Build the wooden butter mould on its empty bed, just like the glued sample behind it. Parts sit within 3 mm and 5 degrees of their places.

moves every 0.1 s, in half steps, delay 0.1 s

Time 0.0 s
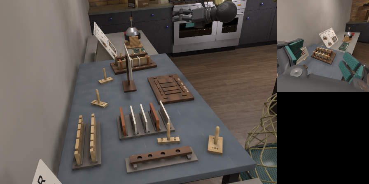C529 R549555533426521564566542563112e598469589

hold
B502500505
R500500500 B508500518
R499500496 B516501535
B523501551
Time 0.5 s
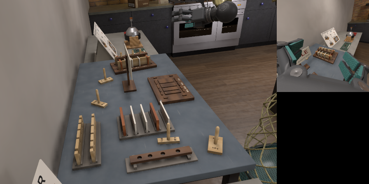C529 R546555527424521561563542565112e595469586

R495502491 B528501560
B530502565
R501498497 B530502566
B527501557
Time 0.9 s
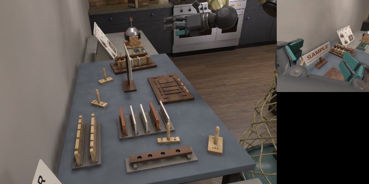C529 R530555491414521546551542575112e569469561

B522501547
R504498505 B515501533
B507500515
R503498507
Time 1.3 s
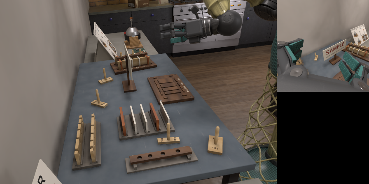C529 R524556466409521536541542581112e552469537

R503498507
hold
hold
hold
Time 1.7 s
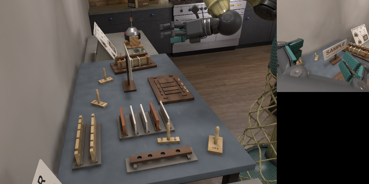C529 R524556467409521535541542581112e552469537

hold
hold
hold
hold
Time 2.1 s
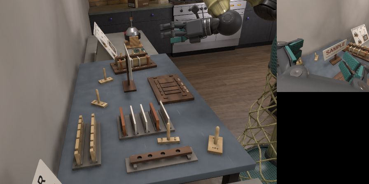C529 R524555467409521535541542581112e552469537

R490504491499498498460
R479512482500494494460
R464522471501482485460
R454526462503466473460
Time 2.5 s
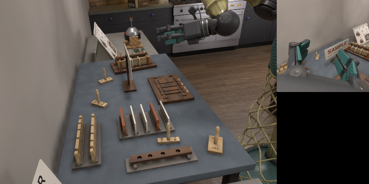C529 R521557464409524532540540582072e551469537

R446528458504454464460
R445530454507448461500
R441534451509444460500
R440534448511442462500
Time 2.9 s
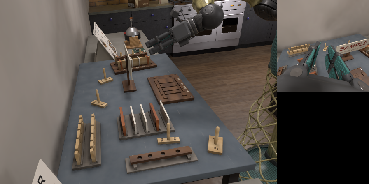C529 R509564455412547505520528594027e551473551

R438534448515438465500
R438534448516438468500
R435536445519436471500
R437538445519438476500e499490475
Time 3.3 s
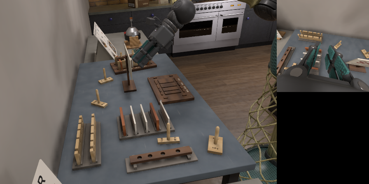C529 R495572444430568477484516597027e551478562

R443532451515444484500e498484460
R452524456513452489500e492496460
R456522463513456489500e481518466
R453526464512458491500
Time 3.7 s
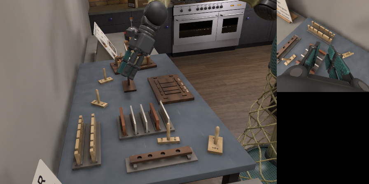C529 R483578434451579464450508586027e550476555

R451526461509458495500e461564487
R452526458509456497500e455584493
R449528459509454497500e452596486
R443530457510452498500
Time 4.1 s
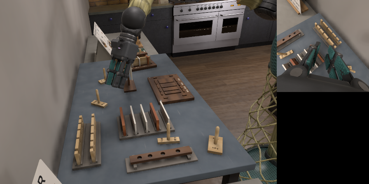C529 R472584426467584458425504566027e542489550

R440532452508450499500
R438534448506446500500
R436536447504444500500
R436536447503446501500
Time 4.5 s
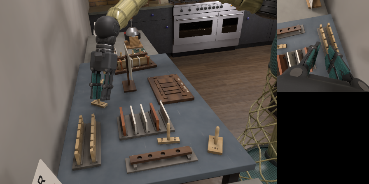C529 R459591416485588454406501534027e533510542

R436534449501448502500
R439534450501450504500
R447540456499460503500
R456548461499470503500
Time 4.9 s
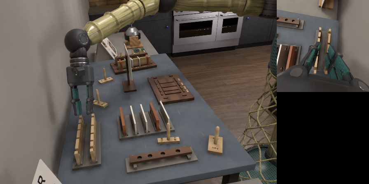C529 R445598406503588453400501497027e528530520

R467546474499480503500
R484538485
R496524495
R500510500
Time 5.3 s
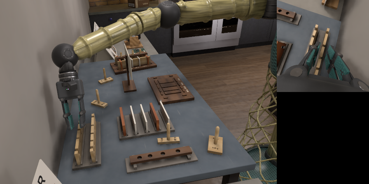C529 R439608401508588453401501484027e530544501

R500500500501500502500
hold
hold
hold
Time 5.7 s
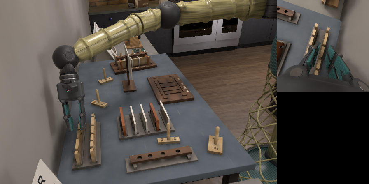C529 R439608401507588454401500484027e530544500

hold
hold
hold
R500508500
R498518501501500502500
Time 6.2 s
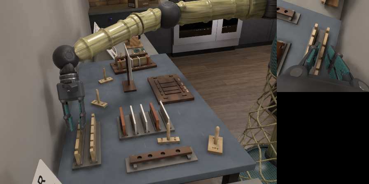C529 R439608401507588454401500485027e530544500

R498534501
R500542500
R502540499498500501500
R502526499
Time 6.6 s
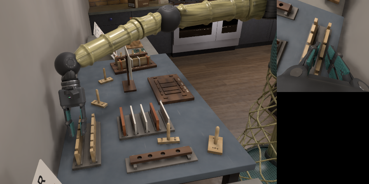C529 R439616401507588454401499484027e530548499

R500510500
hold
R502500499
R502500499500500500490
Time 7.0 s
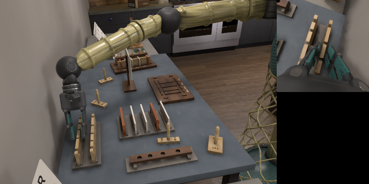C529 R439618401506588453401499484027e530550499

hold
hold
hold
R502500499500500500483
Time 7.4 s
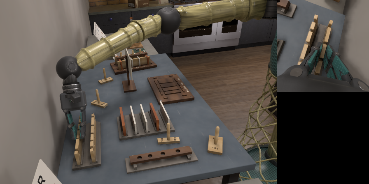C529 R439618401507588453401499485017e530550500

hold
hold
hold
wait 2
R500476500
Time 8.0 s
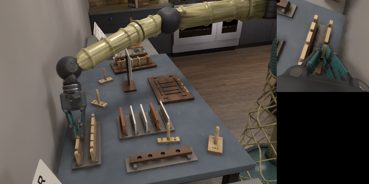C529 R439618401506588453401499485010e530550500

R503448501501502502500
R511416507501514502500
R527402516500528500500
R541414525500540500500e493398607
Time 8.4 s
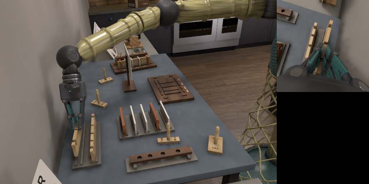C529 R440606402502588453400498492010e529543505

R552442532499548498500
R559462533499550498500
R567476537499552498500
R570482540502554499500
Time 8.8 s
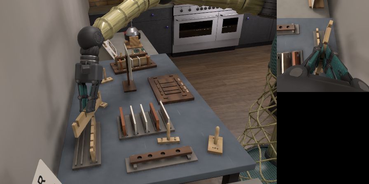C529 R452595409485588454404498527010e529522527

R570490540501554497500
R568496539501552497500
R568500539502552499500e540394494
R568500539502552499500e550382469
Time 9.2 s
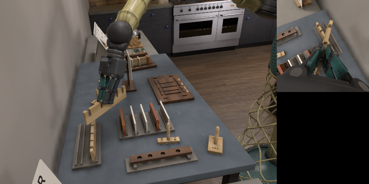C529 R467594417469588463422499562010e535500536

R568500539502552499500e561374439
R568500539502552499500e565382427
R571500542502556499500
R572500544502558499500
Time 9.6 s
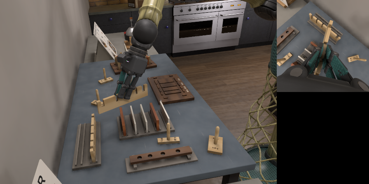C529 R481594426458587476451500587010e547474527

R578500548502562499500
R583502552502568499500
R587504557502570499500
R585504562504570499500e548460450
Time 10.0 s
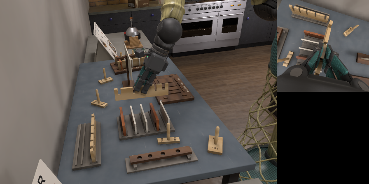C529 R499595437452588497496502600010e559459515

R579506569504572499500e540468458
R575508575502572499500e529476470
R563514583502572499500
R550516588502570499500
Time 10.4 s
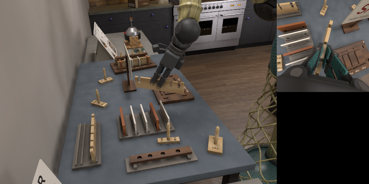C529 R516597453457588521546502589010e568451508

R533520594501570497500
R515522599501572497500
R499524601502572499500
R489526598504570499500
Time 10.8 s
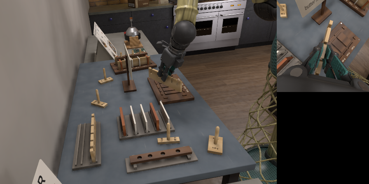C529 R522601474474588539584502554010e568451510

R487536592501560497500
R488544581502544499500
R490546555502526499500
R496538523
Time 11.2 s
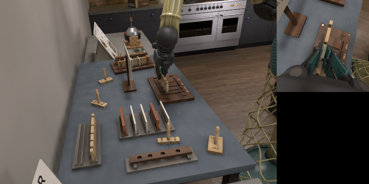C529 R519610494492588546599500517010e561456518

R499522503
hold
hold
hold
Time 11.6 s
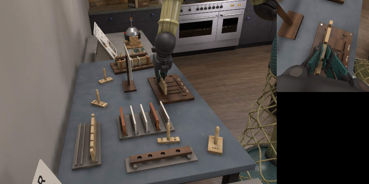C529 R519614495492588547599500515010e558460517

hold
hold
hold
hold
R499500498
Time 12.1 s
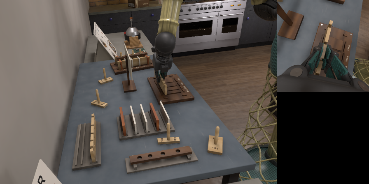C529 R519614495492588546599500515010e558460517

R499504496499500503500
R500508496
R501510497
R500510500
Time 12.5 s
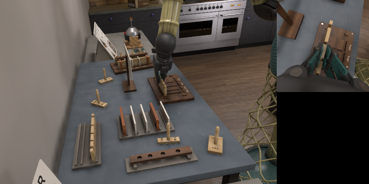C529 R519615494492588546599501515010e558460516

R500508500
R502508499
R502508499
R500508500
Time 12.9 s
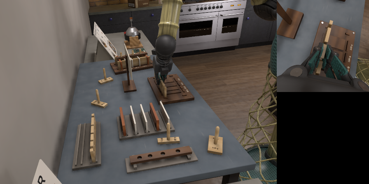C529 R519617495492589546599502515010e557462515

R499508498
hold
hold
R502500499500500500500
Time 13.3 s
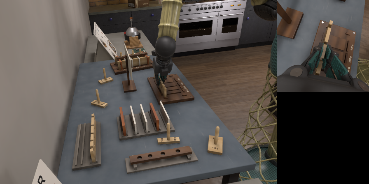C529 R519618495492588547599501515010e557462514

hold
hold
hold
hold
hold
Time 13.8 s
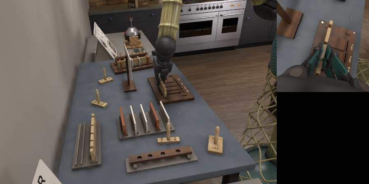C529 R519618495492588547599501515010e557462514

R499500498500500500510
hold
hold
hold
hold
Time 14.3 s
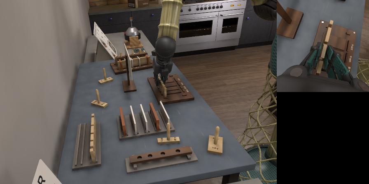C529 R519618494492588547599501515020e557462514

hold
R500488500
R500474500
R502452499
R500434494500496500500
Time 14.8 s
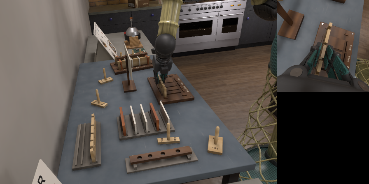C529 R519614494492588547599501515020e558461515

R484434463497480499500
R469448433493462498506
R462470420492446495500
R463486424489436493500
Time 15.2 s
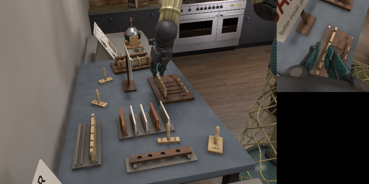C529 R514602485484590541594501534026e563454519

R465496428489432493500
R463500429491432493500
R460502427491432493500
R458502428493432492500
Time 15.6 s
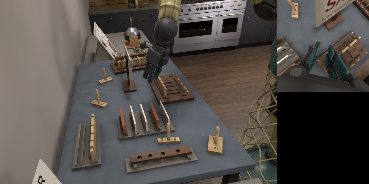C529 R506600469472593525566500575026e561457524

R455502431495430493500
R451502433495430493500
R451504433496430495500
R450504433499430496500
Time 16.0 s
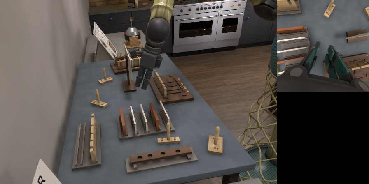C529 R496600455469595507521500598026e554465530

R448504434499430498500
R448504434497430499500
R447504437498430501500
R447504439497430503500
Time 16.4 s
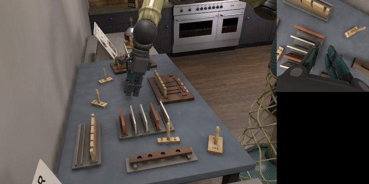C529 R485601441471595492470499595026e546477534

R447504439495430504500
R445504439495430504500
R445506439493432505500
R445506439491432505500
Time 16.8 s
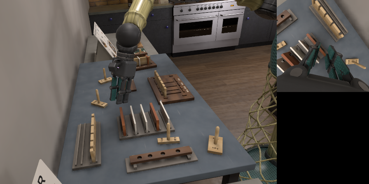C529 R473601428477595477427499568026e538493536

R448506440489432506500
R449504442487432505500
R451506442486434503500
R449506442487436500500
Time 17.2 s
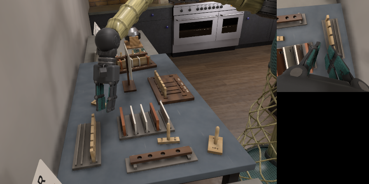C529 R462601415489592462403499525026e531512534

R451516442487444500500
R454528445489454500500
R471538462494472500500
R487538481496490501500
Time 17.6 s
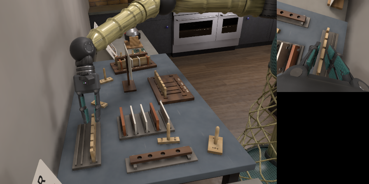C529 R451605404506589455401500486026e528532520

R497522497
hold
R502500499
hold
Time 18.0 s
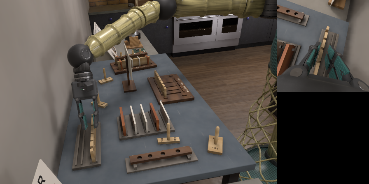C529 R450609403506589454401499485026e528538516

hold
hold
hold
hold
hold
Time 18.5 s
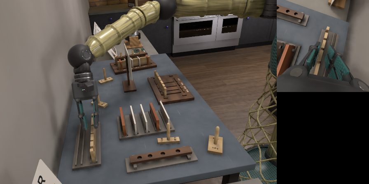C529 R451609403506589454401499485026e528537516

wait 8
R500508500
R500518500498498501500
R502532499
R500540500497500499500
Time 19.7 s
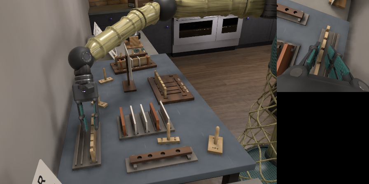C529 R450612403506588454401499484026e528539516

R500536500
R500522500
R502510499
hold
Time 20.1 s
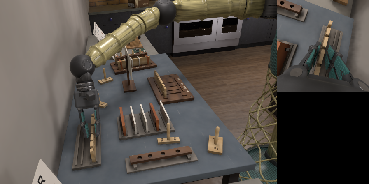C529 R450619403507588453401499484026e528543515

hold
R502498499500500500491
hold
hold
hold
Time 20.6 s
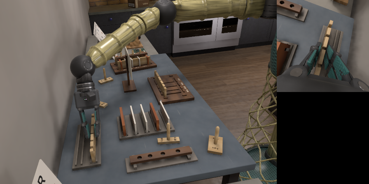C529 R451619403507588453401499484016e528543515

R500500500500500500483
hold
hold
hold
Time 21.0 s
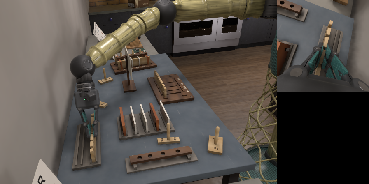C529 R451619403507588453401499484010e528544515

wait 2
R500476500
R505452502
R531434514
R561432531e498432575
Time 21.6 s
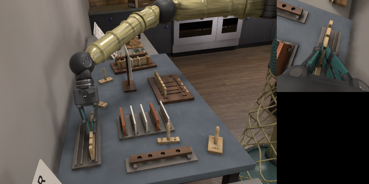C529 R451614403507588453401499484010e528541517

R586444549
R604464557
R614480560
R614484560501498497500
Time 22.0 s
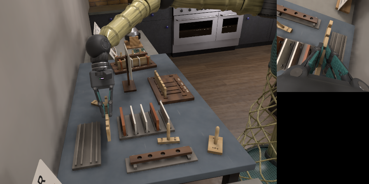C529 R468603412506588452401498485010e529527537

R614486560
R615488562
R612490567
R608494573
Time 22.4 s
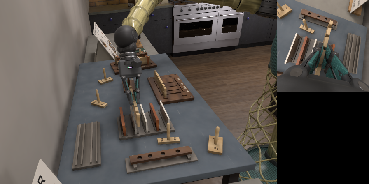C529 R492601424506588453401498485010e533519558

R605496581
R598496585
R588498593
R580502600
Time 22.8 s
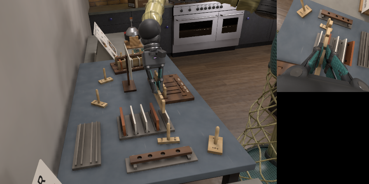C529 R514600441506588452401499485010e541515579

R570506608
R560510614
R551512620501500497500
R541512621
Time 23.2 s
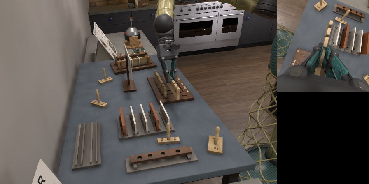C529 R529601464506588452401499484010e554520603

R536514619
R536518615
R530534593
R521554569
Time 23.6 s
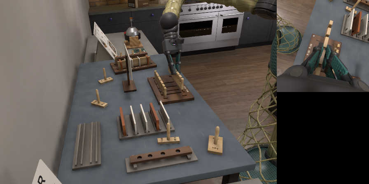C529 R538604489507587452401499485010e574533627

R512554538
R504542516
R501520504
R502506499
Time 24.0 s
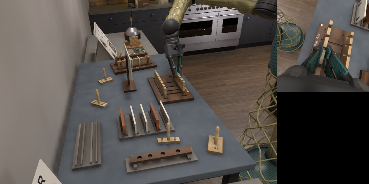C529 R541614498508588453401500484010e583540634

hold
hold
hold
hold
hold
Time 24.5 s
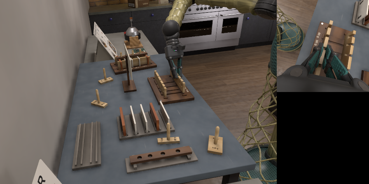C529 R541615499507588453401500484010e583540634

hold
hold
R501498497
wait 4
R501500497
R502504495501500497500
R503506497
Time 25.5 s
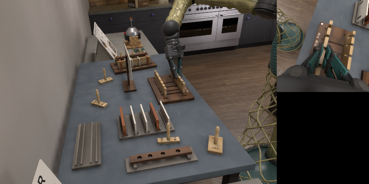C529 R541615498507588453401500484010e582540634

R501508497
R502508499
R502508499
R502508499
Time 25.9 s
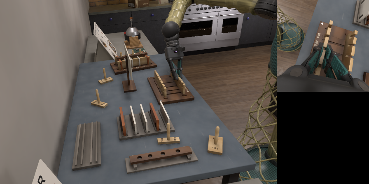C529 R541617498509588453401501484010e581540633

R502508499
hold
hold
hold
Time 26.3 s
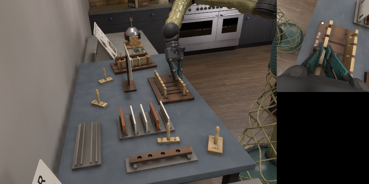C529 R541618498508587452401501484010e582540633

hold
hold
R501500497500500500510
hold
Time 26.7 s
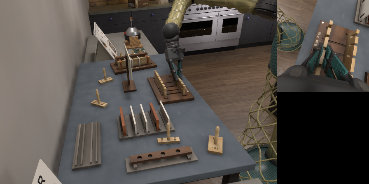C529 R541618498508588453401501484010e581540633

hold
hold
hold
hold
R500488500
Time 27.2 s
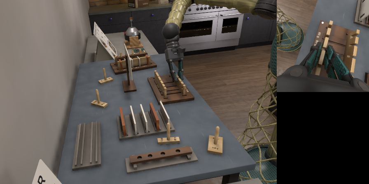C529 R541619498508588453401501484020e581540633

R500472500
R500450500
R497432493
R479436455
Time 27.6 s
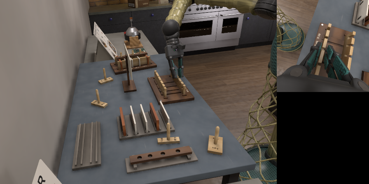C529 R541613498508588453401501485020e582540634

R459454413503500501503
R448474389
R449490385503500501500e401436389
R450494382503500501500
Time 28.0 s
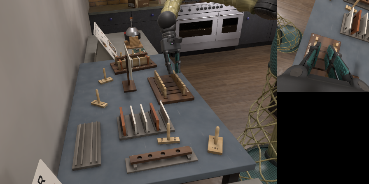C529 R534602483508588454401501484023e568527621

R448500383501500502500
R443502380501500504500
R443502380
R445500380501500504500
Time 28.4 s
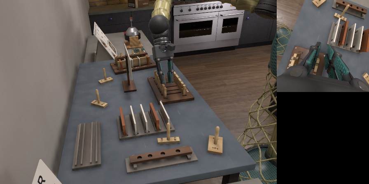C529 R522602458508590456401501484023e549516594

R446502384
R452514399501502502500
R460528417501502502500
R477534451
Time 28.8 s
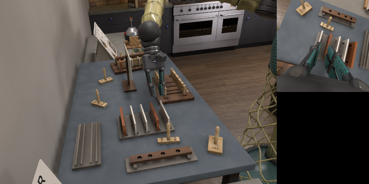C529 R510603434507590458401500484023e537513568

R491532482
R497520499
hold
hold
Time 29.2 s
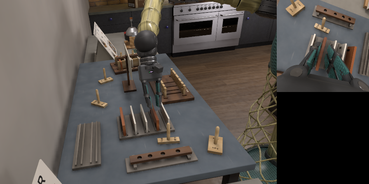C529 R507609427506590458401500484023e534516560

hold
hold
hold
hold
R500510500
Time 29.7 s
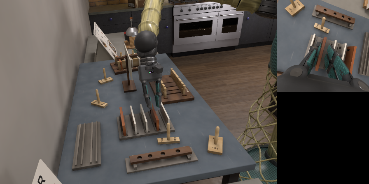C529 R507609427506590458401499484023e534516560

R501520502502500499500
R501536502
R500544500
R500542500
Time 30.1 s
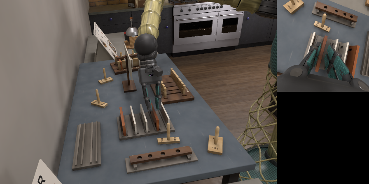C529 R507613428506591458401500484023e534517559

R502528499
R502512499
hold
hold
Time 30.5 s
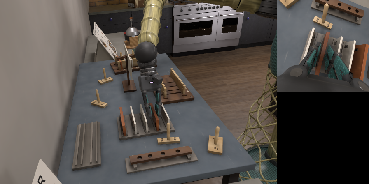C529 R507619428506591458401500484023e533520558

R502500499500500500494
hold
hold
hold
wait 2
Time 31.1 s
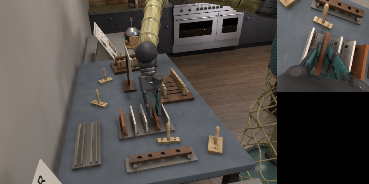C529 R507620428506591458401500484017e533520558

hold
hold
R500498500500500500483
hold
hold
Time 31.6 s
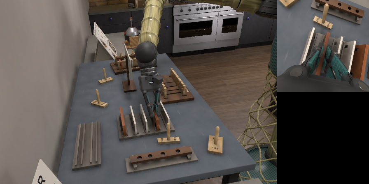C529 R507619428506591458401500484010e533520558

hold
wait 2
R500478500
R500454500500504500500
R505432509500518500500
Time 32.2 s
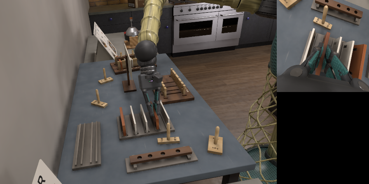C529 R507617428506591458401500485009e533520558

R514424520501536502500
R523434538501550502500
R530450553500558500500
R533466560500562500500
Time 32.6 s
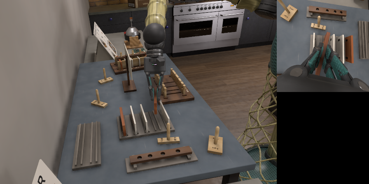C529 R510603434493590458401499514009e538507565

R534476564502562499500e536446540
R537486565502562499500
R538492569502564499500
R539494571502564499500
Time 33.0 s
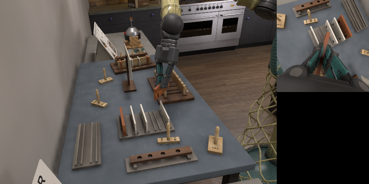C529 R518598448475590464417500556009e546495574

R542496572502566499500
R542498572502568499500
R540498573502568499500e511500524
R538506569503562501500
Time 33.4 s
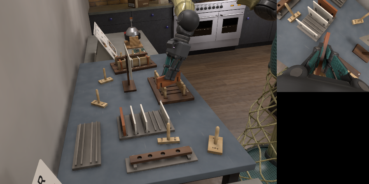C529 R527597463462590479454501589009e551492582

R536520561502552499500
R524530542504534499500
R512534521504516499500
R504526505
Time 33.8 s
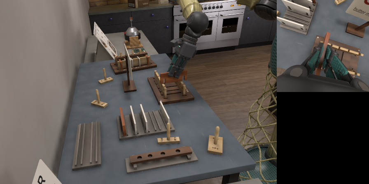C529 R533601475458590493484501599009e552493585

hold
hold
hold
R500500500
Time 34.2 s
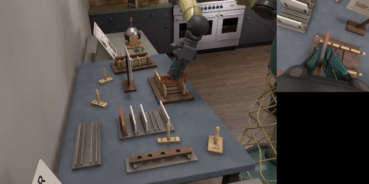C529 R534604475458590494485500599009e551494584

hold
hold
R502500499
R502502499
R501504502499500498500
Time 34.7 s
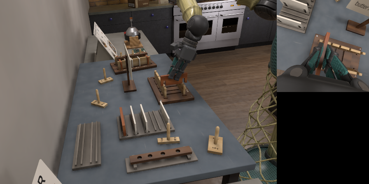C529 R534604475458591494485500599009e551495584

R501510502
R502514499
R501516497
R499518498
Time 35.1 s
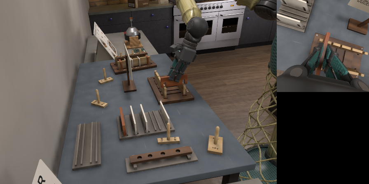C529 R534607475459591493485500599009e550496584

R500522500
R503526501
R502528499
R502528499
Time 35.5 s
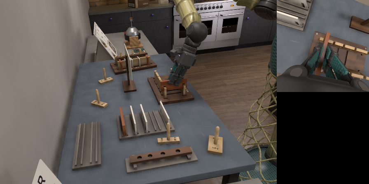C529 R534612475459591493485500599009e548498582

R502526499
R502524499
R500518500
R500512500
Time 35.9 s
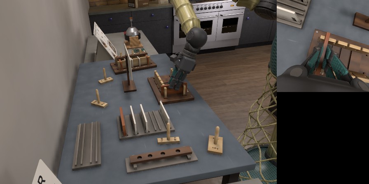C529 R534617475459591493485500599009e546501580

hold
R502502499
hold
hold
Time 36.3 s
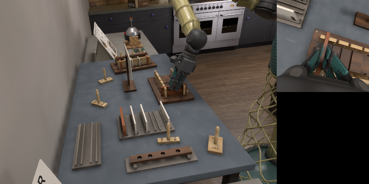C529 R534618475458591493485500599009e546502579

hold
R501500497499500498510
R501500497499500498507
hold
R500500500
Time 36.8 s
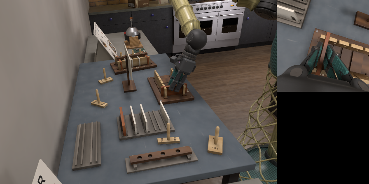C529 R534619475459591493485501599017e546502579

hold
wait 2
R502488499
R502472499
R502450499
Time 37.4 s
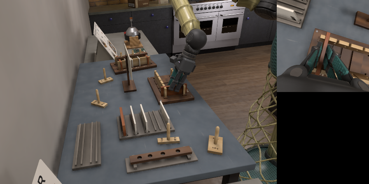C529 R534618475459591493485501599017e546501580

R493434494501496502500
R467438469501480502500
R438454442500460500507e507478489
R422474427500446500500e496490478
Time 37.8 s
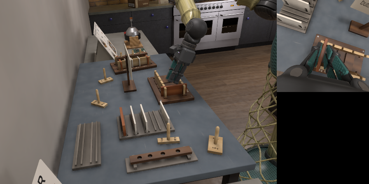C529 R531606473458590490479501598017e550495583

R418488424501438502500e488500474
R421496425499434503500
R423498426498432501500e485496459
R428500433498438501500e482498458
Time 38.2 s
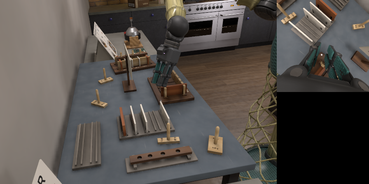C529 R514602457466590474439500579024e548494577

R435500439496444501500
R440502441496448501500
R441502445496448501500
R439502444498448501500
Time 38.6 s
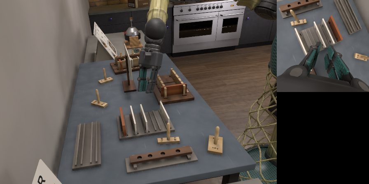C529 R499601444479590462412500547024e543496568

R437502440498446501500
R436502438496446501500
R438508442496448501500
R444522446498454501500
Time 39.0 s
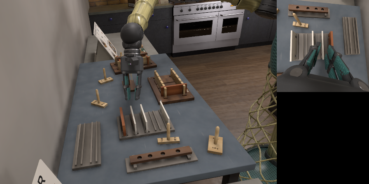C529 R486601431496590456400500509024e535511559

R456532457498466501500
R478532476
R493524494
R500510500499500503500
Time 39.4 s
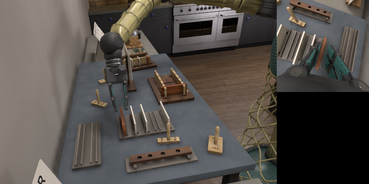C529 R476607423507589456401500484024e530523548

hold
R502500499
hold
hold
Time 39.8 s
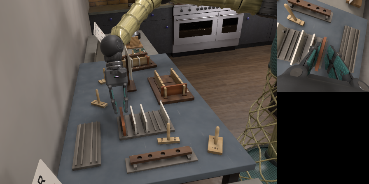C529 R476609422506589455401499484024e530524548

hold
hold
R501508497
R501520497
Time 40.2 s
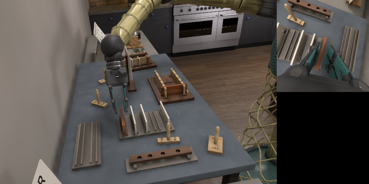C529 R476609423506589455401499484024e530524548

R502536499
R502544499
R502538499
R500526500
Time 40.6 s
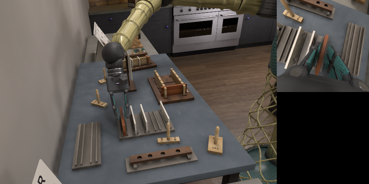C529 R476617422506589455401499484024e530527547

R500514500
hold
hold
R502498499500500500493
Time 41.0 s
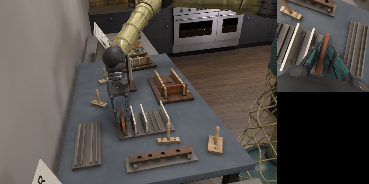C529 R476619422506589455401499484024e529529546

hold
hold
hold
R500498500500500500484
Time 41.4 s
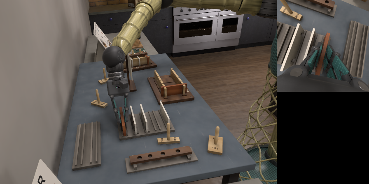C529 R476619422507589455401499484017e529529546

hold
hold
hold
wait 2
R501478497
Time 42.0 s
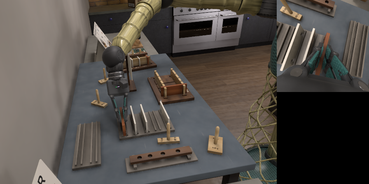C529 R476619423507589455401499484009e529529546

R503454501500502500500
R511426513500510500500
R526412531500520500500
R547420557500534500500
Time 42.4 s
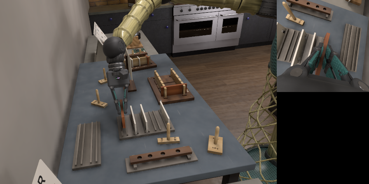C529 R477608424504589455401499490009e531524549

R566444580502546499500
R575466594502552499500
R579482597501552497500
R576492602501554497500
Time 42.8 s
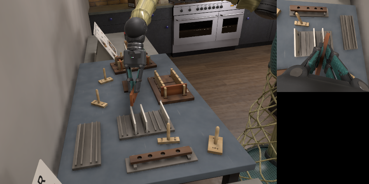C529 R491597442488589456403499524009e539507568

R571496606501554497500
R566498610502554499500
R561500614502554499500
R557500618502554499500
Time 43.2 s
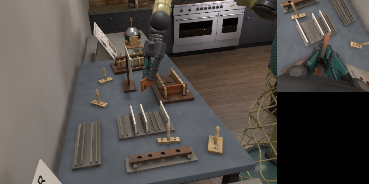C529 R507597464472588462420500559009e552497588

R551500620503554497500
R545500620503554497500
R541502621502554499500
R538502620503552501500
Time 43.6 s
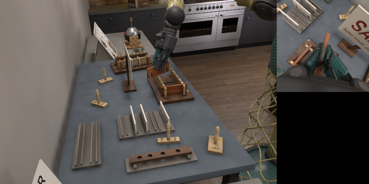C529 R518597490462589475449502586009e566503611

R534504615504550499500
R529514602504542499500
R525526585504530499500
R516534556504518499500
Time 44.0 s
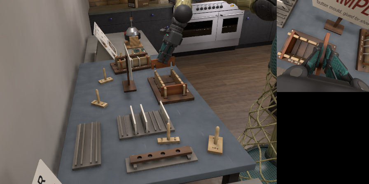C529 R525599512456589488478503598009e581524631

R507534525
R501522504
hold
hold
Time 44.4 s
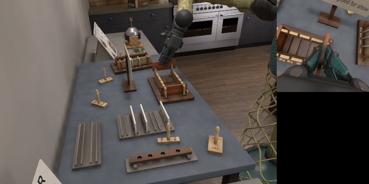C529 R527605517456589491484501599009e586535636

hold
hold
hold
hold
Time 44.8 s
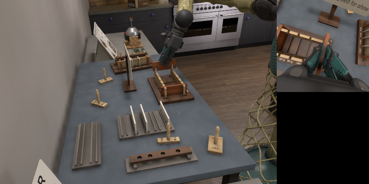C529 R527605518456590492484501599009e586535636

R502498499
hold
hold
R500502500501500502500
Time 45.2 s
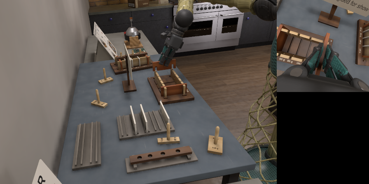C529 R527604518456589492483501599009e586536636

R502504499499502503500
R502508499
R500512500
R500516500
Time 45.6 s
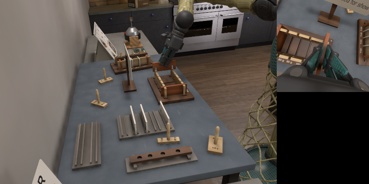C529 R527606518455589491484502599009e587536637

R502518499
R502522499
R501524497
R501526497
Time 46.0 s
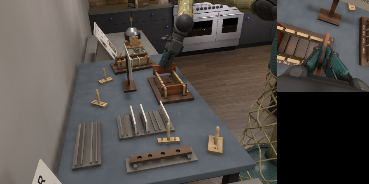C529 R527611518455589492484502599009e586536636

R502528499
R500528500
R500524500
R499516498
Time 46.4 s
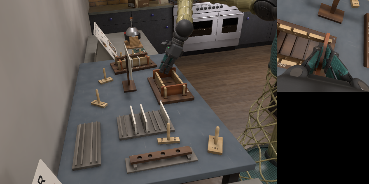C529 R527617518455589492484501599009e584534634

R501510497
R502504499
hold
hold
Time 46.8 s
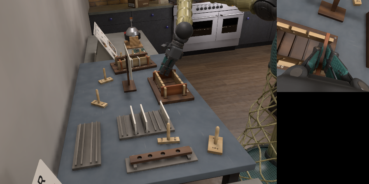C529 R527619518455589491484502599009e583533634

hold
hold
R499500498500500500510
R499500498500500500507
hold
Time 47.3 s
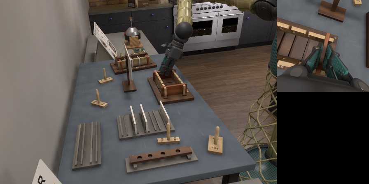C529 R527619518455589491484502599019e583533634

hold
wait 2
R502488499
R502474499
R502450499
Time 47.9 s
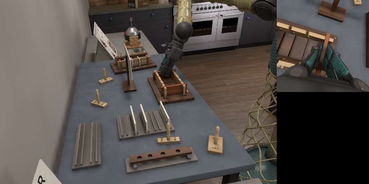C529 R527618518455589491484502599017e583533634

R500432494500498500500
R498442465502486499500
R494460432502474499500
R490472410502464499503
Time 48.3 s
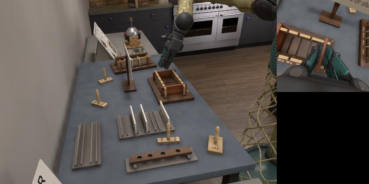C529 R527606515456589489480502598017e584531634

R491482390502448499500e436402419
R491490378500436500500
R490498376499432498500
R487502374499432498500
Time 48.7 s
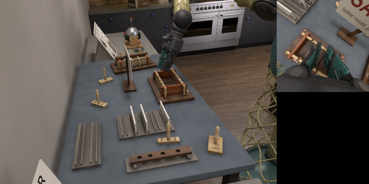C529 R524602493462589477448500585020e569508616

R489502374499432498500
R491500373499430498500e442462389
R491500373499430498500e441486394
R489502374499430498500e441510398
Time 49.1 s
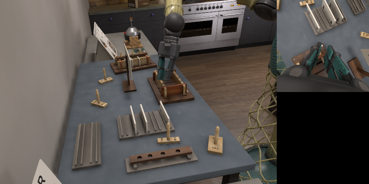C529 R521602467478590463413499550020e556494592

R487502374500430500500e440530403
R490504380498436501500
R491516395498446501500
R494530421498462501500
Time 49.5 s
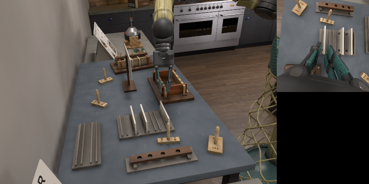C529 R519602440498591459400499502020e543499570

R496534455498480501500
R498530484
R499516498
hold
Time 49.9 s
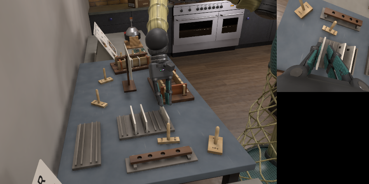C529 R517608429506591459401499484020e537505559

hold
hold
hold
hold
hold
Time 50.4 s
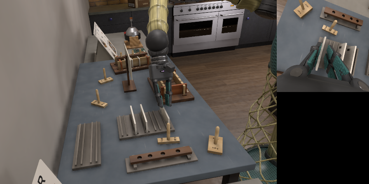C529 R517609429505591459401499484020e537506559

R502508499
R503520501499500498500
R503534501
R500544500
R500538500
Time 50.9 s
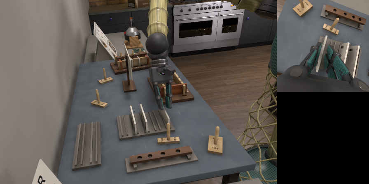C529 R518613429506591458401500484020e536508558

R502526499
R502510499
hold
R500500500
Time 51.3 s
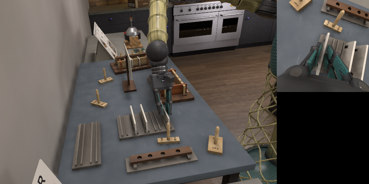C529 R518619429506591458401500484020e535511557

R500500500500500500493
hold
hold
hold
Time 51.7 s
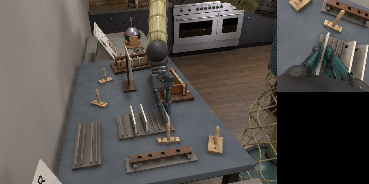C529 R518619429506591458401500484013e535511557

R500500500500500500488
hold
hold
hold
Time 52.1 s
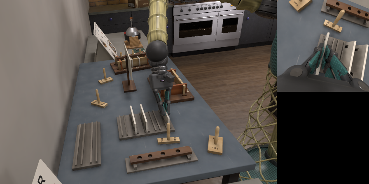C529 R517619429506591458401500484005e535511557

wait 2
R501478497
R501456504500504500500
R507444525500520500500
R516450549500536500500
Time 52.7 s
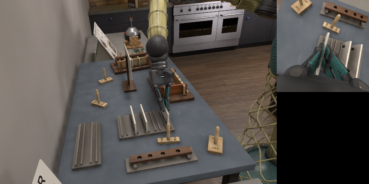C529 R517614430505591458401500487005e536509558

R519460561502548499500
R517472564502556499500
R517480562502560499500
R517482564502560499500
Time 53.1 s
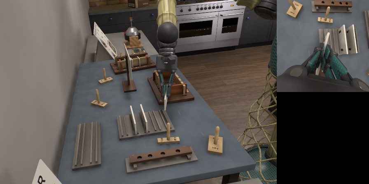C529 R521606443490590458403500524005e544494568

R519482568502560499500e532470541
R518482572502564499500e528492552
R517484575502566499500e526498552
R519484574501568502500
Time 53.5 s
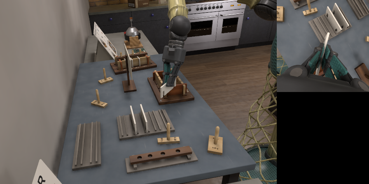C529 R525602458473590467424501565005e551487577

R522484575503568501500
R522484575502568499500
R518492572502562499500
R516508565502552499500
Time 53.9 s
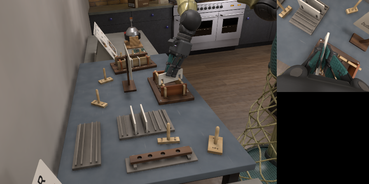C529 R530599475461590482464502593005e557487587

R513520546502536499500
R507528525502518499500
R503524507
R501512502
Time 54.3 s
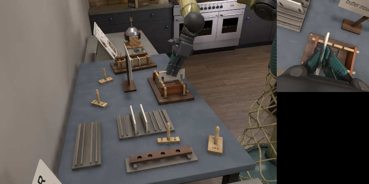C529 R532604483459591492484502599005e558489591

R502502499
hold
hold
hold
hold
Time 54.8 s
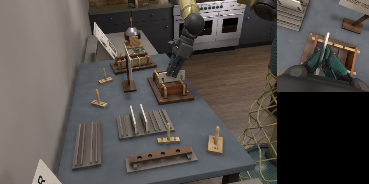C529 R532604483459591492484502599005e557490590

hold
R500500500
R500502500503502501500
R500508500
R501512497
R502516499
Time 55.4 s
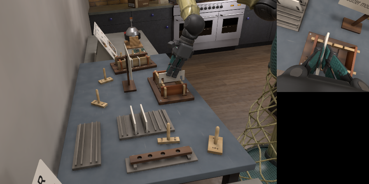C529 R532605483458591493485501599005e556490589

R502518499
R502522499
R499526498
R500528500
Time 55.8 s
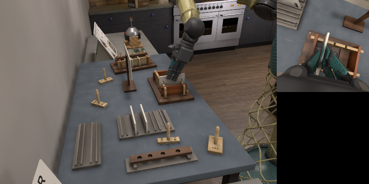C529 R532609483458591493485501599005e554492587

R502528499
R502526499
R500524500
R500518500
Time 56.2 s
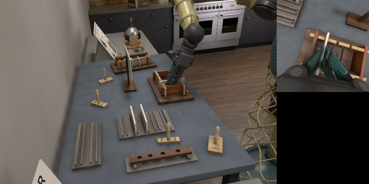C529 R532616483458591493485501599005e552495585

R501512497
hold
hold
R500500500
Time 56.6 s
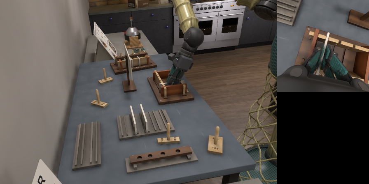C529 R532618483458591493485500599005e550496584

hold
hold
hold
R500500500500500500510
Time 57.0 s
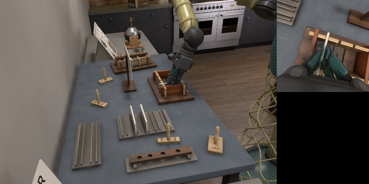C529 R532618483458591493485501599005e550496584

R500500500500500500506
hold
R501500497
hold
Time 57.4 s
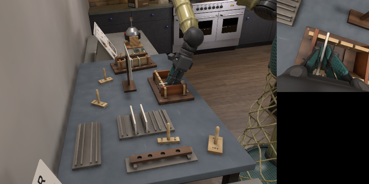C529 R532618483458591493485501599012e550496584

hold
hold
R500488500
R500474500
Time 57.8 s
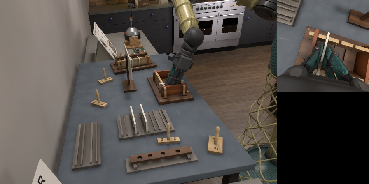C529 R532618483458591493485501599012e550496584

R502450499
R498432494500496500500
R480436465500478500500
R460454434500458500507
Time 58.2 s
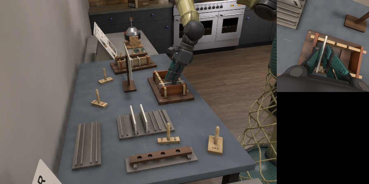C529 R532609483458591492484501599012e555491588

R450476418500444500500
R450490418500438500500e486492467
R452496422498434501500
R452498422498434501500
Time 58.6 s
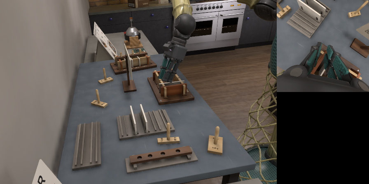C529 R522602467464591478449500586019e554486581

R455500425498438501500
R458500428498442501500
R462502433498444501500
R462502437498444501500
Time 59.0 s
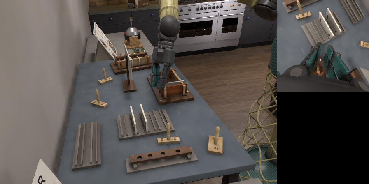C529 R513602452477591464416500555019e549486571

R462502437498444501500
R461502436498444501500
R460504434498444501500
R461514436498448501500
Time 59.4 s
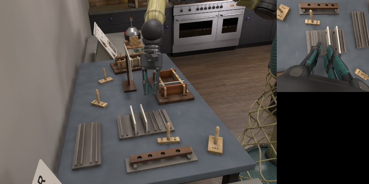C529 R504602438493590458401499516019e541498565

R466526442498456501500
R479532461498472501500
R492532484
R499520496
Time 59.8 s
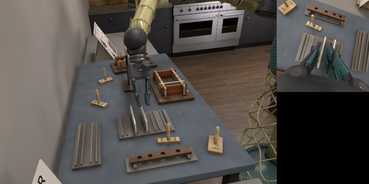C529 R497606426506590458401500485019e534512555

R502506499
hold
hold
hold
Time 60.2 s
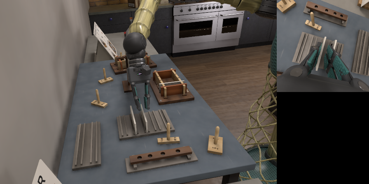C529 R497609426506590457401499484019e534513554

hold
hold
R502508499
R502520499
R500536500499500498500
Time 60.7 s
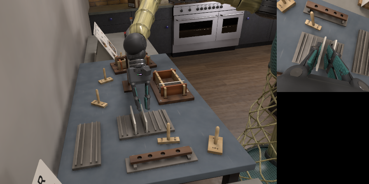C529 R497610426506590457401499485019e534514554

R500544500
R500538500
R502526499
R502512499
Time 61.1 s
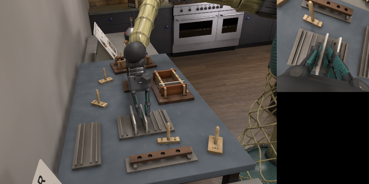C529 R497619426507590457401500484019e532518553

hold
hold
R500498500500500500494
hold
hold
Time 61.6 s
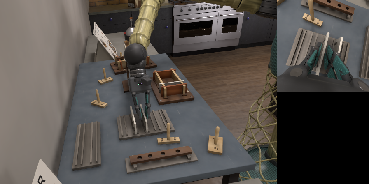C529 R497619426507590457401500484019e532519553

hold
R500500500500500500487
hold
hold
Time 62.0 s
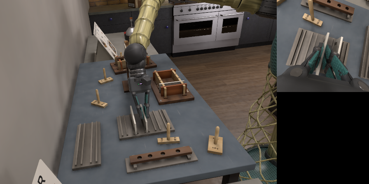C529 R497619426507590457401500484006e532519553

hold
R502500499
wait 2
R502478499
R504456505501502502500
R516444530507516502500
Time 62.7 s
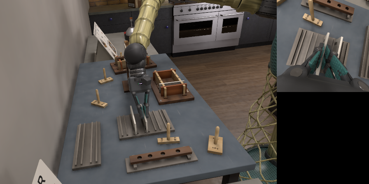C529 R497618426507590457401500485005e532518553

R533448560513534500500
R542456578517550500500
R546468590521562499500
R547478593518568496500
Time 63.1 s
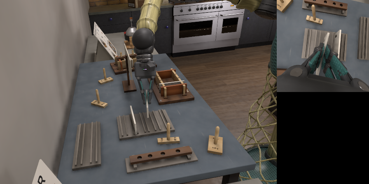C529 R502608437497593462400500507005e538503561

R547482593515568494500
R549482597509570497500
R549482597506570498500
R547482593501568502500
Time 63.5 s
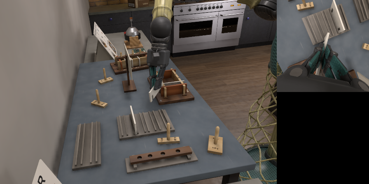C529 R513603457484596475416500555005e549484568

R547484591496568506500
R546484590493566511500e545484571
R546486590495564515500e539504577
R542496585496558517500
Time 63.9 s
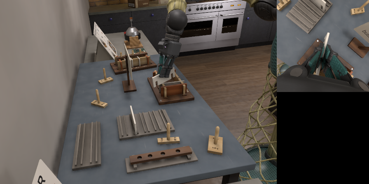C529 R523600477470594483452501588005e560476582

R536508574497548516500
R524520549499530509500
R512530521501514504500
R504524505
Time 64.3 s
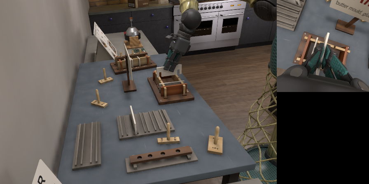C529 R531601492457590492483501599005e565480594

hold
hold
R502498499
hold
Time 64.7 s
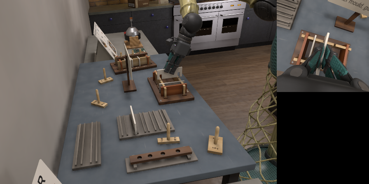C529 R531604493457590494486500599005e563482592

hold
hold
hold
hold
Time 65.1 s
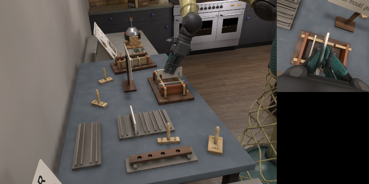C529 R531604493457590494486500599005e563482592

R499502498497500499500
R499508498
R500512500
R502516499
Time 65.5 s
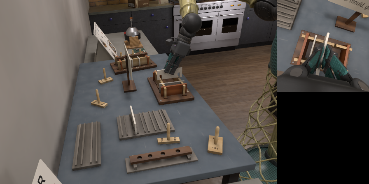C529 R531605492457590492485501599005e563483593

R502520499
R500522500
R500526500
R501528497
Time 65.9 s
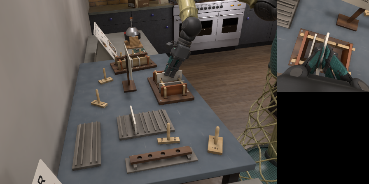C529 R531609492457590493485501599005e561485592

R501528497
R502526499
R502524499
R501518497
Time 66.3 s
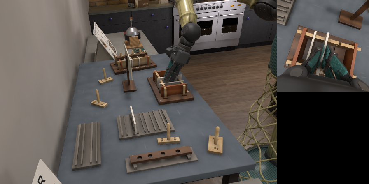C529 R531616492457590493485501599005e557488590

R501512497
R501506497
hold
hold
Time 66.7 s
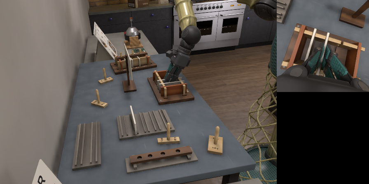C529 R531618493457590493485501599005e556490589

hold
hold
R499500498500500500500
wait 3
R502500499500500500510
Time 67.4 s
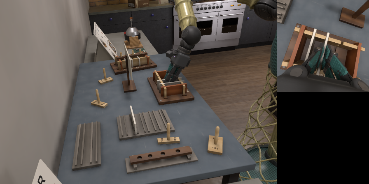C529 R531618493457590493485500599005e556490589

R502500499500500500506
hold
hold
hold
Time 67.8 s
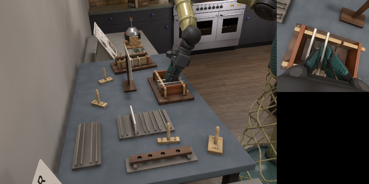C529 R531619492457590493485500599012e556490589

hold
R501488497
R501474497
R501450497
R497432493499496498500
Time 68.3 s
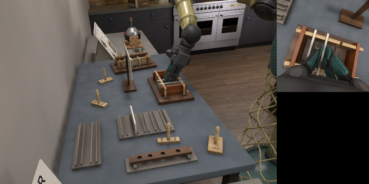C529 R531616492457590493485501599012e557489589

R475438462502480493500
R455454429504462488507
R444476412506450483500e484460427
R446488411507444485500e474482431
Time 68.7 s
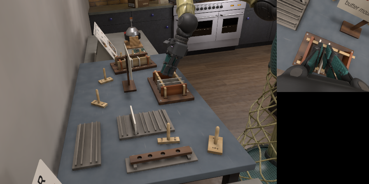C529 R526604485462592488471500596017e561478586

R447494415506442487500e466504436
R447498415505440490500
R443502410504436494500
R439504405501432497500
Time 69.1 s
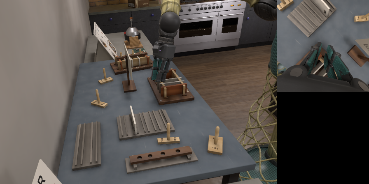C529 R514602467478596481434500576019e554477571

R438502403496430501500
R438502403489432504500
R439502405485434506500
R439502405481434505500
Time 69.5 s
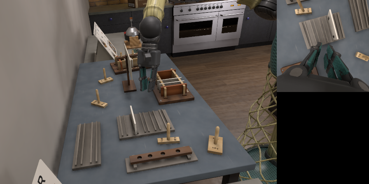C529 R501602446490595472406500535019e543491561

R443508410479438501500
R451522424481450501500
R465532447485466501500
R484534474
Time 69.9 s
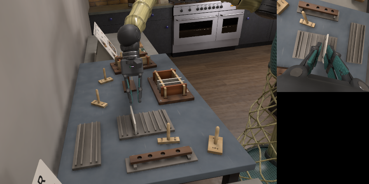C529 R489603428504591459400500491019e534511553

R497526493
R502512499
R502504499498500501500
hold
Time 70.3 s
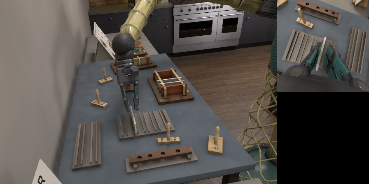C529 R486609424506590456401499485019e532517551

hold
hold
R500508500
R500520500
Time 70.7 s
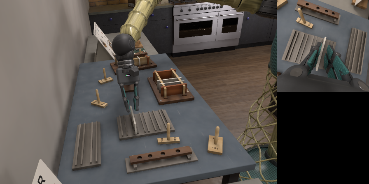C529 R486609424506589456401499484019e532517551

R502536499
R501546497
R502542499
R502528499
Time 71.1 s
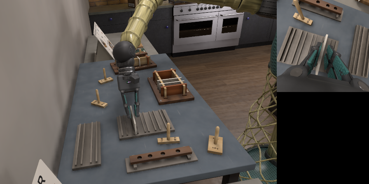C529 R486617424506590456401499484019e531521550

R502512499
hold
hold
R500500500500500500494
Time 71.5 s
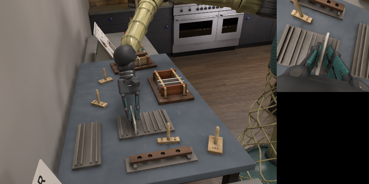C529 R486620424506590456401499484019e531523549

hold
hold
hold
R502498499500500500487
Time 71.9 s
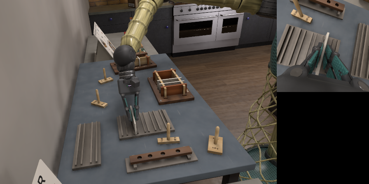C529 R486620424506589456401499484013e531523549

hold
hold
hold
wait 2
R500478500
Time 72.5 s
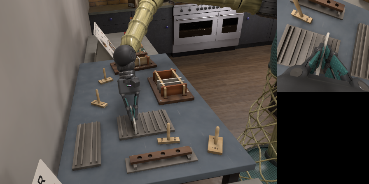C529 R486620424506589456401499484005e531523550

R504456505500502500500
R519442534500514500500
R536444568500530500500
R548454589500544500500e544414584
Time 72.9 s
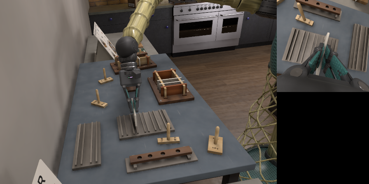C529 R489611429503589455400499492005e533517554

R551466596502554499500e552406577
R550476594502558499500
R551480592501556497500
R549482593501556497500
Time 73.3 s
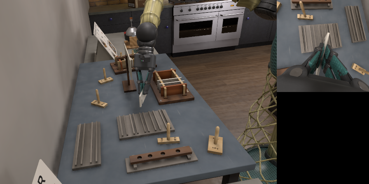C529 R500604449485589457405499531005e543499571

R548484595504556499500
R548484595504558499500e551456558
R551480598504560499500
R556480611502566499500
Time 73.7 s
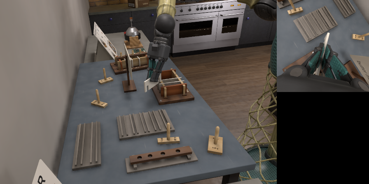C529 R510601469470589466425501567005e555486584

R561478618503570501500
R561478618503572501500
R554496604504562499500
R545522586504550499500
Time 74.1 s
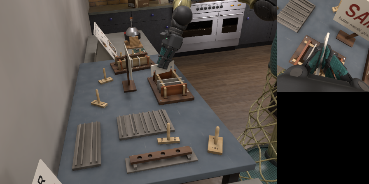C529 R524596494457589483466502594005e568488604

R528538558504532499500
R512540527502516499500
R505530509
hold
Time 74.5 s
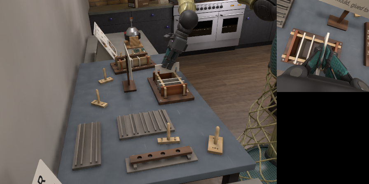C529 R529604504456590492485501599005e572495612

hold
hold
hold
R499500498
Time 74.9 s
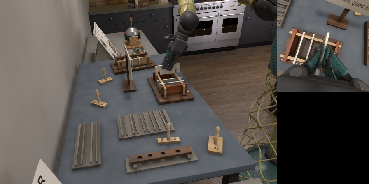C529 R529605504456590493485501599005e571495612

hold
hold
R499500498
R499502498503500501500
R499506498
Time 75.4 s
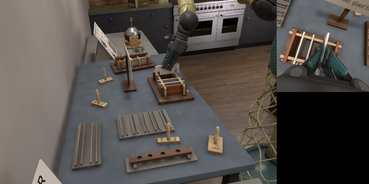C529 R529605504456590493485501599005e571495612

R501510497
R502516499
R500520500
R500524500
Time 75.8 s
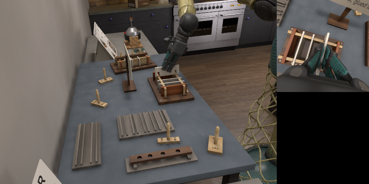C529 R529607504456589494485500599005e569495610

R502526499
R502528499
R500526500
R502526499
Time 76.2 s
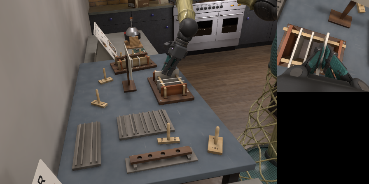C529 R529613504456589494485500599005e566497608

R501524497
R501518497
R499510498
hold
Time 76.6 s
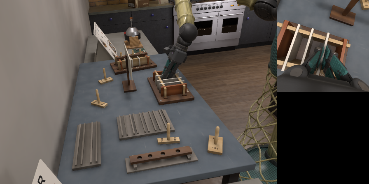C529 R529618504456589494485499599005e564500606

hold
R502500499
hold
hold
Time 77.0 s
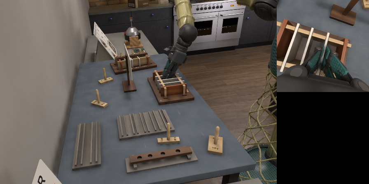C529 R529619504456589494485499599005e563500606

hold
R499498498500500500510
R499498498500500500506
hold
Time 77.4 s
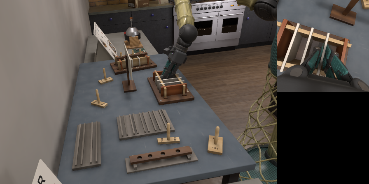C529 R529619504456589494485499599016e563500606

hold
hold
hold
R502488499
R502474499
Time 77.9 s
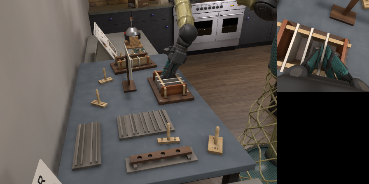C529 R529619504456589494485499599012e563500606

R502450499
R503432490500498500500
R512434453500492500500
R522450411500486500522
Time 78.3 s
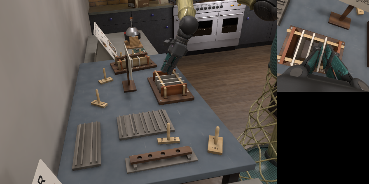C529 R529607502456589493484500599012e568496609

R527470383501478497500
R530482374501472497500
R532490373499470498500
R531494376497468499500e458476388
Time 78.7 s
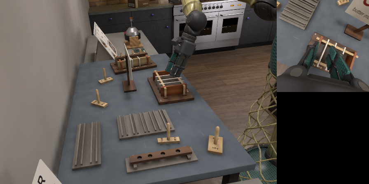C529 R535601478458590487468499595034e560482587

R530496374497468499500e463480388
R532496373499468498500e470480385
R534494372499468498500
R534494372499468498500
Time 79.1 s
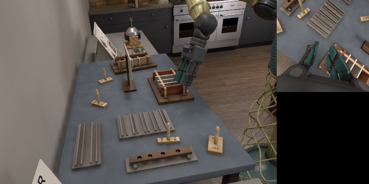C529 R541600451463590478447499585034e552476562

R530494374497468499500
R532496373497468499500
R532496373499468498500
R532496373499468498500
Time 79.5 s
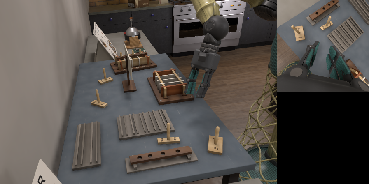C529 R548598424470591471429499571034e549473537

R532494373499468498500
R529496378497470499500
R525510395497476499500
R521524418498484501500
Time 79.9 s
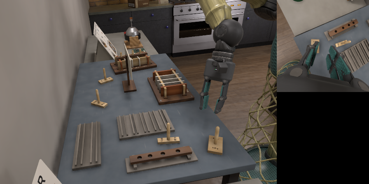C529 R554598398477591465416499554034e549474515

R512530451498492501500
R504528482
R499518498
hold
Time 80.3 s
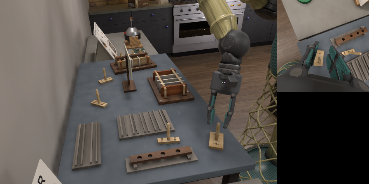C529 R556604389479591464413499549034e548478503

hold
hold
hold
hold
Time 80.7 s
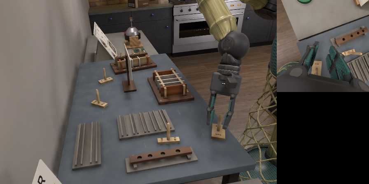C529 R556604389479591464413500549034e547479503

hold
hold
R500500500
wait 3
R505498509
R510496520
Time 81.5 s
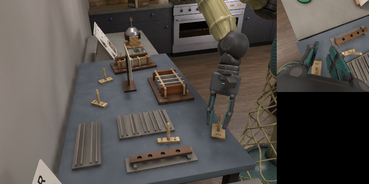C529 R556604389479591464413500549034e547479503

R516494537502500499500
R523494551
R529508562502498499500
R529528562501498497500
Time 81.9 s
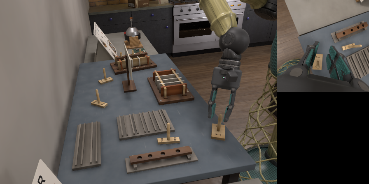C529 R560603398479591464413499549034e548477508

R520546542
R509554518502500499500
R504546505
R502530499
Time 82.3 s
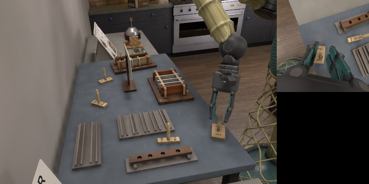C529 R563613406480592465412500548034e545481512

hold
R501502502
hold
R502500499500500500484
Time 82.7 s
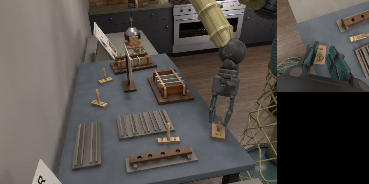C529 R563615406480592465413500548034e543484510

hold
hold
hold
R499500498500500500482
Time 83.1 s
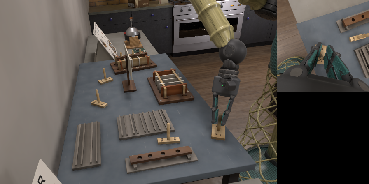C529 R563615406480592465412500548018e543484510

hold
hold
hold
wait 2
R500482500
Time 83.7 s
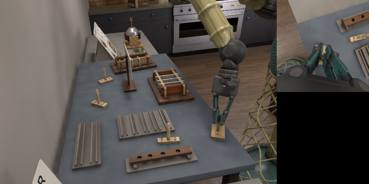C529 R563616406480592465412500548011e543484510

R500462504
R491446529500506500500
R479438557500514500500
R466446587500524500500
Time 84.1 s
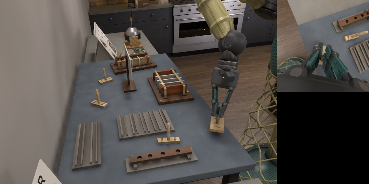C529 R562607410479591465414500551011e546479515

R459460607502532499500
R457472619502538499500
R455478619502538499500
R455482619503538501500
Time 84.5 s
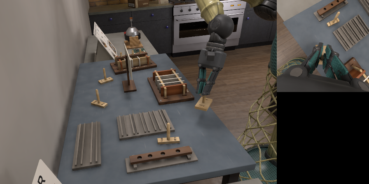C529 R554599433472591470429501570011e549472539

R455484619503538501500
R454482622503540501500e529508619
R455482621502540499500
R455484621502538499500
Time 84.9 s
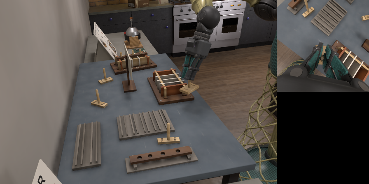C529 R544595459465591479451501587011e555473565

R454484622503538501500
R455482619504538500500
R454480622504540500500
R454482622503540501500
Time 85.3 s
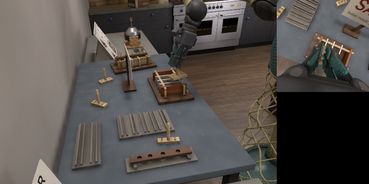C529 R535591485462592489476501597011e565478591

R456488617503538501500
R463510597503530501500e536552574
R473534572503520501500
R485542540503510501500
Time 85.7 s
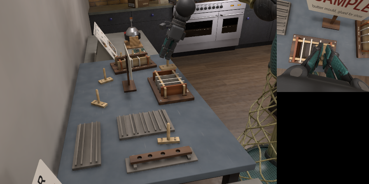C529 R527591507460592498499502600011e576488613

R493534515
R499520503
hold
hold
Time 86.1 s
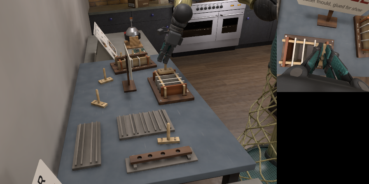C529 R525597511460592500502501600011e576493615

hold
hold
hold
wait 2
R501500497500502500500
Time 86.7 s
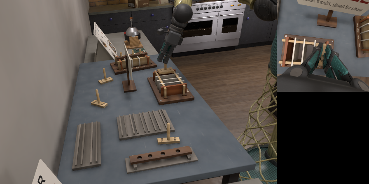C529 R525597511460592500502501600011e576493615

R501502497
R501506497
R502512499
R500514500
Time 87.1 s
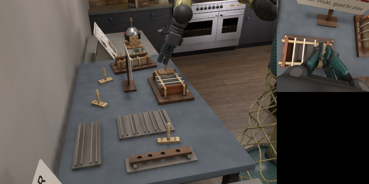C529 R525598510460592501503501600011e575493615

R500516500
R501520497
R501524497
R500524500
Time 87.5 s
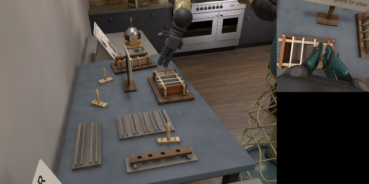C529 R525603510460592501503501600011e573494614

R502524499
R502524499
R499520498
R502516499
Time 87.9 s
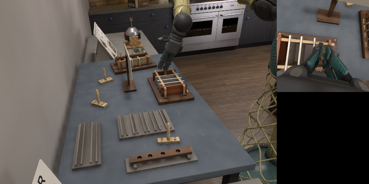C529 R525608511460592501503501600011e571496612

R502510499
hold
hold
hold
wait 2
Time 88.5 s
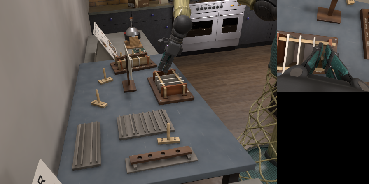C529 R525610511460592501503501600011e570497611

R499502498500500500510
R499502498500500500506
hold
hold
hold
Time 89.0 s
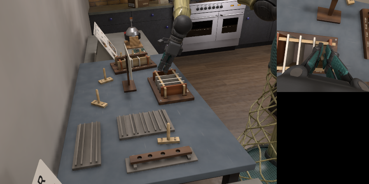C529 R525610510460592501503501600015e570497611

R502498499
hold
hold
hold
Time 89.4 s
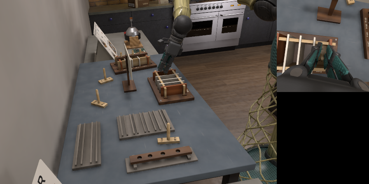C529 R525610510460592501503501600017e570497611

R500488500
R500472500
R501444497
R499420498
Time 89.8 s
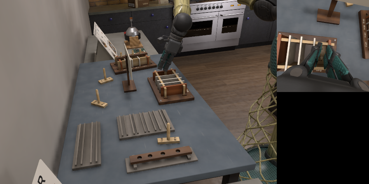C529 R525606511460592500503501600017e571496612

R494398500503494501500
R484384502501486502517e550496543
R464380507501478502500e547520551
R440388512501472502500e529558555
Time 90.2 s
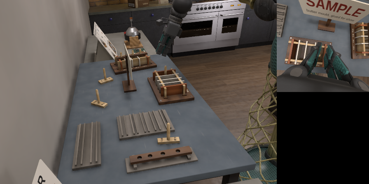C529 R523583511459591498496501600027e580492619

R412414516501470502500e500596545
R390440520501470502500e481606529
R385472524501472502500e478576510
R391492523501474502500e482534498
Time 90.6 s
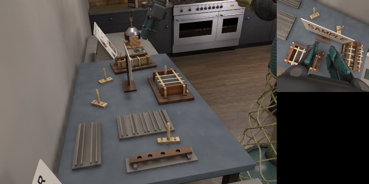C529 R504567515460591489474501597034e582508628

R391500521500474504500
R384504522500472504500
R373512526499470503500
R369518527499468503500
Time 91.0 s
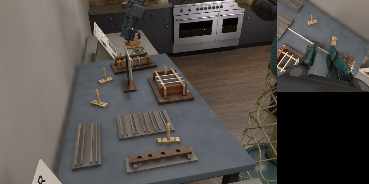C529 R480567520462591481455500589034e578511625

R373532526498468505500
R383548524498470505500
R399572521500470504500
R421596517499468503500
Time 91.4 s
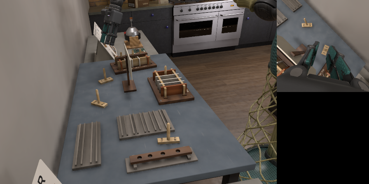C529 R453575526467590471436501577034e569509616

R445610512497472503500
R469610509498480505500
R489592504500488504500
R500560500501494502500
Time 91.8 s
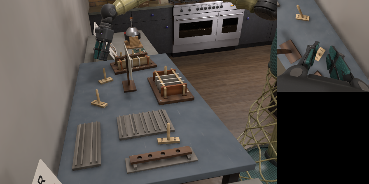C529 R443597529471589465423500564034e560516609

R503534497
hold
hold
hold
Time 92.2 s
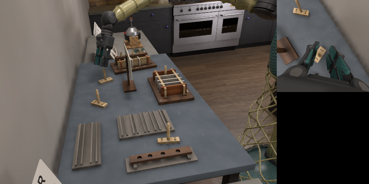C529 R443603529471589464422500562034e558519608

hold
hold
hold
hold
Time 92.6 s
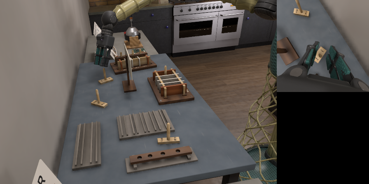C529 R443603528471589465422500563034e558519608

hold
hold
R502506499
R501510497
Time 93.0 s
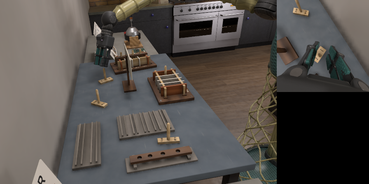C529 R443604529471589464422500563034e558519608

R501522497
R501532497498500501500
R501538497
R500536500
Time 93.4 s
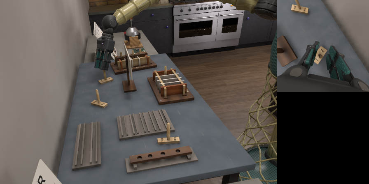C529 R443609528471589464422500563034e557521608

R500528500
R502516499
R504506499
hold
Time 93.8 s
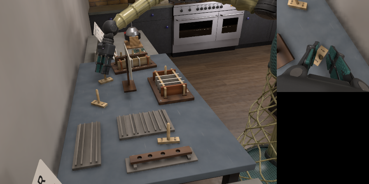C529 R442615529471589464422500563034e556523607

hold
R499498498500500500485
hold
hold
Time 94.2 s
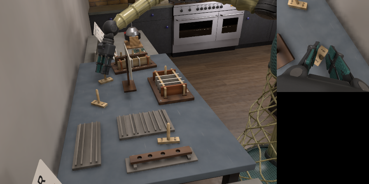C529 R442615529471589464422500563022e556523607

R502498499
R502498499501500502481
hold
hold
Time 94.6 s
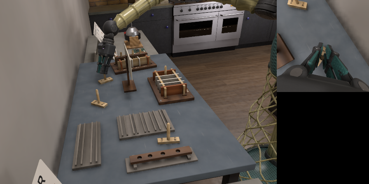C529 R442615529471588464422500563011e556523607

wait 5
R503496497
hold
hold
hold
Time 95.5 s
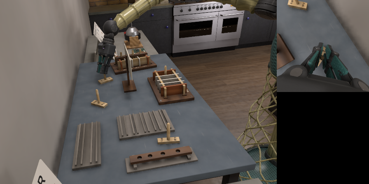C529 R443615528470588464422499563011e557523607

R502482499
R502458499
R504426499
R505398496502502499500
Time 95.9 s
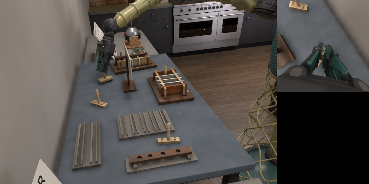C529 R443611529470588464422500563011e557522608

R509376495502506499500
R514366491502510499500
R524364489499510498500
R533368486499510498500
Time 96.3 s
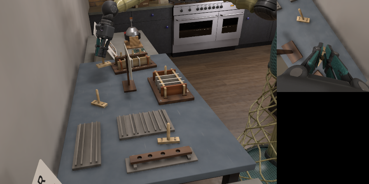C529 R444587528469588465425499566011e562514611

R549376482502510499500
R567388475502510499500
R592416466502512499500
R611450459501512497500
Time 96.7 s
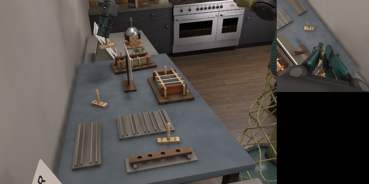C529 R455561524467589468430500571011e569507616

R622482455499510498500
R628504454499508498500
R628516454499510498500
R627520453501510497500
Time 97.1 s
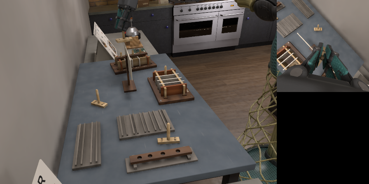C529 R479555515464588470436499577011e577509624

R627524453501510497500e511528517
R627532453501510497500e503534514
R621550457499510498500e500524506
R609568460499510498500
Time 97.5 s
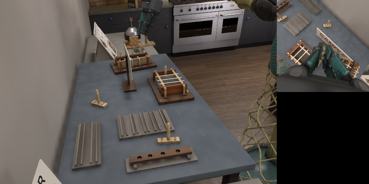C529 R506560505462589474442499582011e580515628

R590594467499510498500
R569610474499508498500
R543612484499506498500
R521602492499504498500
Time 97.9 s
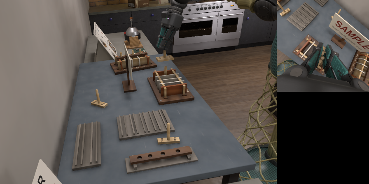C529 R525579498461589477449500586011e578516627

R509574497
R506546500e493498492
R503520501e497498497
Re499498498
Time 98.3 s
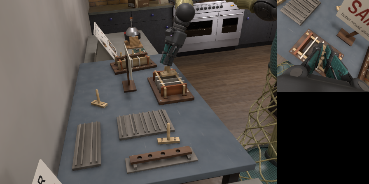C529 R528596497461589477450500587011e574517624

hold
hold
hold
hold
hold
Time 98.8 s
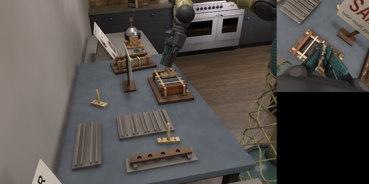C529 R528597497461589477450500587011e574517624

R499500498501500502500
R499502498
R499506498
R500512500
R502514499
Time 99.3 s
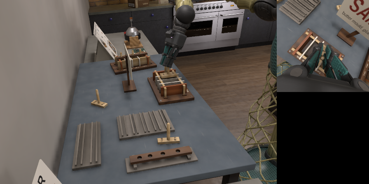C529 R528598497460589477450500587011e574516623

R502516499498500501500
R502520499
R501524497
R501524497
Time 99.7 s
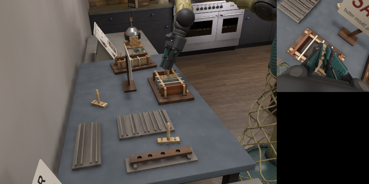C529 R528601497460589477450500587011e573517623

R501526497
R501524497
R501520497
R499516498
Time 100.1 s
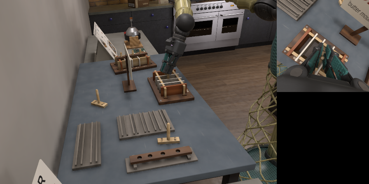C529 R528607497460589477450500587011e571518622

R499510498
hold
R502502499
hold
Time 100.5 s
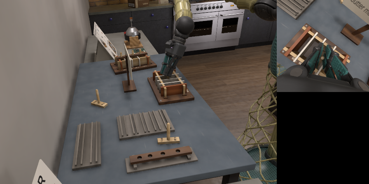C529 R528609497460589477450500587011e571518621

hold
hold
R501498497500500500510
R501498497500500500506
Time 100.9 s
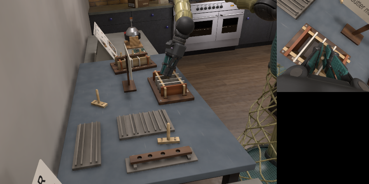C529 R528610497460589477450500587011e571518621

hold
R500500500
hold
hold
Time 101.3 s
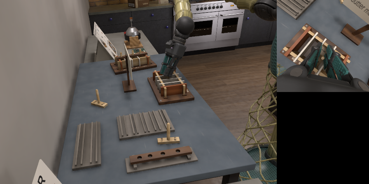C529 R528610497460589477450500587017e571518621

hold
R502486499
R502470499
R501446497
R495428493
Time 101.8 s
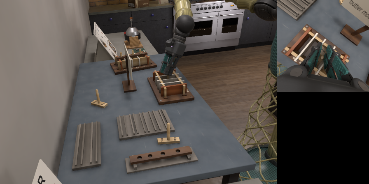C529 R528607497460589477450500587017e572518622

R475436467500506500500
R455458438502512499500
R441478415502516499517e429416390
R434490407500520500500e429430377
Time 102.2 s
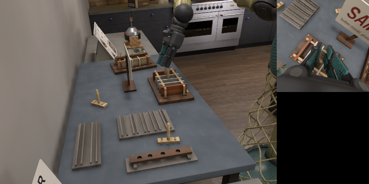C529 R523594490459589479454500589017e568507614

R431496406498522501500e432440368
R424500405499524503500e436450362
R414504406501526502500e442468366
R401506413500526500500e448484372
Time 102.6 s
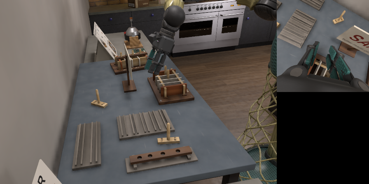C529 R507593471456589486469500595034e553493587

R393506431498526501500e458500394
R382506458499526503500
R376506487499526503500
R373506515499526503500
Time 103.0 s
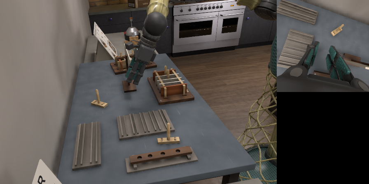C529 R485594456455589495488500599034e543492562

R373506537499526503500
R376504550499526503500
R385510553499524503500
R402524547499520503500
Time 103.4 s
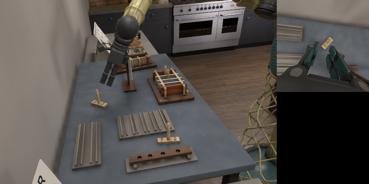C529 R458595462455589503507500600034e539497555

R430532535501514502500
R463534522
R487526511
R498512507
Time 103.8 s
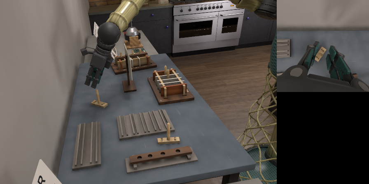C529 R442601468455589507518501598034e536503551

hold
hold
hold
hold
hold
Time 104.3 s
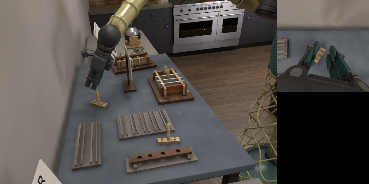C529 R442603469454589508518501598034e536504552

R502508499
R501522497
R499538498
R499548498499500503500
R502542499
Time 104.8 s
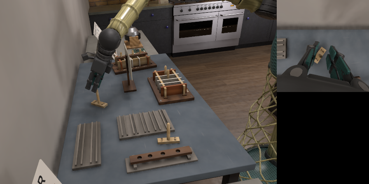C529 R442607469454589508518501598034e535506551

R502528499500500500500
R502512499
hold
hold
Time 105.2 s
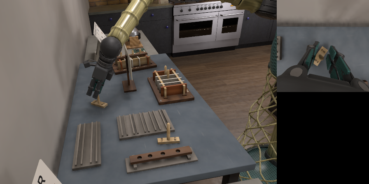C529 R442614469454589507518501598034e534509549

R502498499500500500485
hold
hold
hold
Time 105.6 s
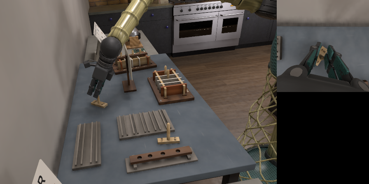C529 R442614469454589507518501598018e534509549

R500498500500500500481
hold
hold
hold
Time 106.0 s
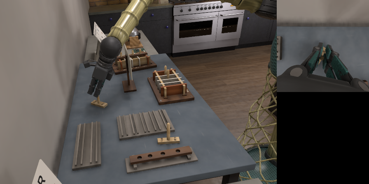C529 R442614469454589507518501598011e534509549

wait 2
R502482499
R506462498
R522436490500494500500
R546424481500490500500
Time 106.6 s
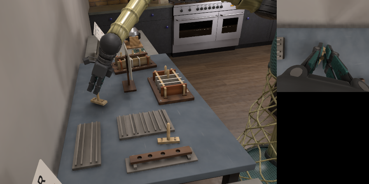C529 R443609469454589507517501599011e535507550

R576430470500484500500
R602450460500476500500
R616468457502474499500e520470535
R623478463501474497500e518474532
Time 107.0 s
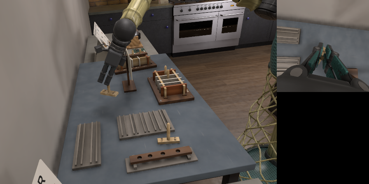C529 R460596462452588500503501600011e539498557

R625484481499474498500e522476543
R630486499499474498500e525480557
R626486524501474497500
R621488545501472497500
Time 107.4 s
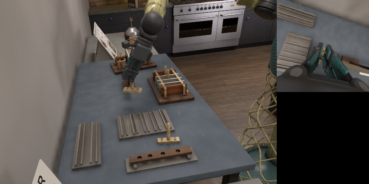C529 R487593459453588492484501599011e544492566

R615492562501472497500
R611492574501474497500
R605492581501474497500
R600496578501474497500e562550626
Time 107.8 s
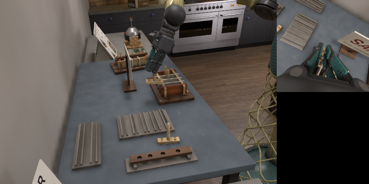C529 R512591472456588483464500593011e554493588

R588508570501480497500
R568522556501486497500
R540530532
R517532511
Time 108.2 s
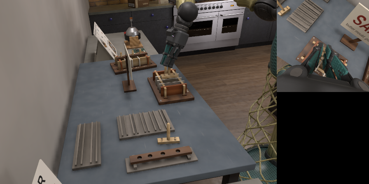C529 R528593486459588477452501588011e566504611

R504522500
hold
hold
hold
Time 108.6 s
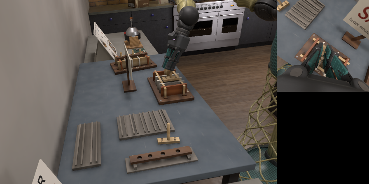C529 R529597486460589478452500588011e566506612

hold
hold
hold
hold
hold
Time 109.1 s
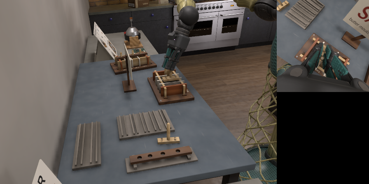C529 R529597486460589478452500588011e566506612

R499502498
R499506498499498503500
R499510498
R502514499500500500500
R502516499
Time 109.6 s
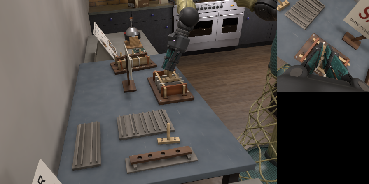C529 R529598486459588477451500587011e565507612

R501520497
R502524499
R502526499
R500524500
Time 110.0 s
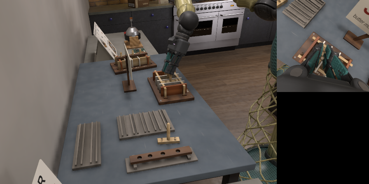C529 R529603486459589477452500587011e564508610

R500522500
R501520497
R501516497
R502512499
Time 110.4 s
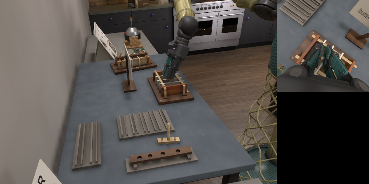C529 R529608486459588477452500587011e562509609

hold
hold
hold
hold
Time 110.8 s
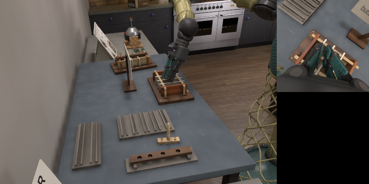C529 R529609486459588477452500587011e562510609

hold
R499500498500500500510
R499500498500500500506
hold
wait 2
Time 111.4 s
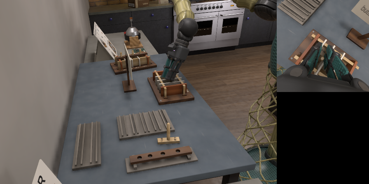C529 R529609486459588477452500587017e561510608

hold
R502488499
R502472499
R502444499
R499428492
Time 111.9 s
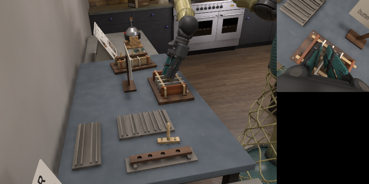C529 R529605486459589477452500587017e562509609

R493436458500506500500
R487458419500510500517
R484480393502514499500
R486492388501516497500
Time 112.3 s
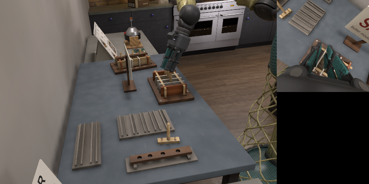C529 R527594475458588479456501590025e560498601

R485498386499518498500e443460353
R484504382500520500500e445472347
R482508377500522500500
R480508373499522498500
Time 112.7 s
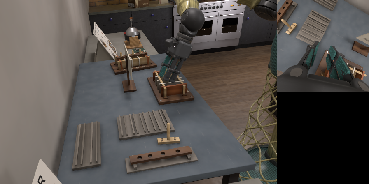C529 R523594451457589486469500595034e547488569

R483506374499520498500
R483506380498520501500
R483508378498520501500
R481508375499520498500
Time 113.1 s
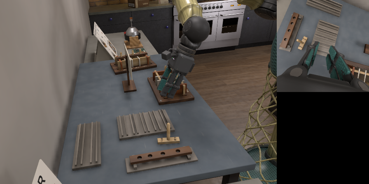C529 R519595424456590493485500599034e541486536

R483514387500518500500
R487526409498514501500
R492534443498508501500
R493532475
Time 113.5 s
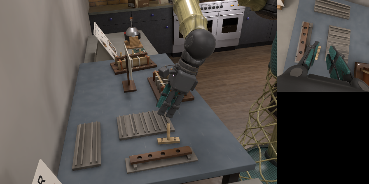C529 R516600401457590499497500600034e540490510

R496522495
hold
R501502502
hold
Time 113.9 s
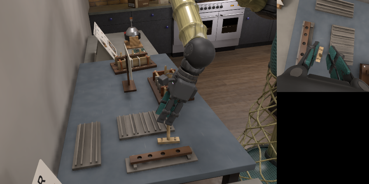C529 R515603400457590498498501600034e539493505

hold
hold
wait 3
R498500501
hold
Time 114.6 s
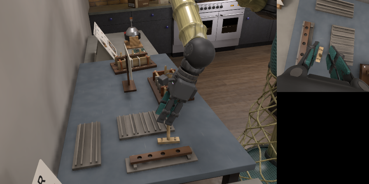C529 R515604400457590498497501600034e539493505

hold
hold
R503510501
R503522501
R502538499
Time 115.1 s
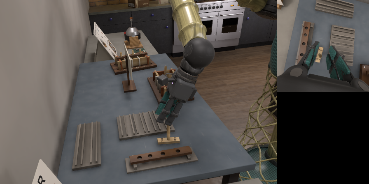C529 R515604400457590498497501600034e539494505

R500548500
R500544500
R500528500
R502512499
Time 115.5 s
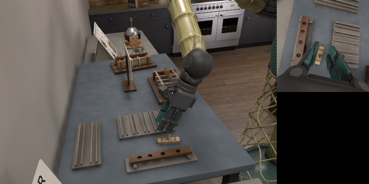C529 R515613400457590498498500600034e538498503

hold
hold
R500500500500500500485
hold
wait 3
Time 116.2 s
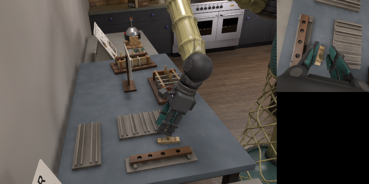C529 R515615400457590498498501600034e538499502

hold
hold
hold
R500500500500500500481
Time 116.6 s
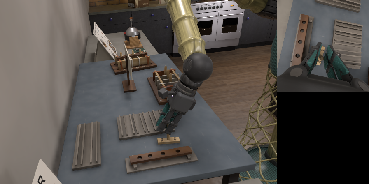C529 R515615400457590498497501600019e538499502

hold
hold
hold
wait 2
R502482499
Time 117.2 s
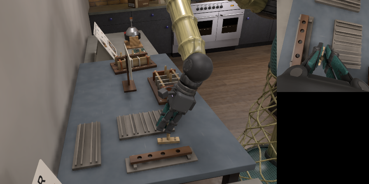C529 R515615400457590498498501600011e538499502

R503464507
R508448540
R514444578500498500500
R519450608500496500500e503462616
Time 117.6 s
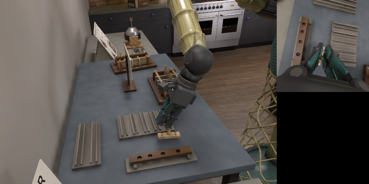C529 R516609403456590498497501600011e539495507

R521460626500494500500
R522468635502494499500
R523472637502494499500
R524474634502494499500
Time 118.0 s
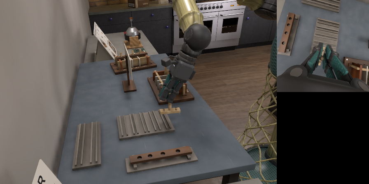C529 R520599429456590495493502600011e540487534

R525474636502494499500
R524474638504494499500
R522476635504494499500
R521488620502494499500
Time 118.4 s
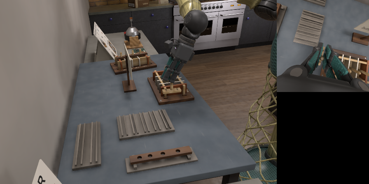C529 R526594458456590493488501599011e548486567

R519502602502496499500e542540623
R510520562
R505530524
R501522502
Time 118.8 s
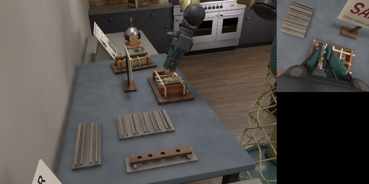C529 R530594479457590492484501599011e556492592

R501508497
hold
hold
hold
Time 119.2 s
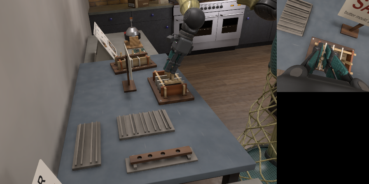C529 R530597479457590493485500599011e555493591

hold
R502498499
hold
hold
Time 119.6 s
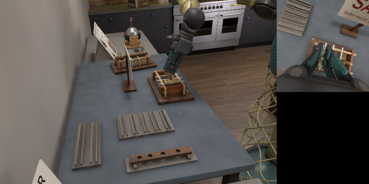C529 R530597479457590493485500599011e556493591

hold
hold
R500500500
R500506500
R500512500
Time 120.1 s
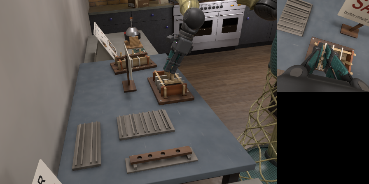C529 R530597479457590493485500599011e556493591

R502514499
R502516499
R502520499
R501524497
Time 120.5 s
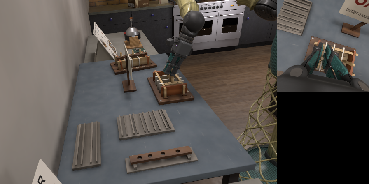C529 R530601479457590493485500599011e554495590

R501524497
R502524499
R500524500
R500522500
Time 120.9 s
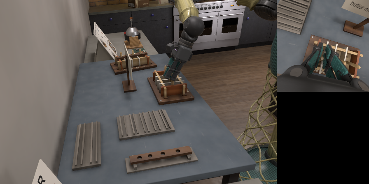C529 R530606479457590493485500599011e552497588

R502516499
R502510499
R502504499
hold
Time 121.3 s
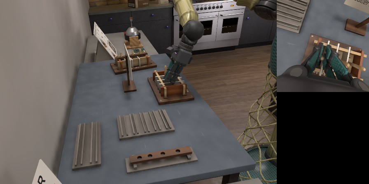C529 R530609479457590493485500599011e551498587

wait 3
R500500500500500500510
R500500500500500500506
hold
hold
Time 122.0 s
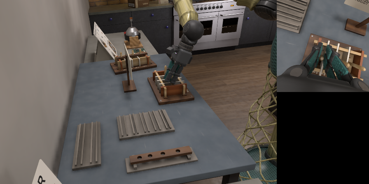C529 R530610479457590493485500599019e551498587

hold
hold
R501488497
R501472497
R500444500
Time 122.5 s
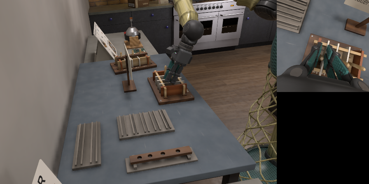C529 R530609479457590493485500599017e551498587

R499428492
R492440450
R482468404500500500531
R476496377
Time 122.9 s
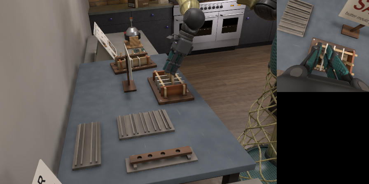C529 R529596475457590492485501599017e554491586

R476512372
R480518377e459498366
R478520378
R477524374499498503500
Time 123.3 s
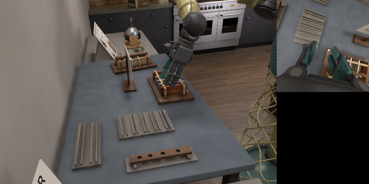C529 R524597449457590494485500599048e545486557

R476524372
R477524376
R477522376
R476524377
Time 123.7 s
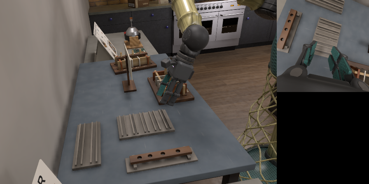C529 R519602423457590494484499599048e539489529

R477524374497500503500
R477524374
R477524381
R479532399
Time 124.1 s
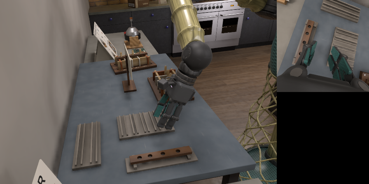C529 R513607396456589493485500599048e539496503

R484542423
R490540457
R496532484
R499518498
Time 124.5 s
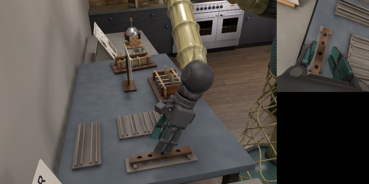C529 R510615379456589493485500599048e540505487

hold
hold
hold
hold
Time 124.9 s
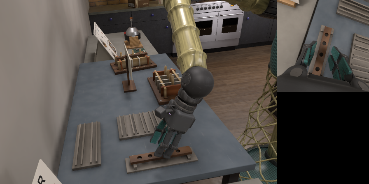C529 R510617378455589492484501599048e540506486

R499506503
R498514501498498501500
R500526500
R500532500
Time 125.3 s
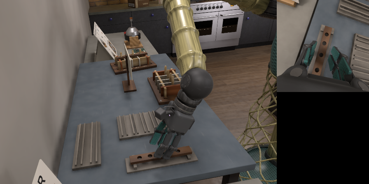C529 R509619378455589491484501599048e539507487

R500528500501500502500
R500518500
R502508499
hold
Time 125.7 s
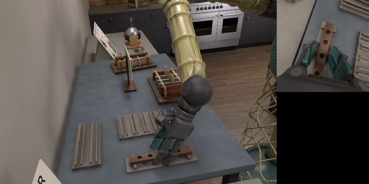C529 R509624378454589492484501599048e539510485

hold
R500500500500500500487
hold
hold
hold
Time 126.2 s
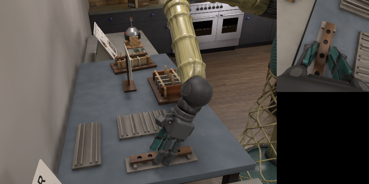C529 R509625378454589492484501599036e539511485

R500498500500500500465
hold
hold
hold
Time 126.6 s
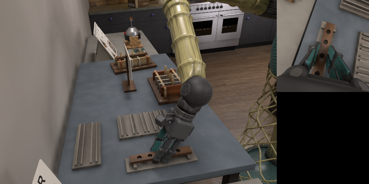C529 R509624378454589492484501599027e539511485

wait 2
R500482500
R502462506500498500500
R506442534500490500500
R512436566500480500500
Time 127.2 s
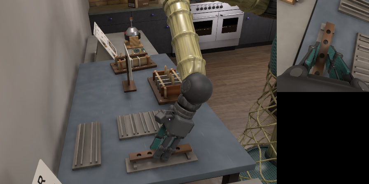C529 R509621379454589491483501599027e539508486

R514440600499466498500
R517456622501454497500e485460659
R522468633502448499500
R522474635500448500500
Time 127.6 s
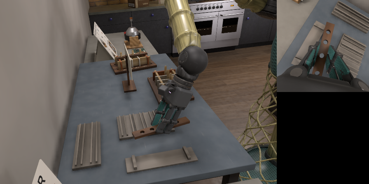C529 R513609398457588481461501592027e537497512

R522476635501446497500
R522476635501446497500
R523478637502446499500
R522480635502448499500
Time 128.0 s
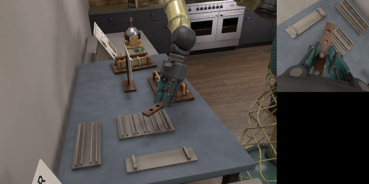C529 R518603426467588466428500570027e539493550

R522480628501450497500e552524668
R521480620501452497500e556542661
R520480616502452499500
R520482616502452499500
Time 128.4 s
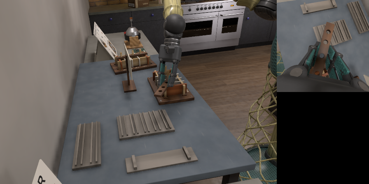C529 R522599454482588457408500539027e551498587

R520480616502454499500
R520480616501454497500
R521488614501454497500
R519510604502462499500
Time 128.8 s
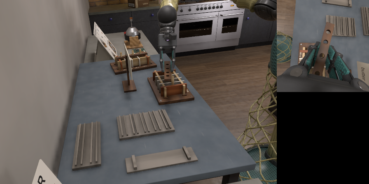C529 R527594479496588453400499506027e566514616

R514532584502472499500
R507540548502484499500
R502536516
R501520502
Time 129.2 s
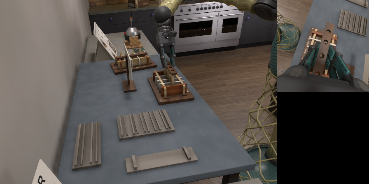C529 R530599497506588453401499485027e578529630

R502506499
hold
hold
hold
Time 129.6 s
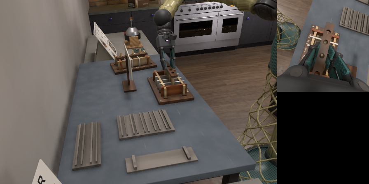C529 R530602497507589454401499485027e578529630

hold
hold
hold
hold
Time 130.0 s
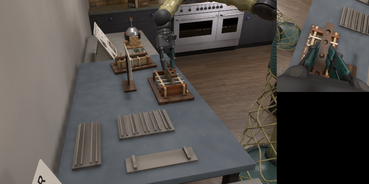C529 R530602497507589454401499485027e578529630

hold
R501500497
hold
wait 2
R501500497
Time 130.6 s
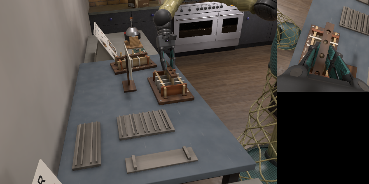C529 R530602497507589454401499485027e578529629

R503502497
R501506497
R501510497
R502512499
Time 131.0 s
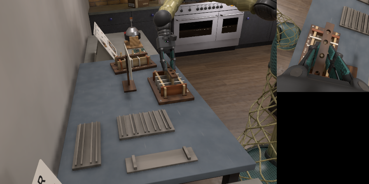C529 R530603497507589454401499485027e577529629

R502514499
R500516500
R499520498
R501524497
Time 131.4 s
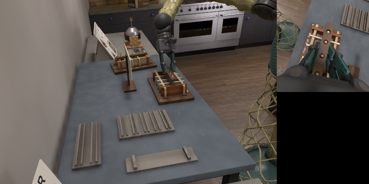C529 R530607497507589454401499485027e577529629

R502524499
R502520499
R502518499
R502514499
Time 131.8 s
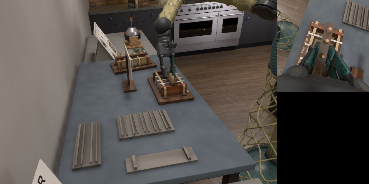C529 R530612496507589454401499485027e576529628

R500510500
hold
hold
hold
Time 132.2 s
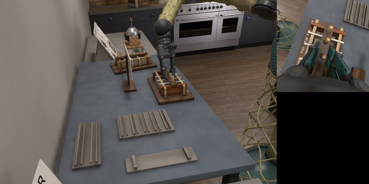C529 R530613497507589454401500485027e575529627

hold
hold
R501502497500500500510
R501502497500500500509
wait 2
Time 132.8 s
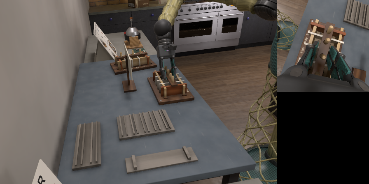C529 R530614496507589454401500485036e575529627

hold
hold
R500482500
R500460500
R502428499
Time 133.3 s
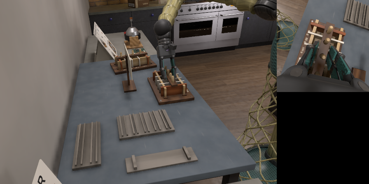C529 R530612496507589454401500485036e575529628

R506402500
R534392506
R567402514502498499540
R586426519500500500540
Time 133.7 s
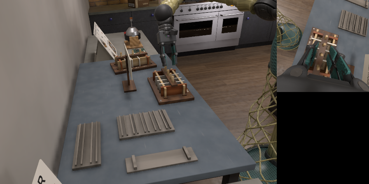C529 R533594497506589454401499485036e580530632

R589452520499500498540
R569474515499500498525
R543486507
R520494503
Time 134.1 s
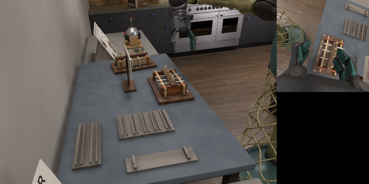C529 R550582501506588454401499485080e590542639

hold
hold
hold
hold
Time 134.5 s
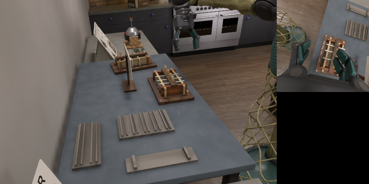C529 R552581502507588454401499485080e591544640

hold
hold
hold
hold
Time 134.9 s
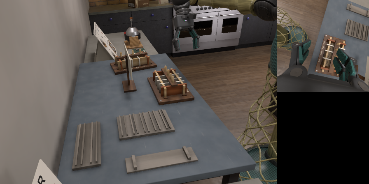C529 R552581502507588454401500485080e591544640

hold
hold
hold
hold
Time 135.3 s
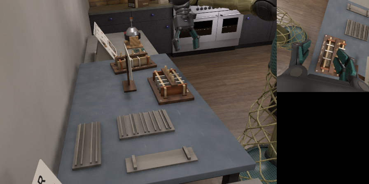C529 R552581502507588454401500485080e591544640

done
